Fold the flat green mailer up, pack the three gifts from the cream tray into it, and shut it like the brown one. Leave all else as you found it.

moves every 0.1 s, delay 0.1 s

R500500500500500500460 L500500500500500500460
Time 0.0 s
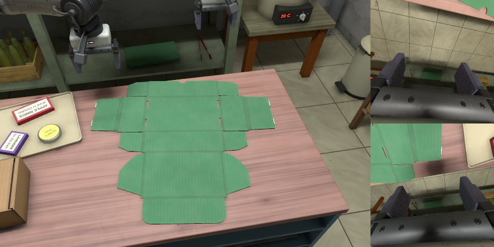C550 R437642417500600500401500484094e363605451 L519637461500600500401500484094e583604510

R502503491499501500460 L505505492500501500460
R506509478498503500460 L512512479500503500460
R511515465497504500500 L519518467500504500500
R513517457496504500500 L523521460500504500460
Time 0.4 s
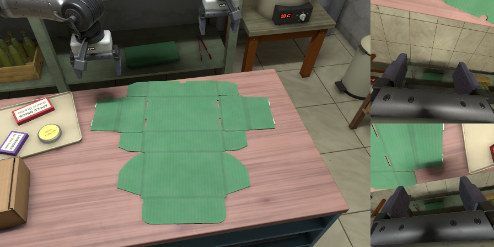C550 R440646409500600498401500488084e369607449 L524642453500600501401500488077e582607509

R513519454496503499460 L524524457499504500460
R513519453496503499460 L524525456499504500460
R512522455496504500460e541507497 L524527458499504499460e490508485
R513524456496504500460 L523530460499504499460
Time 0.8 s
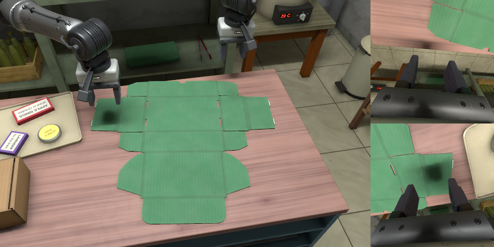C550 R445654389500600493400500493048e384611447 L534652435500600501400500494041e578611503

R512525461496504500460 L519532466499504500460
R509526470496504500461 L514532474500504500500
R504519482496503500500 L509523485
R501509493 L503510494
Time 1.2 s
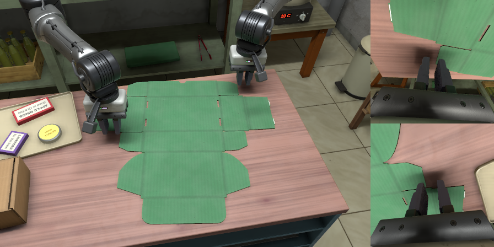C550 R449664376500599489400500499012e401616448 L541665423500600501400500499005e574617497

L500502499
hold
hold
hold
R501508500 L500508500
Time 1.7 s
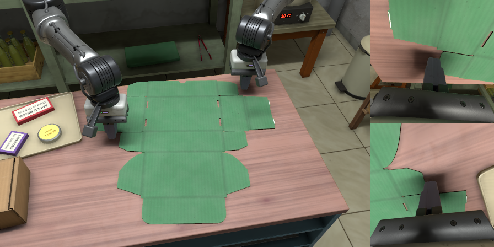C550 R449664376500599488400500499000e401616448 L541665423500600500400500499000e574617497

R501516500 L499515500
R502515501 L499515500
R502509502 L498509500
R502504502501500500500 L498504500
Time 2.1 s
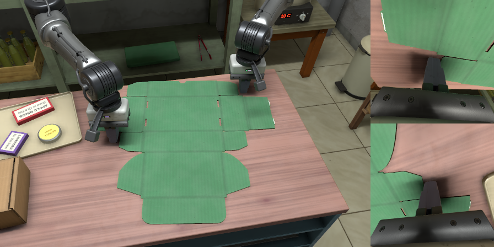C550 R449670376500599488400500499000e402619448 L540670423500600500400500499000e574619497

R502502503502500500500 L497501501
R501501507504499500500 L496501507
R500501513506498500500 L495501517500499500500
R498502520507498500500 L494501528500498500500e514498517
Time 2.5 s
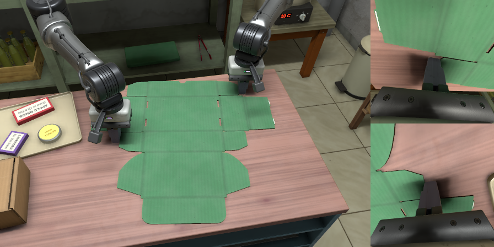C550 R450670378500600492400500498000e402620448 L539671425500600500400500499000e575620499

R498502526507497500500 L492501535500497500500e516496520
R497502528505497500500 L492501538500496500500
R498501528502497500500e471500498 L492501538500497501500
R498501529501497500500e472499499 L491501539501497501500
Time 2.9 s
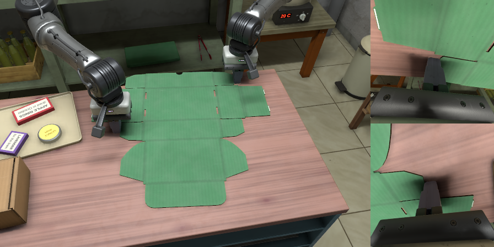C550 R449671388500600500400500494000e391620447 L536671439500600499400500494000e582619509

R498501529501496500500e473499501 L491501539501497500500
R498501528501496500500 L491501538501496500500
R498501527501497500500 L492500536500496500500
R499501522501497500500 L494499528
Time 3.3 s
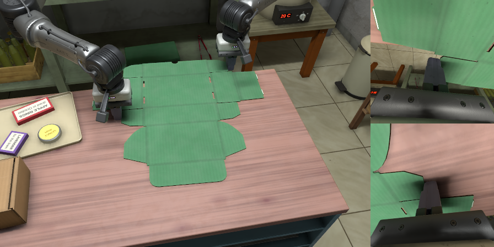C550 R448671400500600500401500489000e381620448 L533671455500600500401500489000e587619517

R499501516 L496500520501499500500
R500500508500499500500 L498500510501499501500
L499500503
L500500500500500500500
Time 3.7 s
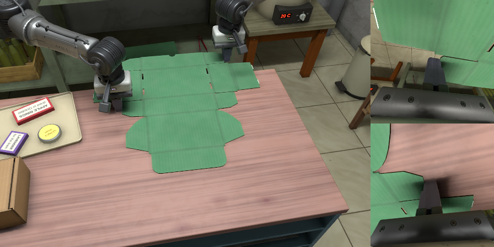C550 R448671406500600500401500487000e378621448 L531671463500600500401500486000e589619521

hold
R500499499 L500500499500500501500
R498494497 L501501499499500507500
R498488496500501500540 L501503500498500513500
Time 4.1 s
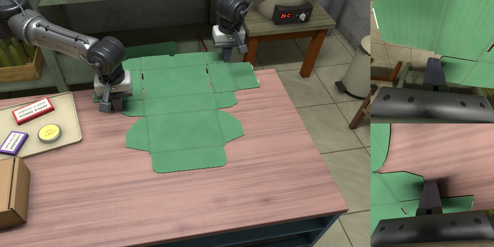C550 R448670406500600500401500486000e378620448 L531671462496600500401496487000e589619522

R508484508500501500540 L502503501498500516500
R521484523500500500540 L502503501498500516500
R532489531500500500540e516492498 L502503501498500516500
R538495531500500500540e524494498 L502503501498500516500
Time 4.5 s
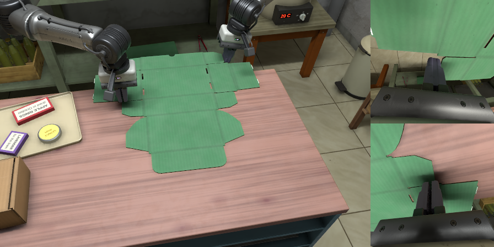C550 R455664413500600500401500487013e381617447 L532672463473596497405472487000e592621530

R541498529500500500540 L502503500498500516500
R542500528500500500540 L502503500498500516500
R543501529500500500539 L502503501497501516500
R542501529 L502503501497500515500
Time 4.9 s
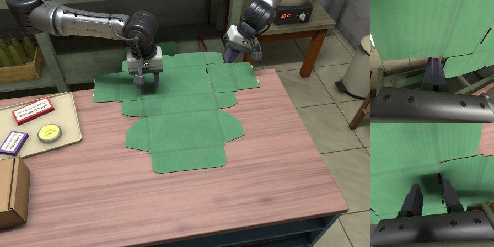C550 R473663426500600500401499487049e395617447 L532674463451587494414450489000e594623537

R538502526 L502502500499500510500
R531504521e528500504
R520511513 Le500498499
R509516507
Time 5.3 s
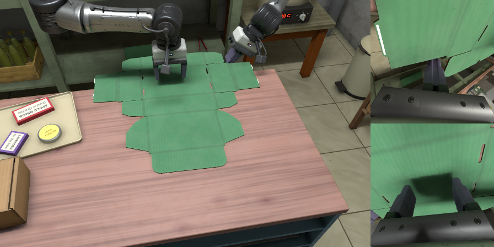C550 R487666435499600500401499487070e406618449 L533674463443582493419443490000e594624539

R502515502
R500511501 L498501501
R500507500 L493500500
R500507500 L488497498
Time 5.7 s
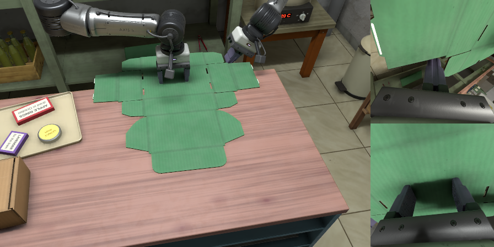C550 R487670435500600500401500487070e407620449 L532674463443582493419443490000e594623538

R500508500 L486484498
L486471498
L476468497
L463474496
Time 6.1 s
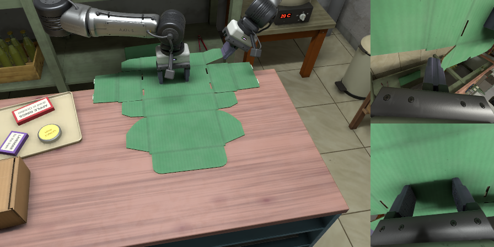C550 R487670435500600500401500487070e407620449 L525664462443582493419443489000e594622535

L454486495e491496470
L452499495e488500466
L457511495
L466519497
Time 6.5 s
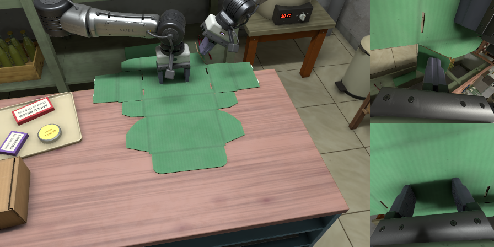C550 R487670435500600500401500487070e407621449 L506663459443582493418443490000e589622521

L480517499
L493510498499500501500
L513501485497500500500
L529497469496500499500
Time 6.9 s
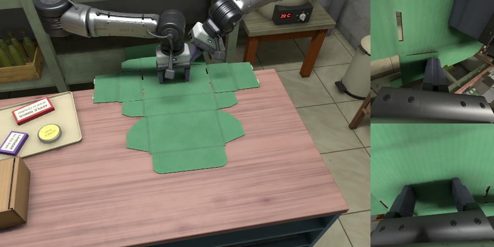C550 R487670435500600499401500487070e407620449 L502667457443582492419442491000e587625518

L539494460495499499500
R500508501500500500500 L541492460495499499500
R500508501495500499500 L541492460494500499500
R500507500490500498500 L541492459494500499500e496495491
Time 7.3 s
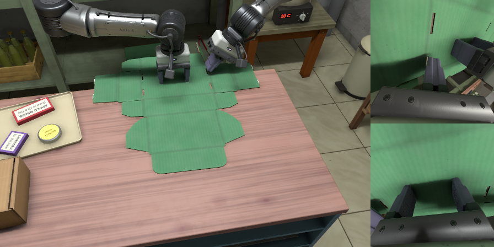C550 R487670435501600496401500487070e407620449 L519664439444582485418443495000e586625516

R500507500488500498500 L541492459495500499500
R500507500488500498500 L540492460495500499500
R500507500492500499500 L535496464494500499500
L528501469495500498500
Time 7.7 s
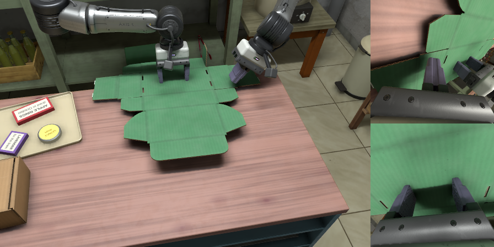C550 R487670435503598481401501487070e405619449 L536661422445581479418443499000e583624511

L514513478497500499500
L503522486
L499518494
hold
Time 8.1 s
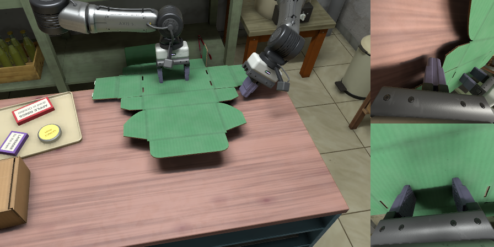C550 R487670435503598480401501487070e405618449 L539668415445580477417444501000e579627506

hold
hold
hold
L494500498
L487497497
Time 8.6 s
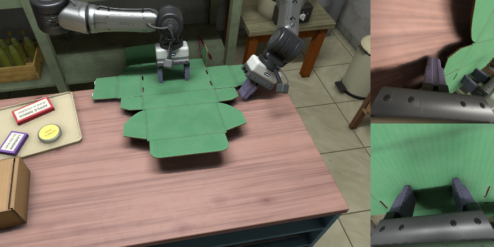C550 R487670435503598481401501487070e405618449 L538668415445581477417444501000e579627506

L484486500e499491496
L484474503
L473470503500500500500
L460475501
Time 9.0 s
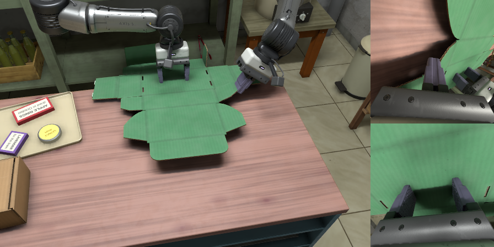C550 R487670435503598481401501487070e405618449 L531659415446581477417444500000e579623504

L453487497
L452499494
L457512493e483504481
L467519493e485505484
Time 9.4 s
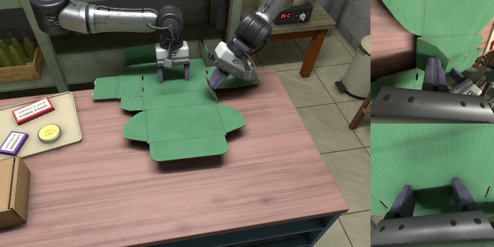C550 R487670435503598481401501487070e405618449 L511658413446581477417444500000e573623497

L481517495
L491510499501500499500
L497504511505500494500
R500508500501500500500 L499502523509500489500
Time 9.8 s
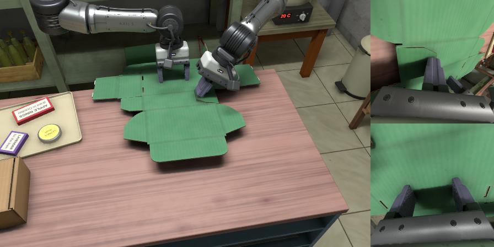C550 R487670435503598481401501487070e405619449 L506662413449583479415448499000e570623494

R499508500504500501500 L501500525509500489500
R499508500508500501500 L502499519507500491500
R499508500510500502500 L501500516507500492500
R498506500510500502460 L500500516507500492540
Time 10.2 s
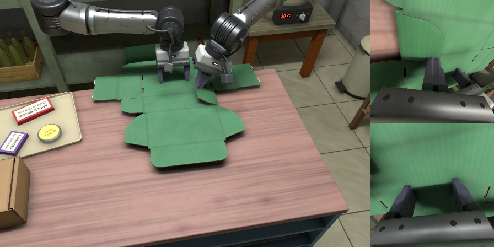C550 R488670435501600491401500488070e406620449 L506662422462592489408461493000e571619494

R497496501508500501460 L504502521509500490540
R493487502506500500460 L509505525511500487540
R482484502504500493500 L513509526512501485540
R470489506504501486460 L517510522511501485540e499489498
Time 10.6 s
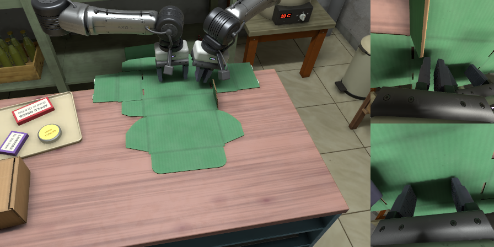C550 R484666436504600500401504487058e401620448 L510664431479598504403480489020e570615493

R458497511503500484460e433510497 L517510519512500485540
R451500515503500484460 L516509518512500486540
R448501517503500484460 L510506511507500491534
R447501517503500483500
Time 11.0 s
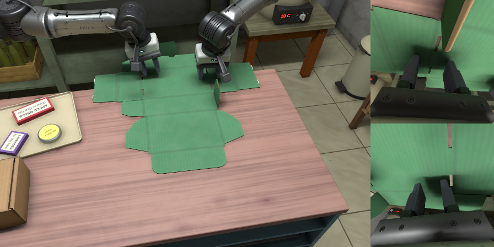C550 R465665442528596503405528488022e371626449 L516667438497598518401500487056e569612492

R447501516503500483500
R449502515502500483500
R457505514502500484500e438512534
R468510511502499486500
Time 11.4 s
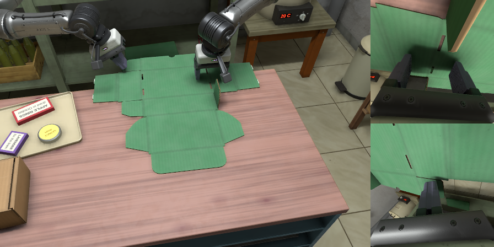C550 R444666448551586506415551489000e341632462 L516667438498598518401500487072e569612492

R485518506502499492500 L501500500
R498525503 L501500500501500500500
R503518501
hold
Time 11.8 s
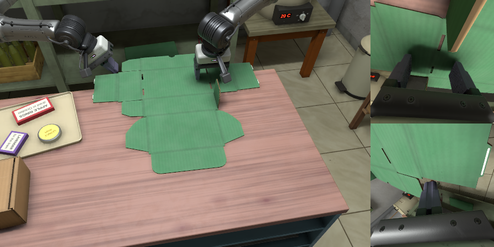C550 R440674450557582508419557489000e335637467 L516667438498598519401500487072e569612492

hold
hold
R502500501 L500504500
R504500502 L500507501
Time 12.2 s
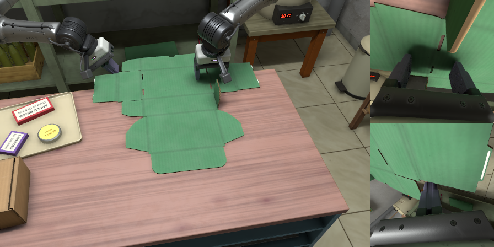C550 R440674450557582508419557489000e335637467 L516668438498598519401500487072e569612492

R507500502 L500508501
R510498501 L500506500
R512485501 L500508500
R513471502 L500510500
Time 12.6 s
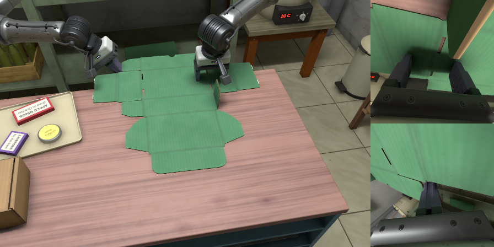C550 R444672451556582508418557489000e338637465 L516669438498598519401500487072e569613492

R524467503 L499511501
R537474505
R544486507e541495478
R546499507e543501481 L499510502501500500500
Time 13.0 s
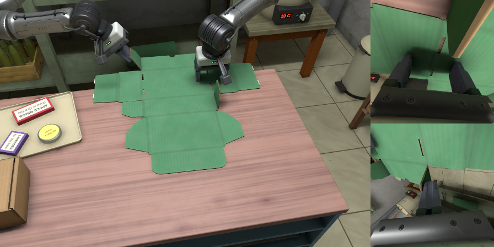C550 R458661453557582508419557489000e351633457 L516669438498598518401500487072e569613492

R541512507e540508487
R533518506e531513493
R520517504e519510497
R509510503499501500500
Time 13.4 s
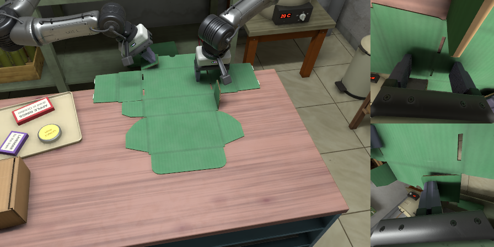C550 R472667455556582508419557489000e365637453 L516669438498598518401500487072e569613492

R504504511493502502500
R505501521487502504500
R506500527484502505500
R505499526484502506500
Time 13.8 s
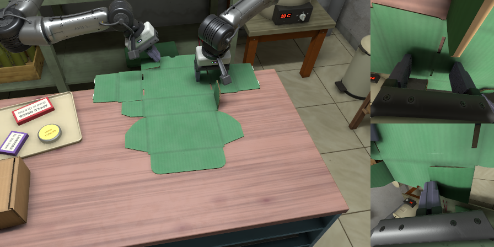C550 R475668462552585492415551483000e370636452 L516669438498598518401500488072e569613492

R506499525484502506500 L499510503
R508501524484503505500
R512505519484503505500e539496496
R516509514484503505500e544496498
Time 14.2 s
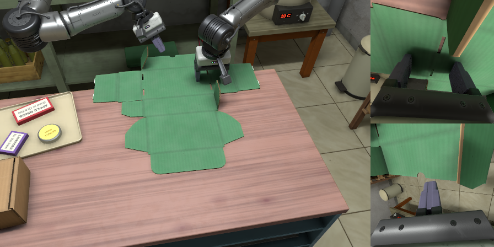C550 R479668471545584470411539476000e385634450 L516669438498598518401500488072e569613492

R519512508484503506500
R520514504484503506500
R520515502484502506500
R518513501485502505500
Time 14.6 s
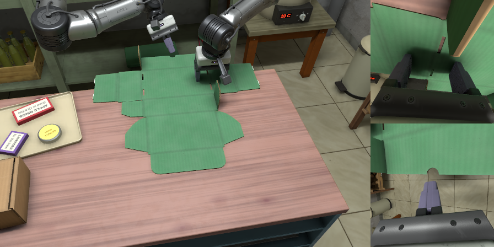C550 R488674473536578449407525472000e404634451 L516669438498598518401500488072e569613492

R511507495491502503500
R504499487497501501500
R500484485e494484495
R500470486e494476494
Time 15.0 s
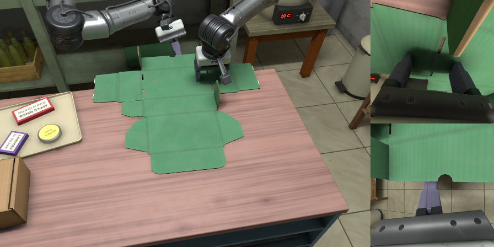C550 R491673469533574442406520471000e408632451 L516669438498598517401500487072e569613492

R502465479e491477494
R504470472e490480495
R504480470e490484496
R503489473
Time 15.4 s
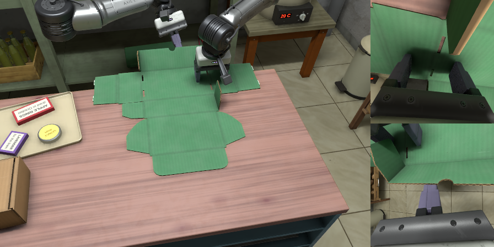C550 R493661460533574442406520471000e405623449 L516669437498599517401500486072e569613492

R502495479
R501498485 L499510505501501500500
R500499491 L499511505497501500500
R499500497 L499512505493501499500
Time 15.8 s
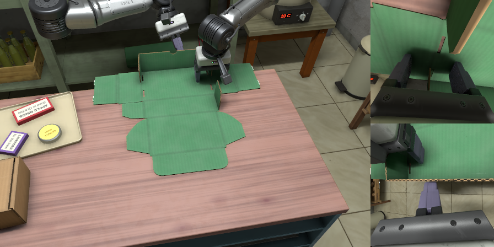C550 R494659453533574442406520471000e403622449 L516669437498599514401500486072e570613493

L499512505490501498500
L499512505490501499500
L499511505495501500500
hold
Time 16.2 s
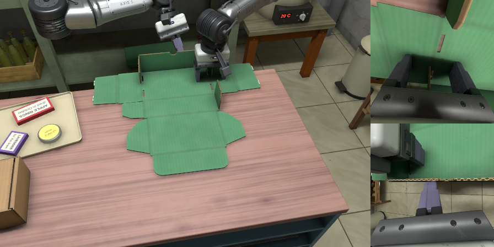C550 R494659453534574442406520471000e403622449 L516670437500600499401500486072e573613496

hold
R489484500504499498500 L499511504
R478469499508498497500e470484495 L499511503500501500500
R470469495509497496500e460486496 L499512502500500500500
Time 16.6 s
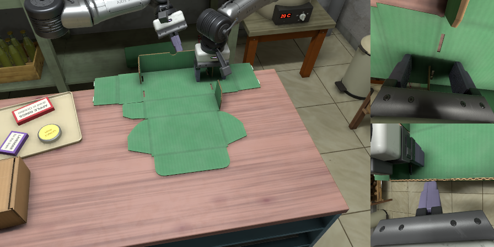C550 R489653452536576446407524471000e396619448 L516670437500600500401500487072e573613496

R466480490509497496500e452494498
R460491483509497496500e445502502 L500511501
R455497478509497496500e439506506 L500511501499499500500
R452499475509497495500e438506511 L500511500493499499500
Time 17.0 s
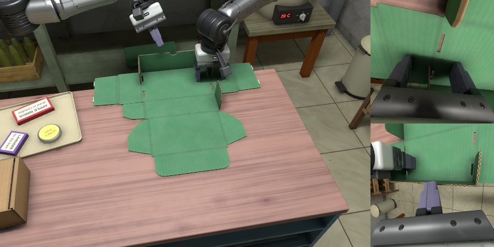C550 R473647445543580458410533471000e373619448 L516670437500600500401500486072e573613496

R452500474509497496500e440504514 L500510500488500498500
R454501472509497496500e446504517 L500510500486500497500
R457503468509497496500e454505518 L500510499486500498500
R465508462509497496500 L500510499491500499500
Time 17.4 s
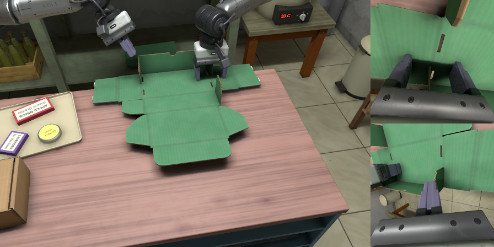C550 R454647433550582471414543472000e350621455 L516669437503598482401500486072e576613499

R474514456509497496500
R484519452509497496500 L500511499499500500500
R491522452509498496500
R495523456508498496500
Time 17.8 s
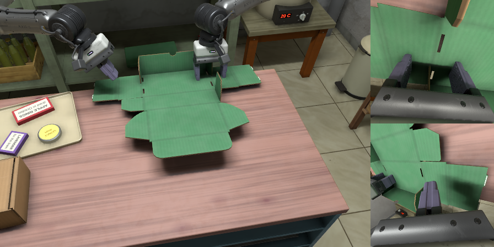C550 R446655413556581485418552475000e348626457 L516669438503598480401500486072e576613500

R498524461507497496500
R502528473505498498500
R507529485
R511519496
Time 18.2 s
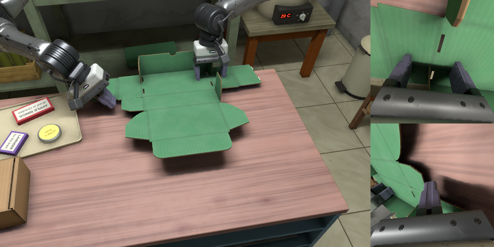C550 R447666401560580493421557477000e355633455 L516669438503598480401500486072e576613500

R513504501
R512487505e507491495
R513473508e504483495
R523469511
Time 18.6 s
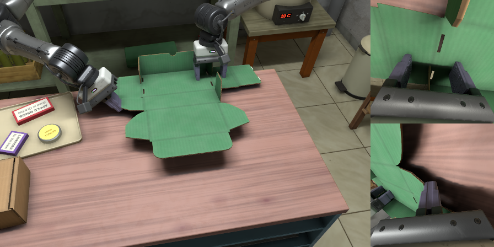C550 R451662402559580492421556477000e358630454 L516669438503598480401500485072e576613500

R537475512
R545487510
R547498508
R542512505
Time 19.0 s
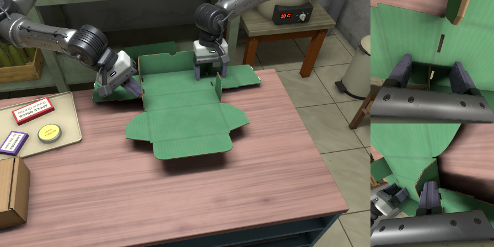C550 R469656406559580493421556477000e371627450 L516669438503598480401500485072e576613500

R534518502e530506497
R520517500
R510509499500500501500
R507500497505499505500
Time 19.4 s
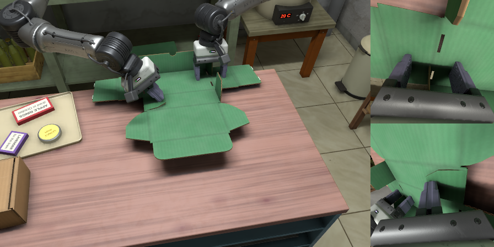C550 R479662406559581493420556477000e381629449 L516669437503598480401500485072e576613500

R512492496510498508500
R514484496511497510500 L500511499495500499500
R511479497509497510526 L500510499493500499500
R507478496507497510500 L500510499492500499500
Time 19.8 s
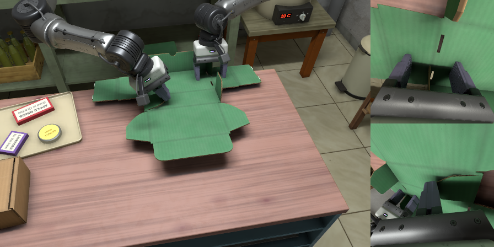C550 R485656405547588507414548481000e396622448 L516669437504597476401500485072e577613500

R504477495506497511500 L500510499492500499500
R499477494507498511500 L500510498492500499500
R494478493507498510500 L500510498492500499500
R489480493507498510500 L500510498492500499500
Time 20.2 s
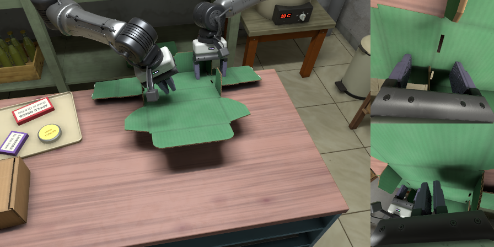C550 R485646402533593518408536483017e411613450 L516669438506594465401501485072e578614502

R487480494506499511500 L500510498492500499500
R485481496504500509500 L500510497492500499500e501504502
R484483497501501508500 L500510497493500499500
R481487499501501508500 L500510497493500499500
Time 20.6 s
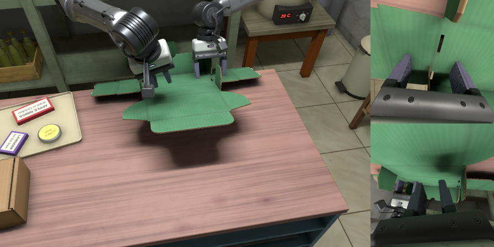C550 R479638401521595524404525484026e419605453 L516669438507589455401501485072e579614504

R480490502503501509500 L501510497492500499500
R478494504505500510500 L501510496492500499500
R478497506506500510500 L501510496493500499500
R479498507507500510500 L501510496493500499500
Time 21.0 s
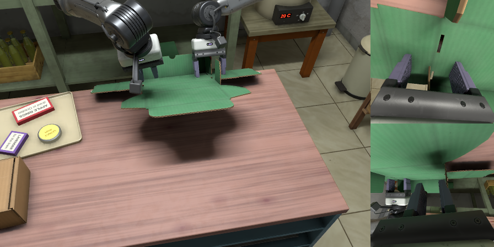C550 R471635403508595531402513486026e418603452 L516668438509584446401501485072e580615505

R481499507507500510500 L501509495493500499500
R488499504504500507500 L501509495495500499500
hold
hold
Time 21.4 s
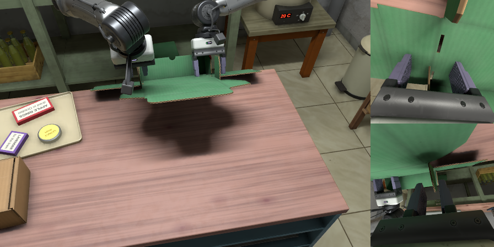C550 R466635405498593537401504486026e417603452 L516668438510580441401501485072e581617506

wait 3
R499500498
R498500498
hold
hold
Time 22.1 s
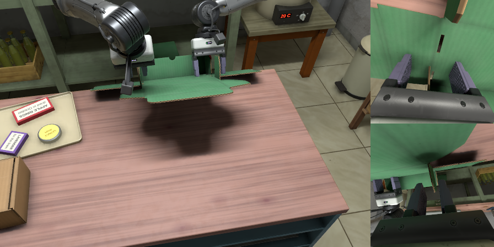C550 R465635405498593537401504486026e417603452 L516668438510580441401501485072e581617506

hold
R499508504503500501500
R499516509505499503474
R498521511505499503500
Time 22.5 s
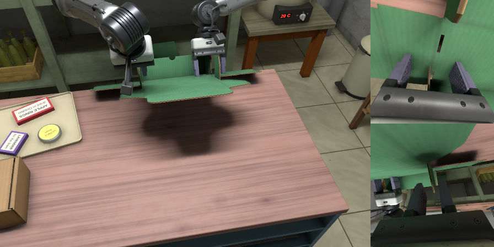C550 R465639407497592540401502486026e417606452 L516668438510580441401501485072e581617506

R498521510504499502500e490511496
R498513505e492505498
R499504501e496502500
hold
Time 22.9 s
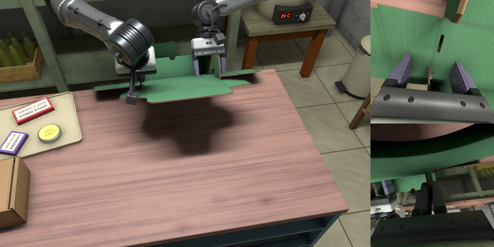C550 R466645410495590543401502485003e414609451 L516668438510580441401501486072e581617506

R499499498 L501510495
hold
hold
hold
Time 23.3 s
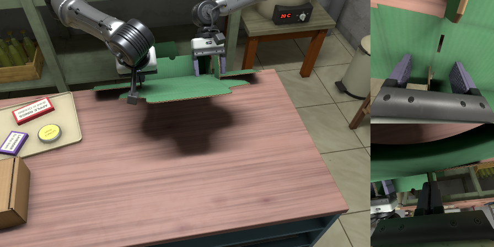C550 R466645410494590543401501485002e414609451 L516668438510580441401501486072e581617506

hold
R499502499492501499500 L501510496502500501500
R499504500484501498500 L501511496505500501500
R499507501480501497500 L501511496509500502500e496498495
R499509501479501497500 L501511497511500502500e496496494
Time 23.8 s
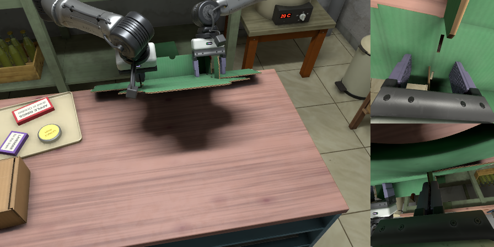C550 R465646411496596528401501485002e403608448 L516668438508585448401501486072e580615505

R498511502479501497500 L501512497513499502500
R498513503479501497500 L501512498514500502500
R498514504479500497500 L501512498514499503500
R498514505480500497500 L501512499514499503500
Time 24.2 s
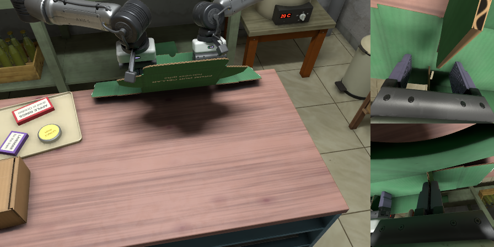C550 R465649413500600500401500485002e391609447 L516669438505595468401501486072e578613502

R498515506480501497500 L501512500514500502500
R497515507480501497500 L500512500514500502460
R497514508481500498500 L500512501513500502460
R499515509479499498500e486499501 L500512499512500502460
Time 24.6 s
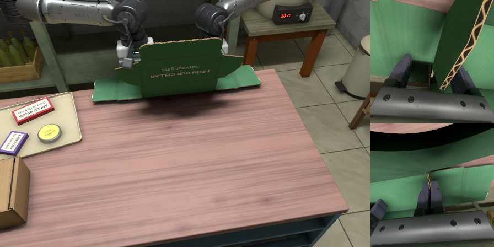C550 R464654416503597475401500487002e383609447 L516669438502599488401500486072e575612499

R501514510477498497500 L500513498511499502500e492502490
R502512511479497497500 L499514500509499501500e492502490
R499505508488499498500 L499512502504500501460
L498512503502500500460
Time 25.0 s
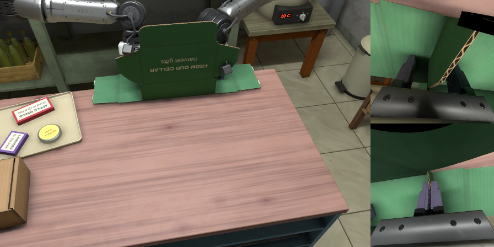C550 R464658419507587451401500486002e380609447 L517670437500600499401500485049e573612496

L498512502501500500460
L499512503501500500460
hold
hold
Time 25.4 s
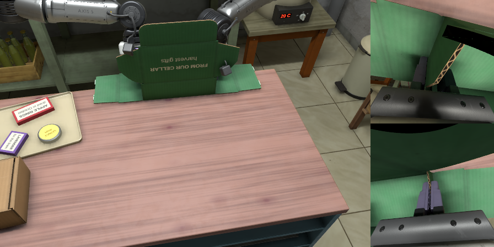C550 R464658419507587451401500485002e380609447 L516670437500600499401500485013e573612496

hold
R499500501
hold
R498500502500500500514
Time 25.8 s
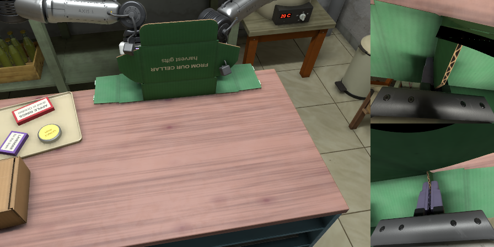C550 R465658419507587451401500485002e380609447 L516670437500600499401500487003e573612496

L500512503501498500500
hold
hold
hold
hold
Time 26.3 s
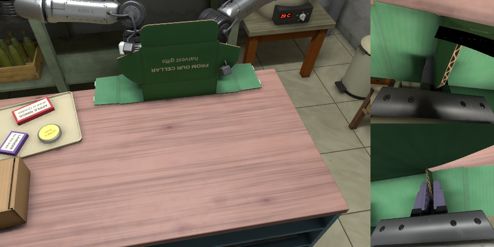C550 R464657419507587451401500485016e380609447 L516670437500600500401500486003e573612496

R499501502500500500540
R498494506503500497540
R497484512509498492535
R492482513512497489500
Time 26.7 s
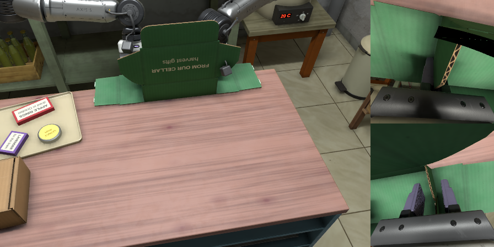C550 R464654421513589456401506484043e377608448 L517670437500600500401500486003e572612496

R485489511513497488500
R473499510514497488500
R461506510514496489500
R453510510513496489500
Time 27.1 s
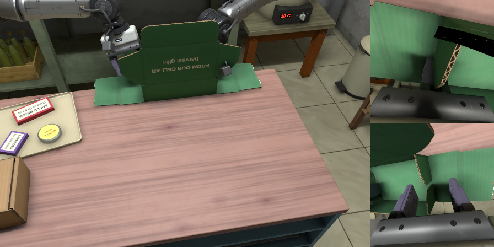C550 R454652425530592475405526483060e359613452 L517670437500600500401500486003e573612496

R451511510513497488500
R451511511514497488500
R451511511514497489500e451514530
R451513510513497489500e455511532
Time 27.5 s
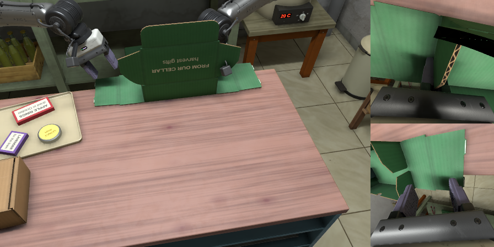C550 R433656429547588494412546486060e336621463 L517670437500600500401500486003e573612496

R453517508513497489500
R458526506510497492500
R466535503
R483542503
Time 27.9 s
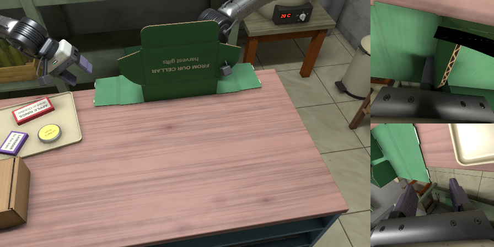C550 R415667431557582507419558489060e322627475 L517670437500600500401500486003e573612496

R504547503
R518524504
R524486505e512495487
R522460501499501502500e512481484
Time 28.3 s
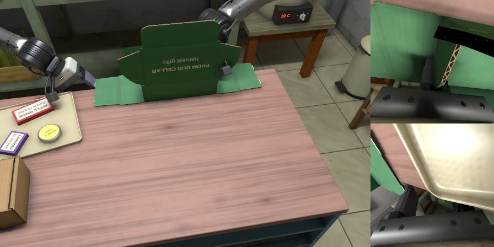C550 R419675432556582507418557490058e325631473 L517670437500600500401500485003e573612496

R525453499499500505500
R527456497500499508500
R527458496499500508500
R532463497499500507500
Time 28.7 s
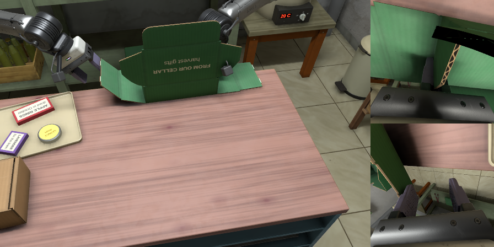C550 R431656430549587506414550489060e335622464 L517670437500600500401500484003e573612496

R537468498499500507500
R541476499499500508500e545477475
R544483501499500508500e547479478
R545491502499501507500e550483481
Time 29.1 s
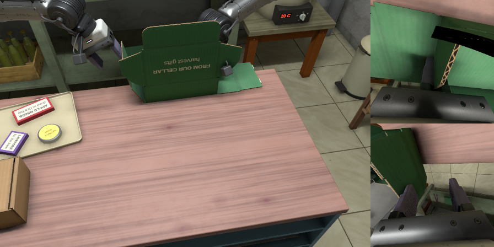C550 R448645429539592505409540488060e353613454 L517670437500600501401500485003e573612496

R545497502499501507500
R539508502499500510500
R531518503498500514500
R522529503498500516500
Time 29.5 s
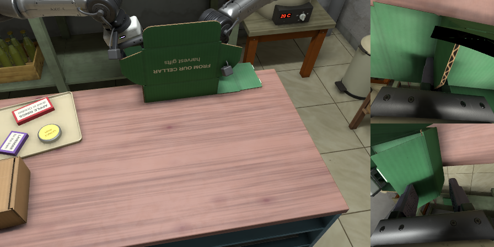C550 R465648430525597503404525487060e375609448 L517670437499600500401500485003e573612496

R514536502498500516460
R504541502498500514460
R495541501498500513460
R489532501499500509500e507508499
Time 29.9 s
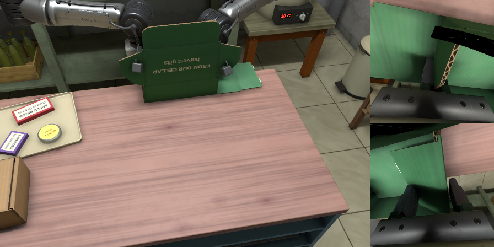C550 R469663430504600500401504487050e387612447 L517670437500600500401500485003e573612496

R488517501500500504460e497503499
R489507501500500501467
R490504501
R491504501
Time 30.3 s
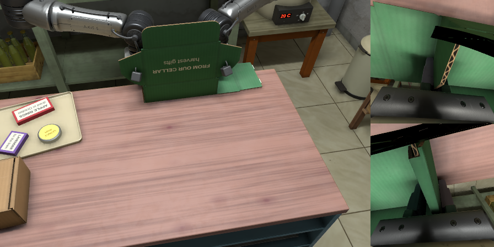C550 R465667429501600499401501486020e385613447 L517670437500600501401500486003e572612496

R493504501
hold
hold
R498509502502500500500 L498510503
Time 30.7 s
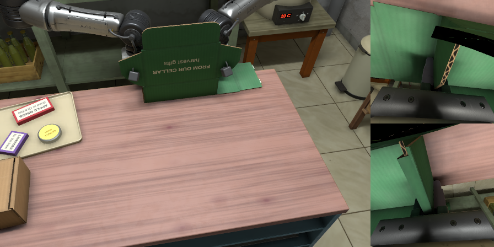C550 R464667429500600499401500485010e384612447 L517670437500600502401500486003e572612496

R499513502502499500500 L498508503
R499516502501500501496 L498506503
R499518502501501500508 L498504503498500500515
hold
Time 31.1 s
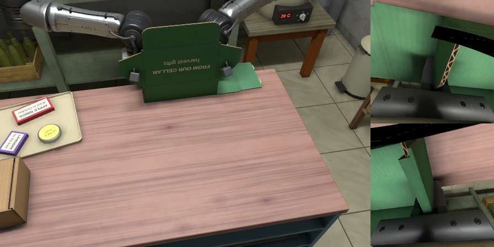C550 R464667429500600499401500484009e384613447 L517670437500600502401500485003e573612496

hold
hold
hold
hold
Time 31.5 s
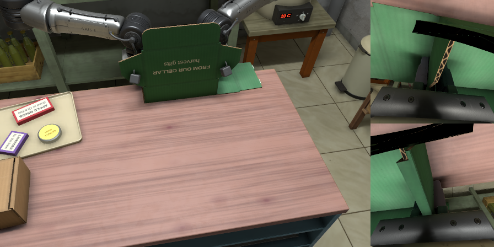C550 R464668429500600500401500484010e384614447 L516670437499600500401500486018e573612496

hold
hold
L500488504500500499540
L500472504500500499540
L500460502499500500540
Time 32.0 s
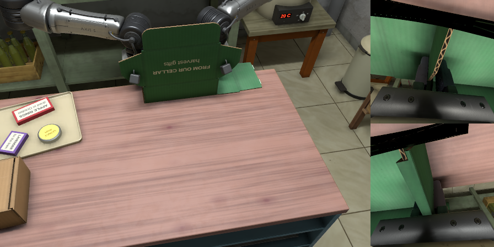C550 R464668429501600500401500484010e384614447 L516664438500600500401500486018e573609496

L502458502499500501540
L507470504499500504540
L514485508499500509500
L527499513499500513500
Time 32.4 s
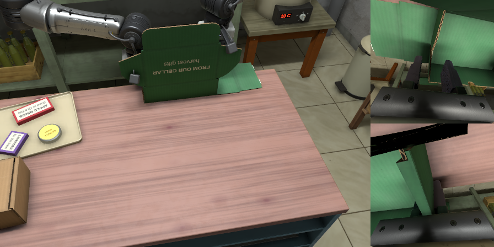C550 R464668429500600500401500484010e384614447 L519651439493600499401493486047e577605501

L539507518498499516500e531511544
L545511521498499518500
L547512521497500518500
L547512521497500518500
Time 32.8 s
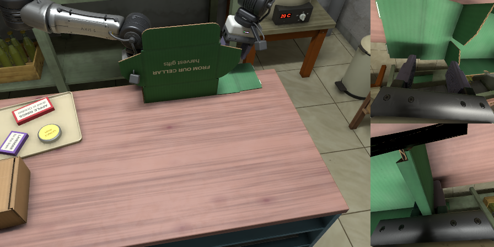C550 R464668429500600500401500485010e384614447 L537654446469595495406468486058e589611521

L547512521498499518500
L546516521498499517500
L544521519498500515500
L537530515499500509500
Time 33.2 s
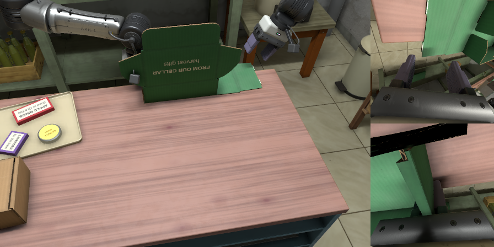C550 R464668429500600500401500485010e384614447 L559662455444583491418444487060e595617539

L527539509
L507546504500500501500e499508498
L488542501500500500500
L478509498
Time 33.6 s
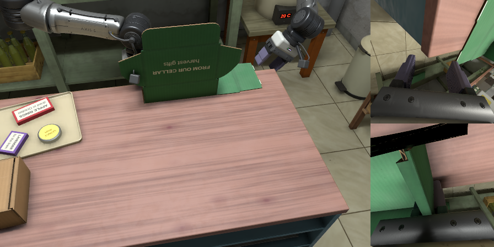C550 R464668429500600500401500485010e384614447 L561678455443582491419442487060e595621539

L476474497
L479455494500500496500
L475454490501501494500
L475458486502500492500
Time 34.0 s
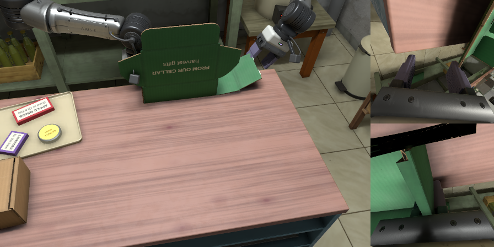C550 R464668429500600500401500485010e384614447 L552663452447584491417446487060e594617537

L474461484502500492500
Re500508500 L469466482501500493500e490484469
L463471481501500493500
L457479482502500493500
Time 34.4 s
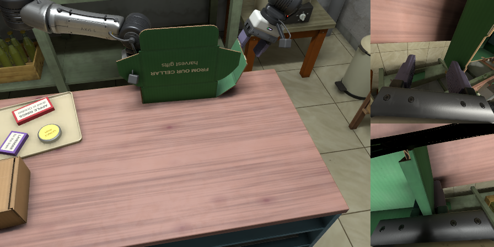C550 R464668429500600500401500487010e384614447 L540648445457590493411456486060e590611524

L456486484502500493500
L456493487501500493500
L457500489501499492500e479488466
L463512492502499488500
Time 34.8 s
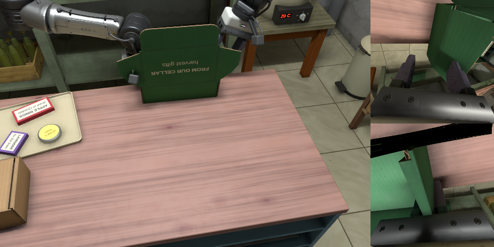C550 R464668429500600500401500486010e384614447 L521645438467594495407467485060e582607508

L471522495502500485500
L480533497503500484500
L488539499503500485460
L498541501502500486460
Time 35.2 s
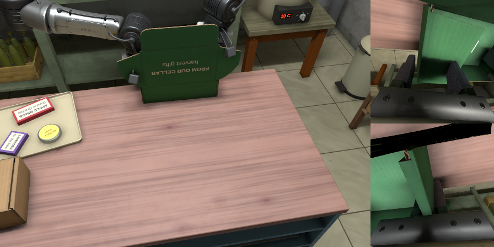C550 R464668429500600500401500486010e384614447 L512656435489599498402489484060e573607496

L506539504502500489460
L510526505501500493500
L511512505501500497460
L510504504501500499466
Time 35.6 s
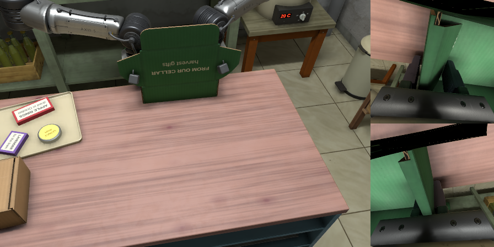C550 R464668429500600500401500485010e384614447 L514668436500600500401500484034e571610495

L509501503e504498504
L508501503e503496504
Re500505500 L506502503
hold
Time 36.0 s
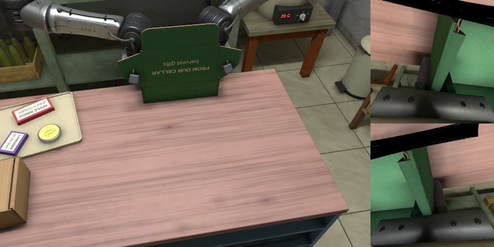C550 R464668429500600500401500485010e384614447 L517668437499600499401499485011e573609496

hold
hold
R499510504501499501510 L500506501501500499500
R499507504 L500510501
R499504504 L500513501501500500500
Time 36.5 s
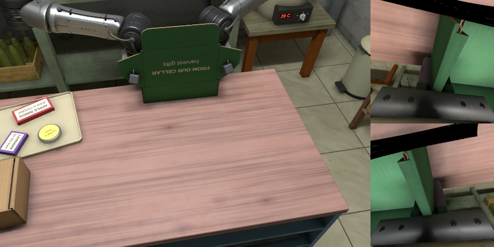C550 R464668429500600499401500485010e385613447 L517668437500600500401500486010e573609496

R499501504 L500516502
L500516502500500499497
R498501503 L500515502500500499507
R498501502
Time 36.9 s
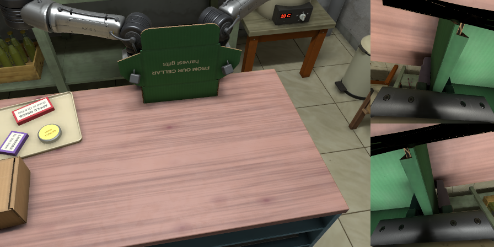C550 R464668429500600500401500485020e385613447 L517668436500600500401500486010e572609496

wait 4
L500517502
L500518502
L500519502
hold
hold
L500515502500500500504
L500511502
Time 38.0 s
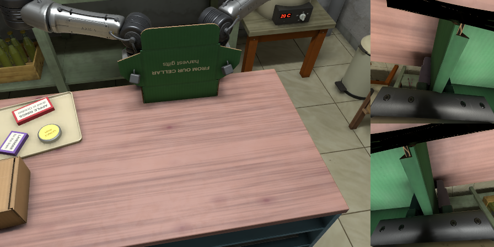C550 R464668429500600500401500484020e384613447 L517668436500600500401500486010e572609496

R499501502500500500500 L500509502
L500506502
L499504502
R499501501 L499503502
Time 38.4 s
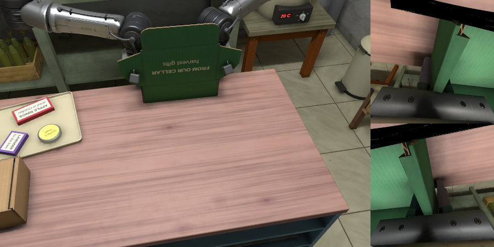C550 R464668429500600500401500484020e384613447 L517668437500600499401500486009e573610496

L499505502
L499508502
L499511502
L499514502
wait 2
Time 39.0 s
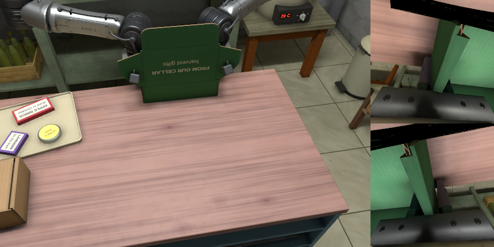C550 R464668429500600500401500484020e384613447 L517668436500600500401500486009e572610496

L499516502500500500508
L499518502
hold
L499518502
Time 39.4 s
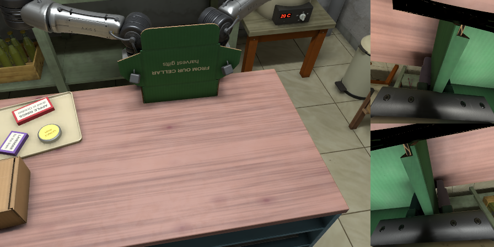C550 R464668429500600500401500484020e384613447 L517668436500600500401500486010e572610496

hold
hold
hold
hold
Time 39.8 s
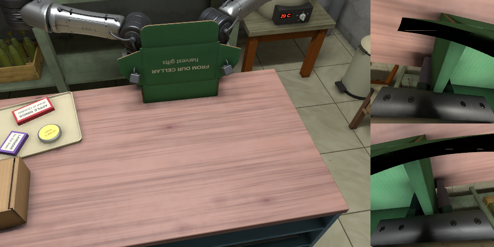C550 R464668429500600500401500484020e384613447 L517669436500600500401500486010e572610496

R498481501500500500540 L499514502500500500505
R498461501500500500540 L499511502
R497453501500500500540 L499509502
R495460501500501500540e496475502 L499506502
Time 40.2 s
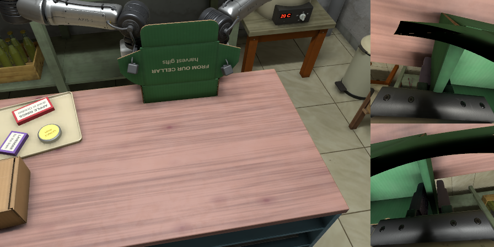C550 R464655429500600500401500484024e384607447 L517669436500600500401500486009e572610496

R485474499500508500540 L499503502
R473490496500515500500 L499501502
R463499494500518500500
R459503492500519500500
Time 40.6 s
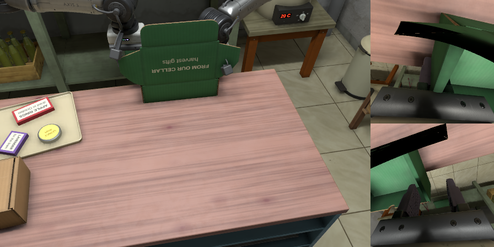C550 R453648428500600500400500502060e374602449 L517669437500600500401500486009e572610496

R458505490501520500500
R458506489501520500500 L500500500
R459507488500520501500e468500509
R460508486500520501500
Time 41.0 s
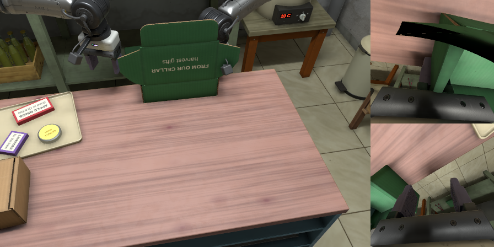C550 R435650423500600500405500532064e359604452 L517668437500600500401500486009e573610496

R462508483500520500500
R462509481500519500500
R462509481500519500500
R462509481500520500500
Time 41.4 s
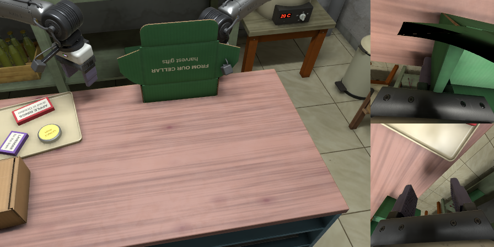C550 R419654416500600500418500558064e348606456 L517668437500600500401500486009e573610496

R463510481500520500500e480503510
R463510480500519500500e483502509
R461510479500516500500
R459511479500513501500
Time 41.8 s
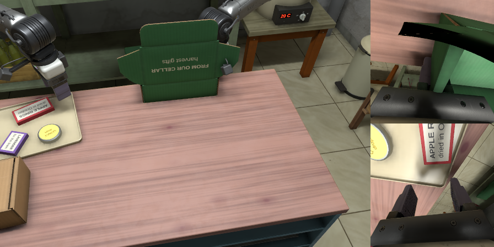C550 R402658407500600500438500578064e340608460 L517668437500600500401500486009e573610496

R459512480499508501500
R463512481
R477507488500500500500
hold
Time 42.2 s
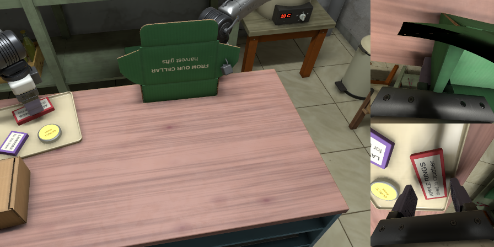C550 R387662400500600500443500582064e336611463 L517669437500600500401500486009e573610496

R500500500
hold
hold
hold
R501501501
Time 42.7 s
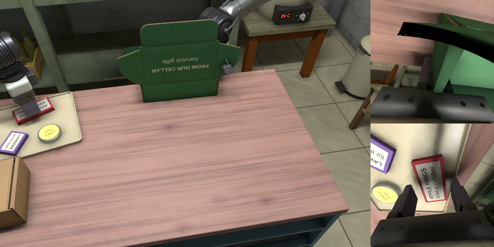C550 R387662400500600500443500582064e336611463 L517668437500600500401500486009e573610496

hold
hold
hold
R501509500
R501517500
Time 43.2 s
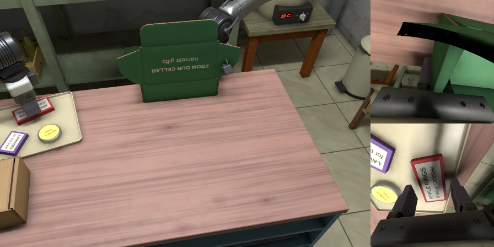C550 R388663400500600500443500582064e336611463 L517668437500600500401500486009e573610496

R502514497
R503505493500499500497e506499495
R502503494
R501505497
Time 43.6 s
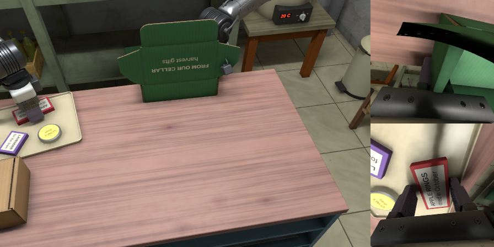C550 R389667398500600500442500582064e338612461 L517668437500600500401500486009e572610496

hold
hold
R500500500499500500497
hold
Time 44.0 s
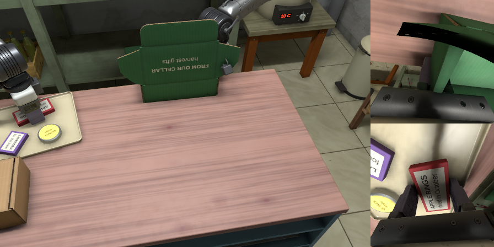C550 R389669398500600500442500582058e338613461 L517669437500600500401500486009e572610496

R499500500500500500497
hold
R500500500500500500497
hold
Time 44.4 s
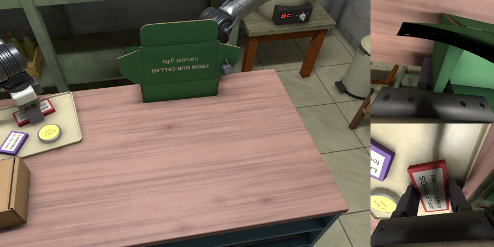C550 R389669398500600500442500582052e338613461 L517669437500600500401500486009e572610496

R500500500500500500497
R501498500 L498500498
R503485501500498500500 L486500489500499500500
R506470502500495500496 L473500478
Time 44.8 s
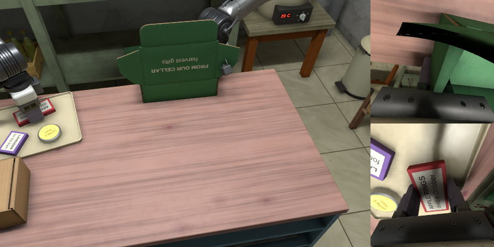C550 R390667398500600500441500581051e338612461 L515669435500600500401500486009e570610494

R513462503500490500509 L464500470500499500500
R522464505500485500500 L461500468500499500500
R534475509500482500500e516485492 L465501471500499500500
R543486512500481500500 L471501476500499500515e467500478
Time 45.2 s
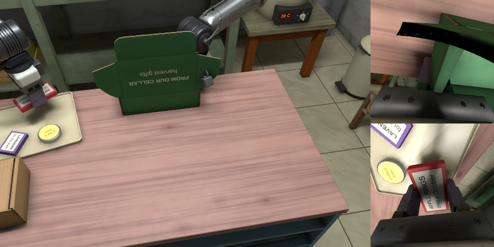C550 R398652400500600499426500568051e342606459 L499668422500600500401500484009e555612481

R547493513500482500500e524495488 L483501487
R548495512500482500500e526500488 L494497495500500500500
R549498512501482500500e531500487 L501482500
R551496511500482499500 L501464501e501477502
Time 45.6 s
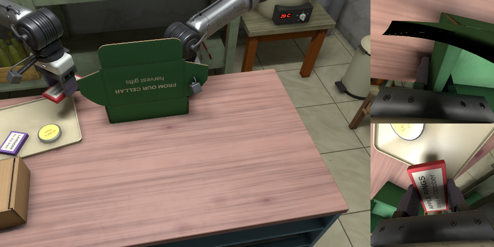C550 R419650406500600500411500545052e353604454 L495666419500600500401500483024e550610478

R551498509500482499500 L501456499e500474502
R550499508500482500500 L503458499499501500500
R550500509500482500500 L510468501497504502500
R550500509500482500500 L519476503495509504500
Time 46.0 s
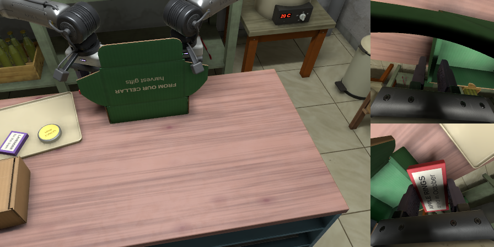C550 R441649409500600500402500520052e369604449 L497649419499600498401499486024e552601480

R551500507500482500500e544498494 L528479503494512505500
R551499503500482500500 L533479502493513505500
R546499498500482500500 L533480502493513505500
R538500495500484500500 L529483502493513505500
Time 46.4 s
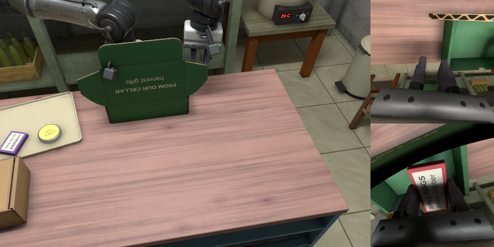C550 R462649411500600500400500492052e389604447 L510640420490599489401491505024e564600489

R521500496499490499500 L517489502496508503500
R506501498 L506497501499503501500
hold
hold
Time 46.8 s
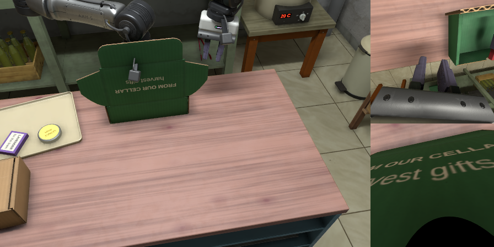C550 R467649410500600499401500484052e395605448 L514637420486598486402488514024e568600492

R500517500
R500535500
R499544499500499501500e502520499
R499541499500499500510
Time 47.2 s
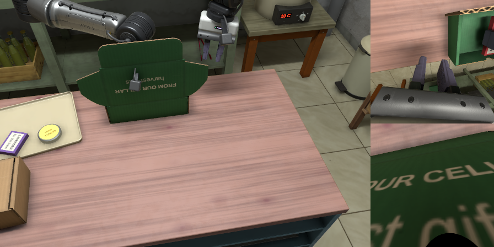C550 R467661410500600500401500483052e395611447 L514637420486598486402488513024e568600492

R499528499500500500507
R500512500500500500500
R500503500
hold
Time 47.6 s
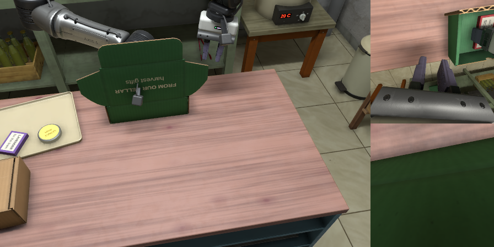C550 R467669409500600500401500483059e395615447 L514637420486598486402488513024e568600492

hold
hold
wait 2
R500479500
R500459500
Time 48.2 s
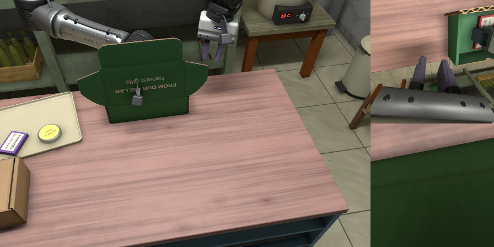C550 R467666410500600500401500483059e395613447 L514637420486598486402488513024e568600492

R499451499
R495459499500499500513e496476501
R484473499500493500500
R470489497500487500500
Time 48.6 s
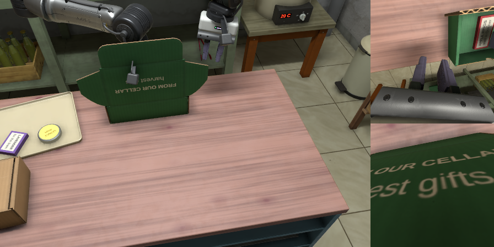C550 R464649409500600499402500479065e392604448 L514637420487598486402488513024e568600492

R456498496501484500500
R447501495501484500500
R443503494500483500500e449500506
R442503494500483501500 L500500500
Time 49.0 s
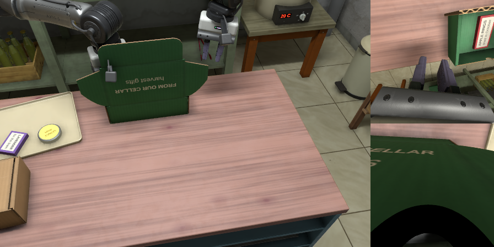C550 R443649407501600500410500456072e372604449 L514637420486598486402488513024e568600492

R443502494500483501500
R444504492500483500500
R449508483500483500500
R457513472501483500500e485507505
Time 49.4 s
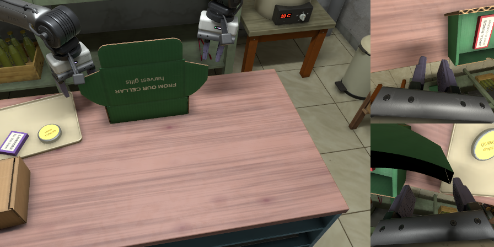C550 R419651403500600500425500434072e355607453 L514637420486598486402488513024e568600492

R469518461501483500500e504507498
R477521455500484501500
R483523455499489501500
R487521461499494500500
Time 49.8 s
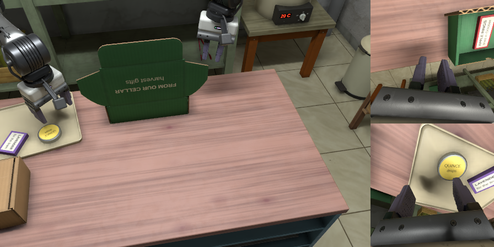C550 R408659385500600501441501420072e360611451 L514637420487598486402488513024e568600492

R493513477
R498504492
hold
hold
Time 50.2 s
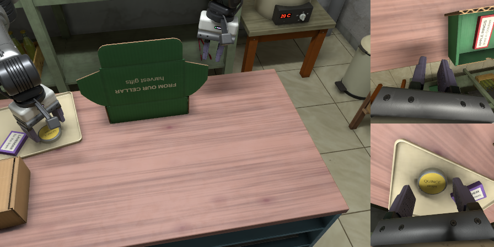C550 R405662379500600500442500418072e365613450 L514637420486598486402488513024e568600492

R501500500
hold
R501500499
R502500499
hold
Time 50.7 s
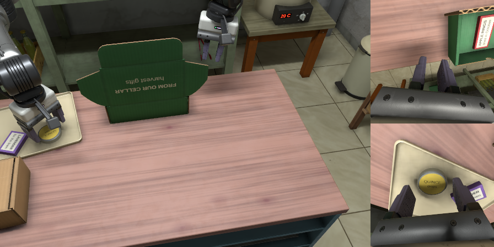C550 R406662379500600500442500418072e365613450 L514637420486598486402488513024e568600492

hold
hold
R499508501
R498515501500500500497
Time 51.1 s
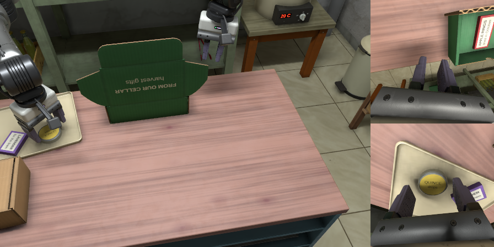C550 R406663379500600500442500418072e365614450 L514637420486598486402488513024e568600492

R498516501
R499511500
R500506500
R500502500500500500497
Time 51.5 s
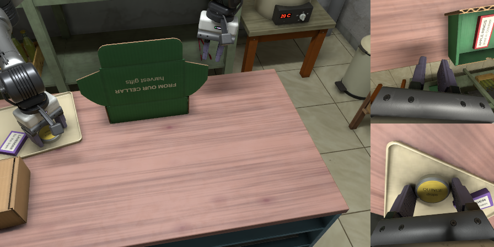C550 R405669379500600500442500418069e365617450 L514637420486598486402488513024e568600492

hold
R500500500500500500497
hold
R500500500500500500497
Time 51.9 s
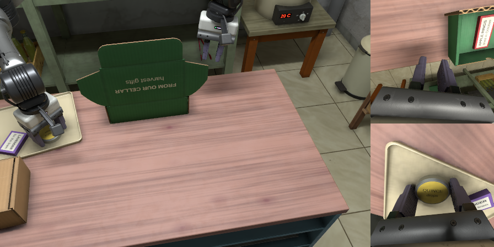C550 R405669379500600500442500418063e365617450 L514637420486598486402488513024e568600492

hold
R500500500500500500497
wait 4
R499500500
hold
hold
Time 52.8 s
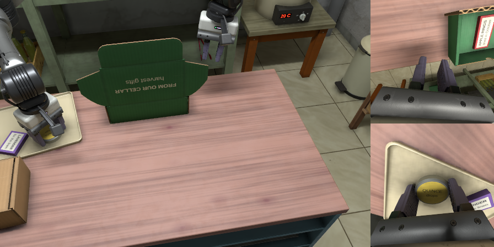C550 R405669379500600500442500418058e365617450 L514637420486598486402488513024e568600492

hold
R501482503500498500500 L500498496496506503500
R503465508500496500500e492479502 L501497493493512505500e503503501
R507459517500492500500 L501497491492515506500
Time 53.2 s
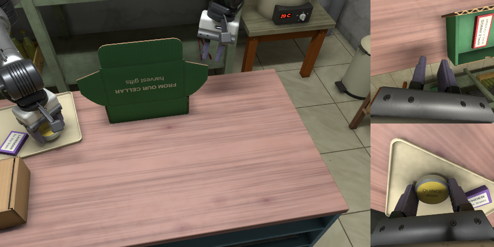C550 R406661381500600500445500417058e363612450 L514636419482597483404486522024e569601493

R510466527500489500500 L501496491491516506500
R515477539500488500500 L501496492491516507500
R521487546501487500500 L501497493492515507500
R531494543501487500500e495494502 L501496492492515506500
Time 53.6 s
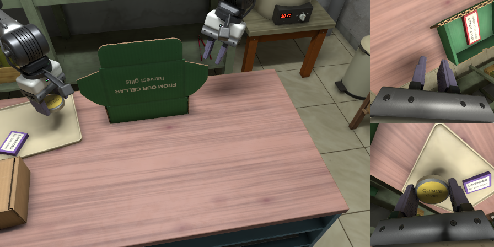C550 R412651396500600500460500408058e354607453 L515635415467592477413481546024e571605495

R542495534500487500500e511494496 L501496491491515506500
R551497522500487500500e527496491 L501496491491515506500
R557499513501487500500 L502496491491515506500
R558501508501488500500 L502496491491515506500
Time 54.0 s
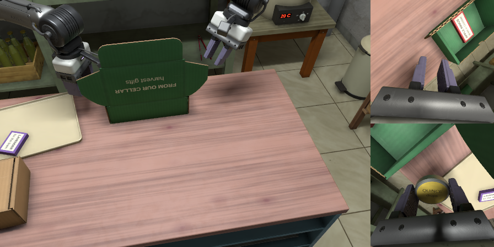C550 R432649406500600500478500402058e364605450 L515633411454585474428481567024e572609495

R558500508500488499500 L501496492492516506500
R557500507500487499500 L500497492492516506500
R557499507500487500500e551498496 L500497491492515506500e497508495
R557499508500488500500e553496499 L501496491491515507500e494505495
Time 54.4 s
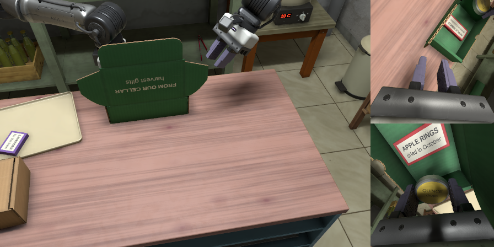C550 R457649409500600500497500400058e385606447 L515631408441577477447485584024e570613493

R557499507500488500500e553497503 L501496492491515507500e494507492
R552500506500487499500 L501496492491515506500
R544500506499488499500 L500496492492516506500
R525500504499493500500 L500497491492516506500
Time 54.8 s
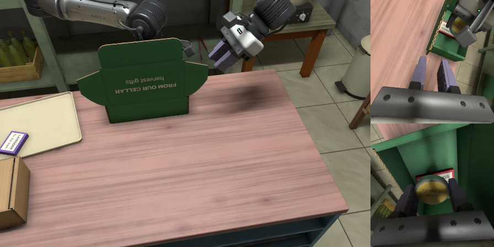C550 R479649412501600500515500401058e406606449 L516630404429568483469492595024e566616490

L500497492492514506500
R499500499500500500500 L499498495495508504500
L499500498498503501500
hold
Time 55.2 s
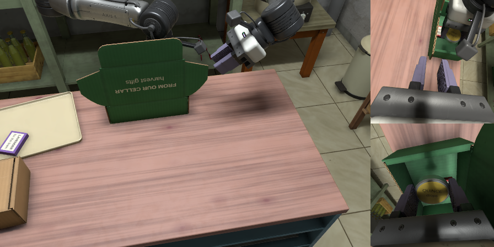C550 R481649413500600500517500401058e409606450 L516629402423563488483498599024e562618486

hold
hold
hold
hold
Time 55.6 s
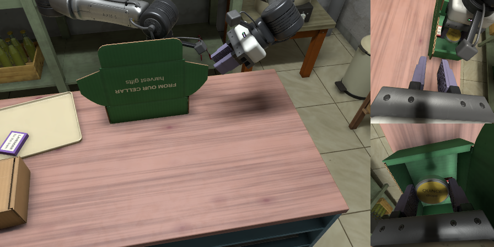C550 R481649413500600500517500401058e409606450 L516629402423563488483498599024e562618486

R499500499
hold
hold
hold
R500517501
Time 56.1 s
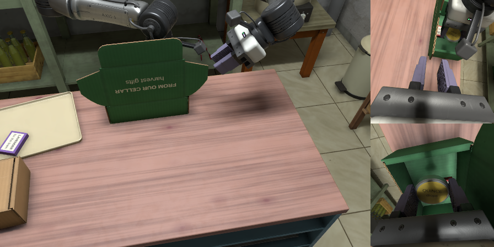C550 R481649412500600500517500401058e408606450 L516629402423563488483498599024e562618486

R501535501
R501544501
R501541500500500500507e501519501
R500528499
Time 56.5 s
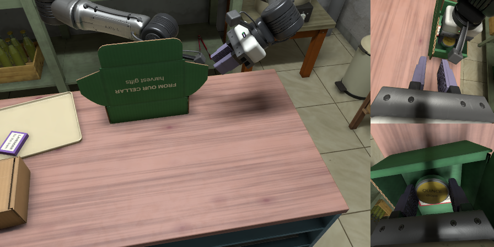C550 R482664413500600500517500401058e409615449 L516629402423563488483498599024e562617486

R500512499
R500504500
hold
hold
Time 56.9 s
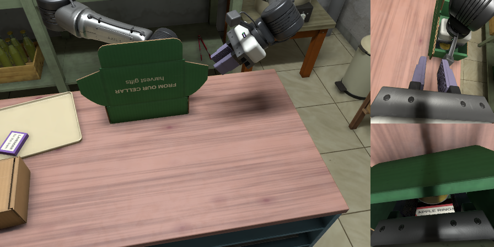C550 R481669413500600500517500401065e409616450 L516629402423563488483498599024e562617486

hold
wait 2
R500480500
R500460500
R499452499
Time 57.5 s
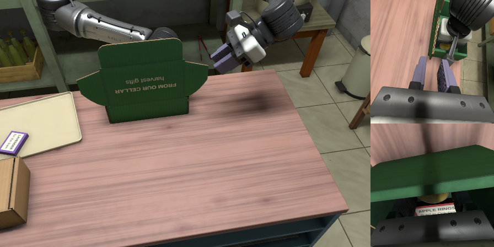C550 R482663413500600500517500401065e409612449 L516629402423563488483498599024e562617486

R496458499500501500514
R486472499500502500500
R473487497500504500500e473491496
R459497495500505500500e460493495
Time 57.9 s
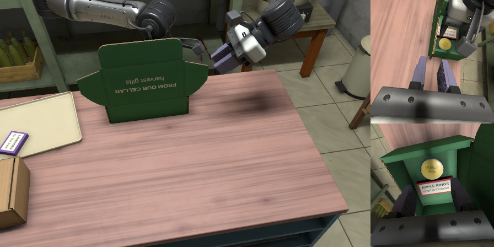C550 R478648412500600500515500401072e402605448 L516629402423563488483498599024e562617486

R449500494500505500500
R444501493500505500500
R444502493501506500500
R445503493501506500500
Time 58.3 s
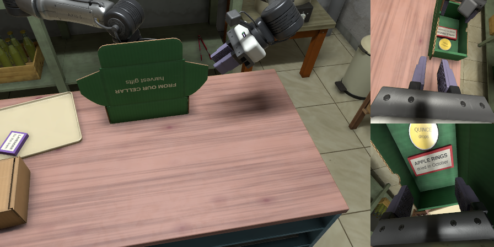C550 R456648409501600499507499400079e381605448 L516629402423563488483498599024e562618486

R444502493500505501500e452500507
R444502493500505501500e453498510
R445502492500505500500e457499511
R446504488501505500500
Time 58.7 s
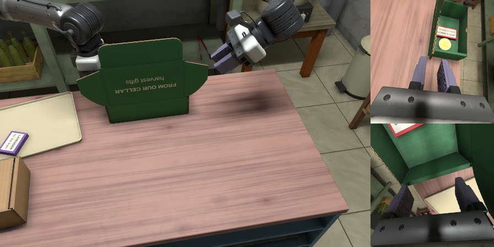C550 R432649406500600500499500400079e361606451 L516629402423563488483498599024e562618486

R448505483501506500500
R452508476500506500500
R455510470500505501500
R459512465500505501500
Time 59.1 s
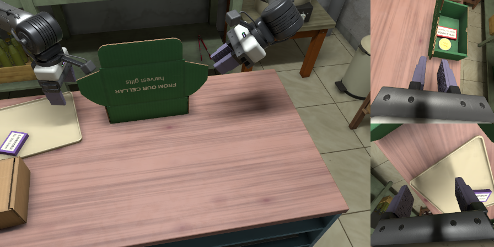C550 R410652398501600500491500400079e351608455 L516629402423563488483498599024e562618486

R461514462500506500500e505505497
R463515461499505500500e511506494
R464515460499504500500e517507494
R467516463e524508491
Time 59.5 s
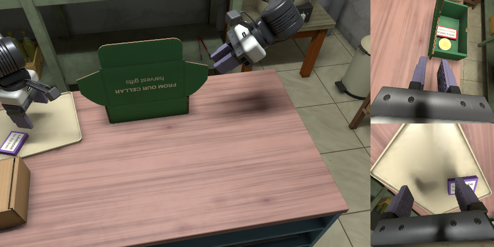C550 R393658382500600500483500401079e355611453 L516629402423563488483498599024e562617486

R472513468499501501500
R484508481
R495503493
hold
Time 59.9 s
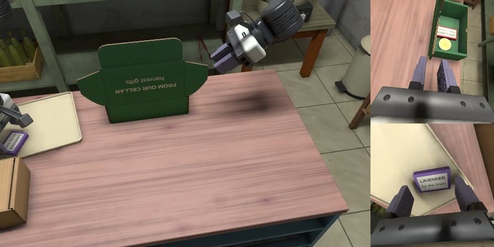C550 R383662371500600500482500402079e363614450 L516629402423563488483498599024e562617486

R501500500500500500500
hold
hold
hold
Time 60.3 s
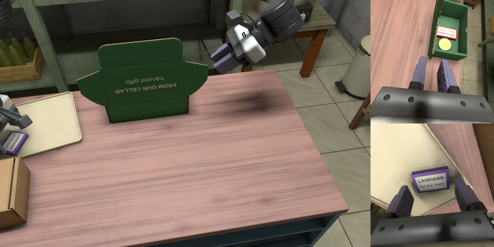C550 R383662371500600500482500402079e363614450 L516629402423563488483498599024e562617486

hold
hold
R501500500
hold
hold
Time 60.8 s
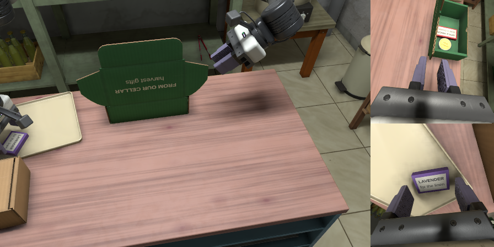C550 R383662371500600500482500402079e363614450 L516629402423563488483498599024e562617486

hold
R501509500
R502516500
R501513502
R500505503500500500497
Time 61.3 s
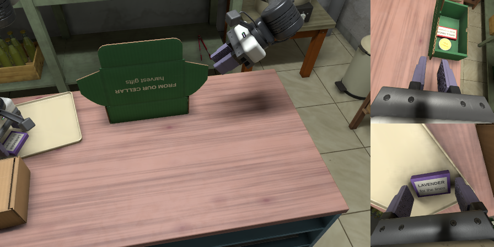C550 R384667371500600500482500402079e363616450 L516629402423563488483498599024e562617486

R498504502
R498505501
R500504501500500500497
hold
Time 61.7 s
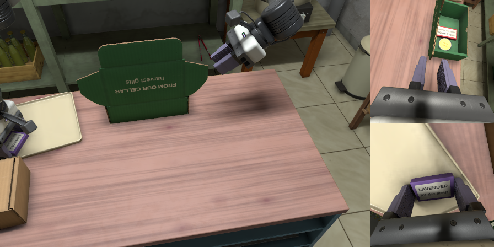C550 R383669372500600500482500402073e362617451 L516629402423563488483498599024e562617486

R500500500500500500497
hold
R500500500500500500497
R500500500
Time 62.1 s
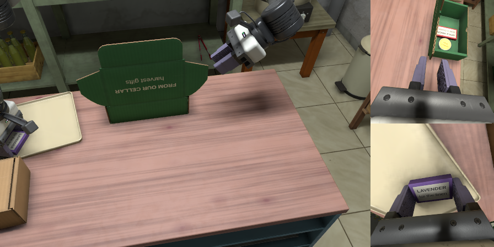C550 R383669372500600500482500402068e362617451 L516629402423563488483498599024e562617486

hold
hold
R503485502500499500500
R507470506500498500500
R515463515500496500500
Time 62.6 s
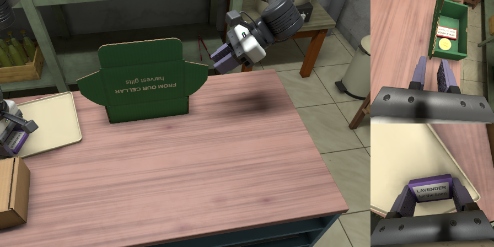C550 R384664373500600500483500402068e360614451 L516629402423563488483498599024e562617486

R524466525500495500500e480479507
R532476534500494500500
R537486539501493500500
R540493540501493500500
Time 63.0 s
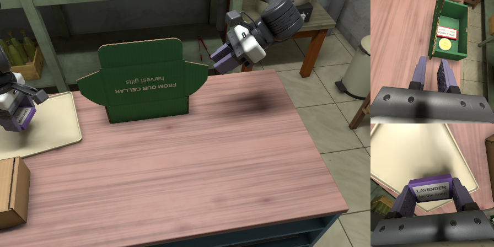C550 R395652384500600499491499400068e352607454 L516629402423563488483498599024e562618486

R542495539500494499500
R545497536500494499500
R549497531501493500500e516495494
R554498523501493500500
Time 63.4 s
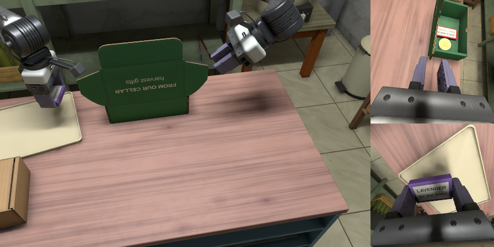C550 R414650400500600499500499400068e354606454 L516629402423563488483498599024e562618486

R557498515501493500500
R557500509501493500500
R557499506500494499500
R552499505500494499500e542498493
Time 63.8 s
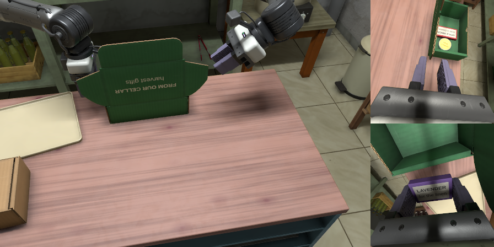C550 R438649406499600500510500401068e371606449 L516629402423563488483498599024e562618486

R544499504500494500500e538495496
R526500502500496500500
hold
R499500500
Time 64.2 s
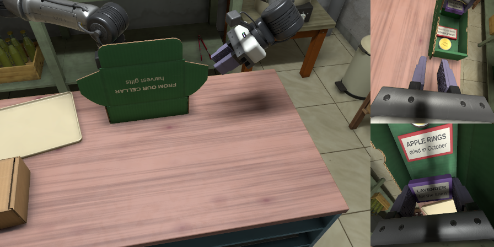C550 R453649408500600500517500401068e382605448 L516629402423563488483498599024e562618486

hold
hold
hold
R500518500
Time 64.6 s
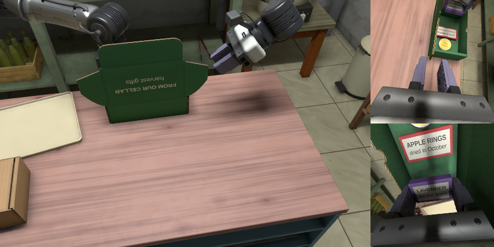C550 R453649408500600500517500401068e382605448 L516629402423563488483498599024e562618486

R500536500
R500544500
R500540500500500500507
R500527500
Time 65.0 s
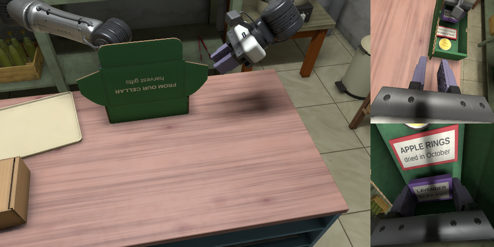C550 R453664408500600501517501401068e382615447 L516629402423563488483498599024e562618486

R500512500
R500503500
hold
hold
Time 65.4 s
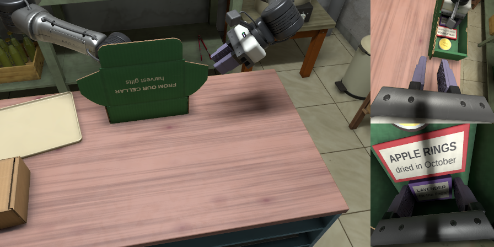C550 R453669408500600500517500401075e382616447 L516629402423563488483498599024e562618486

hold
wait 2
R500483500
R500465500e499479500 Le500500500
R498454499e499471500
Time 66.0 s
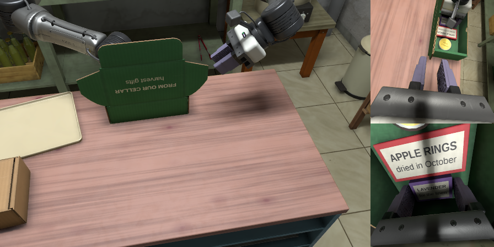C550 R453664408500600500517500401075e382612447 L516629402423563488483498599024e562618486

R495453498500500499460
R489453497500500496460
R483455497502500493460
R477457496502500491500
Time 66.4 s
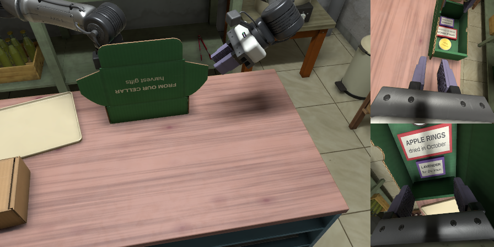C550 R450644407504600500517500401075e376603448 L516629402423563488483498599024e562618486

R475460494502500490460
R475463491503500490460
R479467488503500490500e484490505
R488476481502500490500
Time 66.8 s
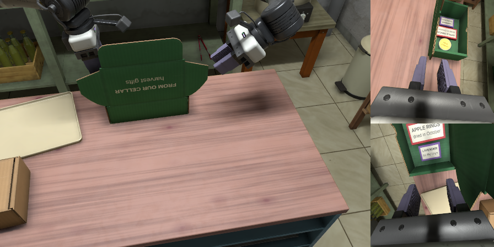C550 R439627404519598504517501401042e367599451 L516629402423563488483498599024e562618486

R495485473502500490500 L499501500
R503496467503500490500 L491507498
R507500467502500490500 L485513497
R505502479501500494500 L487511498
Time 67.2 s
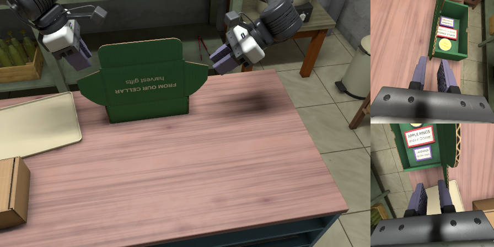C550 R438622392533594508517502402024e374600449 L513631401423563488483498599024e561619486

hold
R501501499
hold
hold
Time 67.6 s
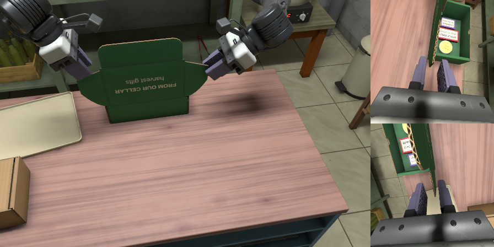C550 R439622388537593509518502402024e376600449 L511633401423563488483498599024e561620485

R503507501500501500500 L494505498
R505515502500501500476 L489510498500500500476
R505516502 L488510498
R503510501 L491506499
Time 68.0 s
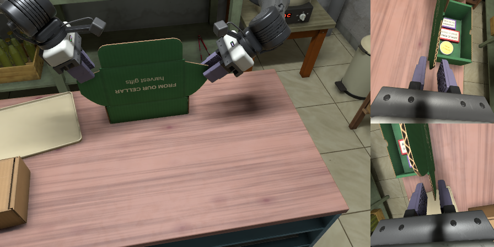C550 R440626389537593508517502401024e376603448 L508635400423563488483498599024e559622484

R502505500 L496503499
hold
hold
R500500500500501500500 L500500501500499500500e503497502
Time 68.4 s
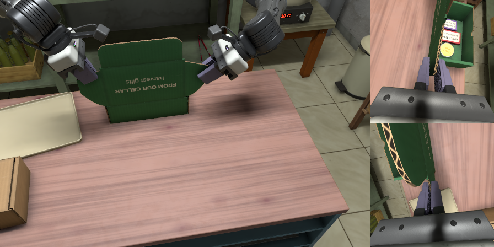C550 R441628389537593508517502401002e376603448 L507636400423563488483498599005e559622484

R500500502500508500500 L499500503500492500500e512499509
R500500504500516500500e484497503 L498500506500485500500
R500500505500519500500 L497500508500481500500
R500500505500519500500 L497500508500480500500
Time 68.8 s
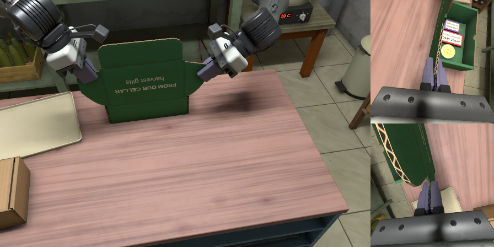C550 R441628390537593502501502400002e371603449 L506636402426563476468498595002e566622490

R501500505499519500500 L497500507500481500500
R501500505499520500500 L496500507499481500500
R501500505499520500500 L495500507499481500500e514489514
R501500506499519500500 L495500507499480499500
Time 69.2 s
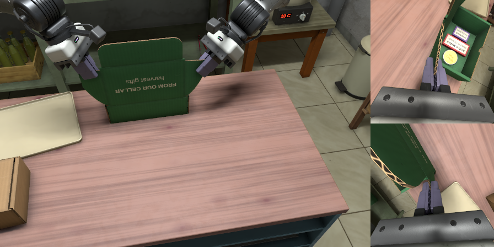C550 R441628392536593490473500404002e365602451 L505636405436563455442500582002e573619497

R502500506498519500500 L495501506499481499500
R502500506498519499500 L494501506498481499500
R502500506497519499500e493493503 L494501506498481500500
R502500506497519499500e494492503 L493502506497481500500
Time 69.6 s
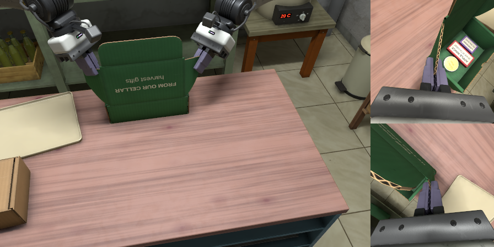C550 R441628395531592476444498417002e361600452 L502637408454561435419502559002e576616500

R502501506496519498500e495495502 L493502505497481500500
R502501506496519498500e496495502 L493502505496482500500
R503502507496519497500 L493503505496482500500
R503502507495518497500 L493503504495482501500
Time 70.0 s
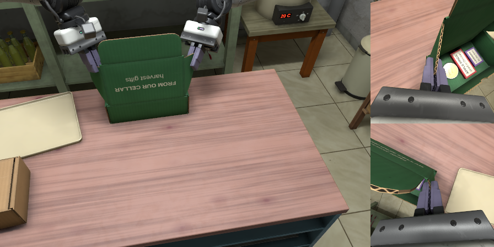C550 R442628397526590464425495434002e359598453 L500637410472556423407505537002e575618498

R502502507494518497500 L492503503494482501500
R502502507494518496500 L492503503494482501500
R503503507494517495500 L492504503493482502500
R503503507493517495500 L493505503493482502500
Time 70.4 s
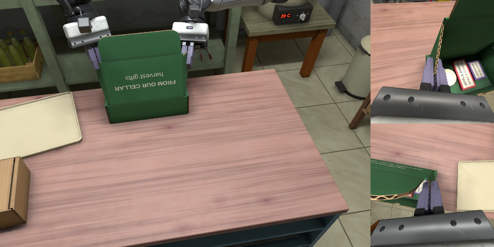C550 R443629400519585451410495457002e359597453 L497638412493548413401505510002e569624493

R503504507493517495500 L493505503492483503500e481511485
R503504507493516494500 L493506503492483503500e482512486
R503505508491515493500 L493506503491485503500
R502506509490513493500e501503499 L494508503489487502500
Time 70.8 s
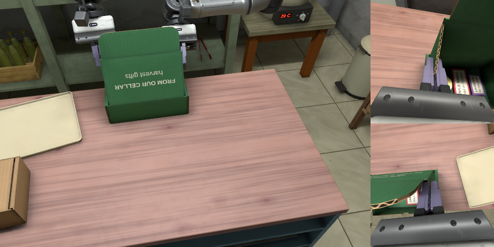C550 R444630403511578438402500481002e360598452 L494640414515537408401500484002e561630487

R500509511486507495500 L496510505486493500500
R499510512483500497518 L499511506484499497500
R498512512482495499500 L501513507484504495500
R497511511484494501500 L502512506486506493500
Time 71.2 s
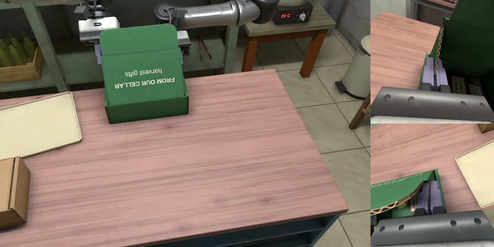C550 R444634408511562422401503488002e357602453 L492644416521515403403497478002e560637488

R498507506490495501500 L501508503491504495500e506504506
R499502501496498500500
hold
R500500500
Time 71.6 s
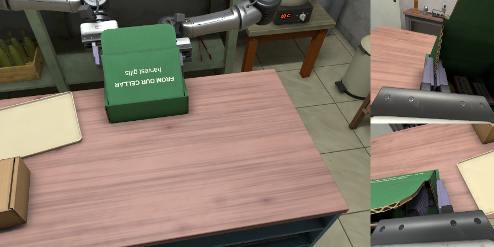C550 R443636410515551416402500483020e355604453 L493646417517503401401500483002e562638490

hold
hold
hold
R497494508501495506500
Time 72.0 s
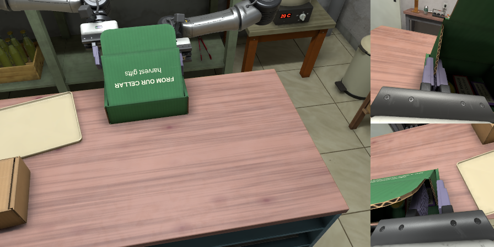C550 R443636411515552416402499482020e355604453 L493646417517503401401500483002e561638490

R494488516502489512536e490479507
R490485517502486515500
R486484514502486515500
R485482511502487514500
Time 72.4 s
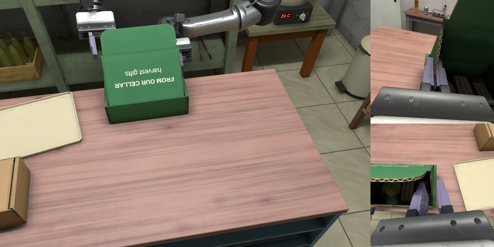C550 R439631417519557420408482465020e350595457 L493646417517503401401500483002e562638490

R486481509502487514500
R491479507502487514500
R499477506502486514500
R507477503502486515500
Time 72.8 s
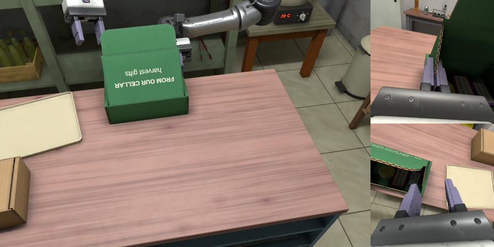C550 R436622420522564426423465447055e344587462 L493646417517503402401500483002e562638490

R513478501502487515500e513474502
R516479500502487514500
R516479500502487514500
R517481500503487514500
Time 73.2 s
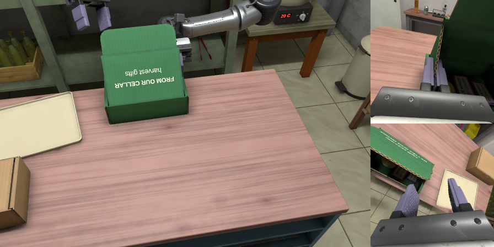C550 R442612420522571433444453432056e351577462 L493646417517503401401500483002e561638490

R519482499502487514500
R521486497502486514500
R523490495502486514500
R525495493502487515500
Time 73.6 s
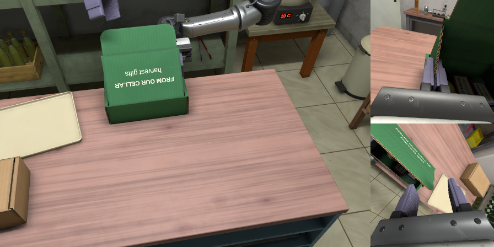C550 R451606419519577440469446421056e362571461 L493646417517503402401500483002e561638490

R525499493502487515500
R524503492502486514500
R523505491501486514500
R523506491501487514500e532498497
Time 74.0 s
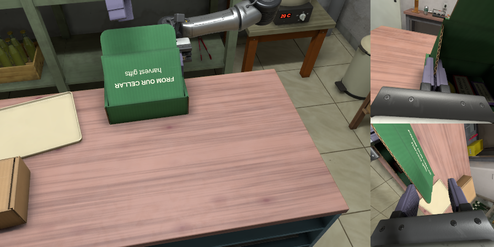C550 R461607416513583445498445417056e375570458 L493646417517503402401500483002e561638490

R522507492502488513500e531499497
R514513497501492508500e518503497
R504519503
R498523509501500500500
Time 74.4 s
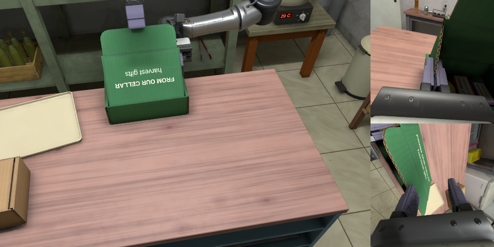C550 R468612414509585448515447417056e384571457 L493646417517503402401500483002e561638490

R497525511503500500500
R498531508507500501500
R499535502511500502500
R500534495515501503500
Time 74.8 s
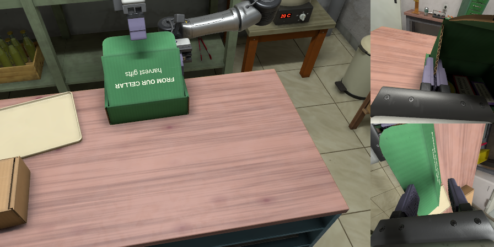C550 R467623417508590457516456412056e383577454 L493646417517502402402500483002e561638490

R501530490518501503500e514520492 L500500501
R502524488519500503500
R502519489519500504500 L500500501501500501512
R501514491519501504500
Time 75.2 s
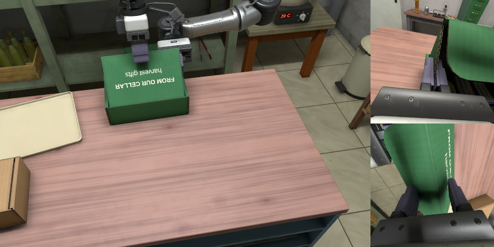C550 R468633413503599483518483403056e390585451 L493646417518503402402501482002e561638490

R501510494517501503500
R500506497511500501500 L500501501500501501500
hold
R500502500
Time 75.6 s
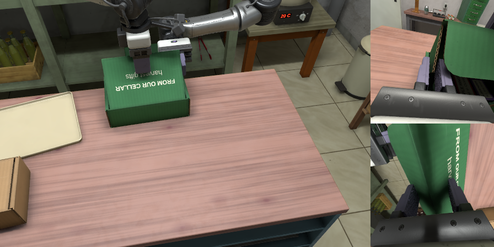C550 R468635412500600501518501402056e396590450 L493646417517503402401500483014e562638490

hold
hold
hold
L497499517504505500500
L496498532509511500500
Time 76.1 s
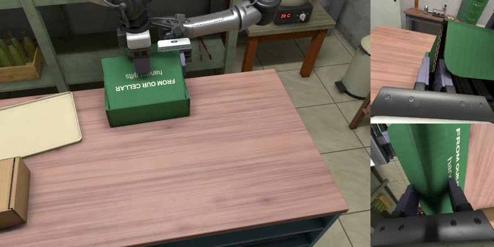C550 R468635412500600500518500402056e396590450 L493646417516504401401500484014e563638491

L502499528511513500500e525486519
L509499513510513500500e526481520
L516500497509512500500e525479521
L520501486508510501500
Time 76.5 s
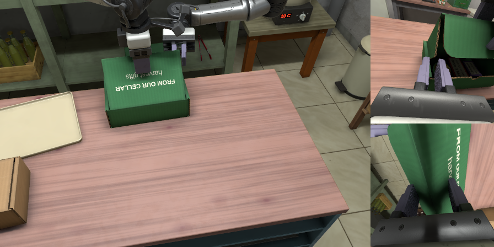C550 R468636412500600500518500402056e396590450 L494646427498519402400501503014e574631500

L514502478505506501500
L505503475
L498504482
L497506493
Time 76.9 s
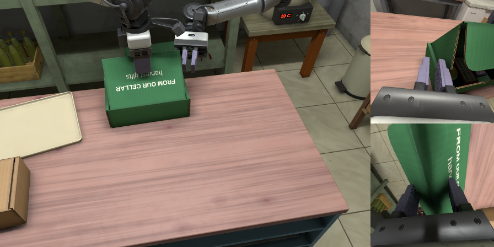C550 R468636412500600500518500402056e396590450 L499647417490524404400500510014e575629500

L498509499
L500510501
hold
L500508501501500499500
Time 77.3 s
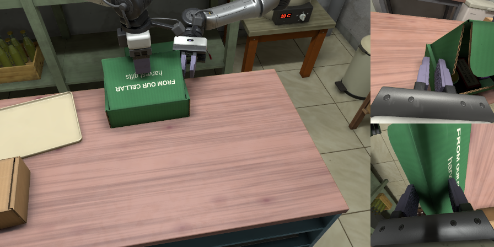C550 R468636412500600500518500402056e396590450 L498649416490523403401499510014e574631500

hold
hold
R501509495495500499500
R503516491490499499500
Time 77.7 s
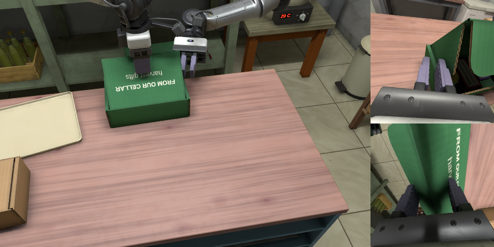C550 R468636411500600499518499402056e395590450 L498649416490522403401500510014e574631500

R502520496488499498500
R501519503488499498500
R499518507489500498500e487498500
R499517508490500497500
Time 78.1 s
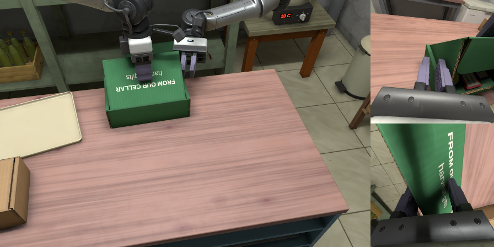C550 R469643410503599483520483403056e392591450 L498649416490522403401500510014e574631500

R498515510
R497515514500500500519 L500508502
R496514517505500501500
R496514519509500502500
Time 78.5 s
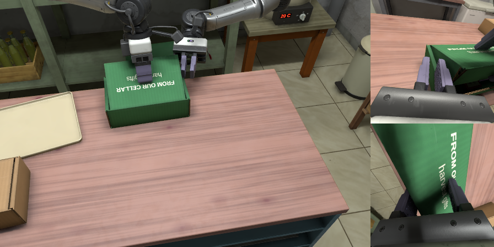C550 R468648414505597476518475405057e388592449 L498648416490522403401500510014e574631500

R497513516514499503500
R498510510516499503500
R499507504516500503500
R500506501513500503500
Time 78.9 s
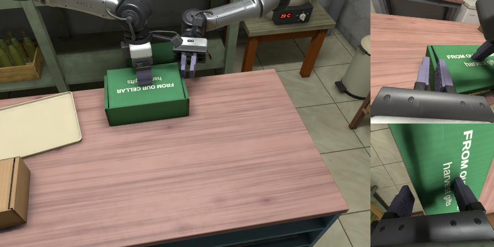C550 R467651418502600493519493402076e390596449 L498649416490522403401500510014e574631500

R500505501508500502500
hold
hold
hold
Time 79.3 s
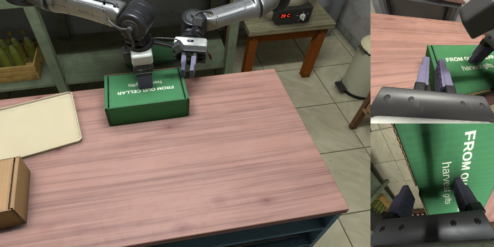C550 R467653418499600503519503402075e392598448 L498649416490522403401500510014e574631500

R498484504e498488502 L501495503e501491499
R495466509e493478504 L501483506502500499540e504484500
R489458521e482473505 L504476515501500499540e509483506
R482461531e473474506 L507479525500500500540e513487514
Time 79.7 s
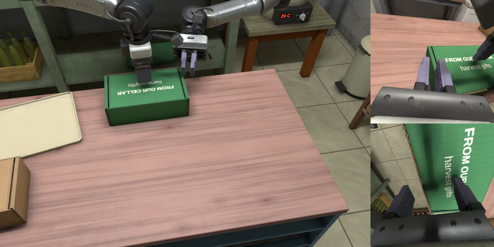C550 R466644421499600503519503402076e389591450 L498644418490524403401500510014e576626501

R479466536e470476507 L510482536500500500540e517489520
R481471535e474480508 L510484543500500500534e518490525
R488483522 L511484541500500500500
L510485535
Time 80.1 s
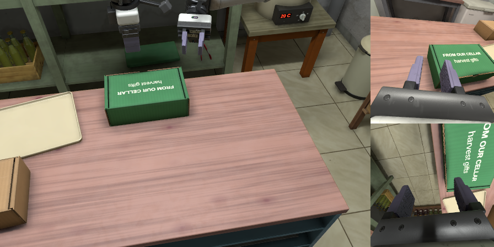C550 R458630435499600503519503402076e378582453 L503636434490524403401500510044e584622511

R500500500 L506491521
hold
L500500500
hold
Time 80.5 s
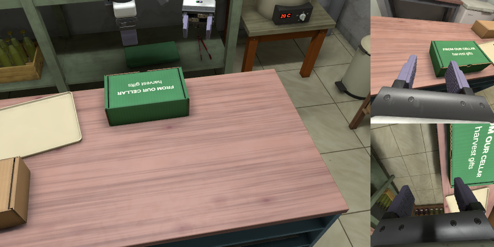C550 R457629436499600503519503402076e378582453 L505633442490524403401500510055e586621515

hold
hold
hold
hold
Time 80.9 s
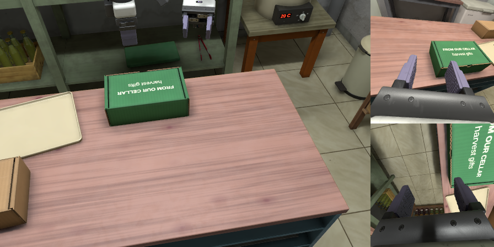C550 R457629436499600503519503402076e378582453 L505633441490524403401500510055e586621515

hold
hold
hold
hold
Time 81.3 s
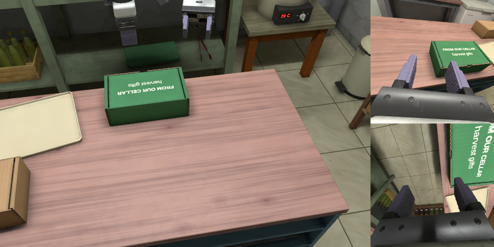C550 R457629436499600503519503402076e378582453 L505633441490524403401500510055e586621515

hold
hold
hold
hold
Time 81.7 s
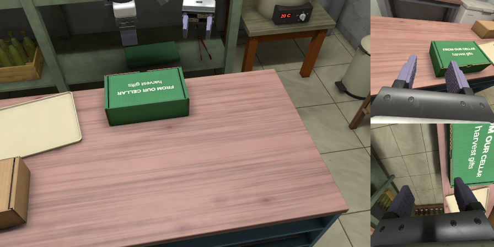C550 R457629436499600503519503402076e378582453 L505633441490524403401500510055e586621515

done
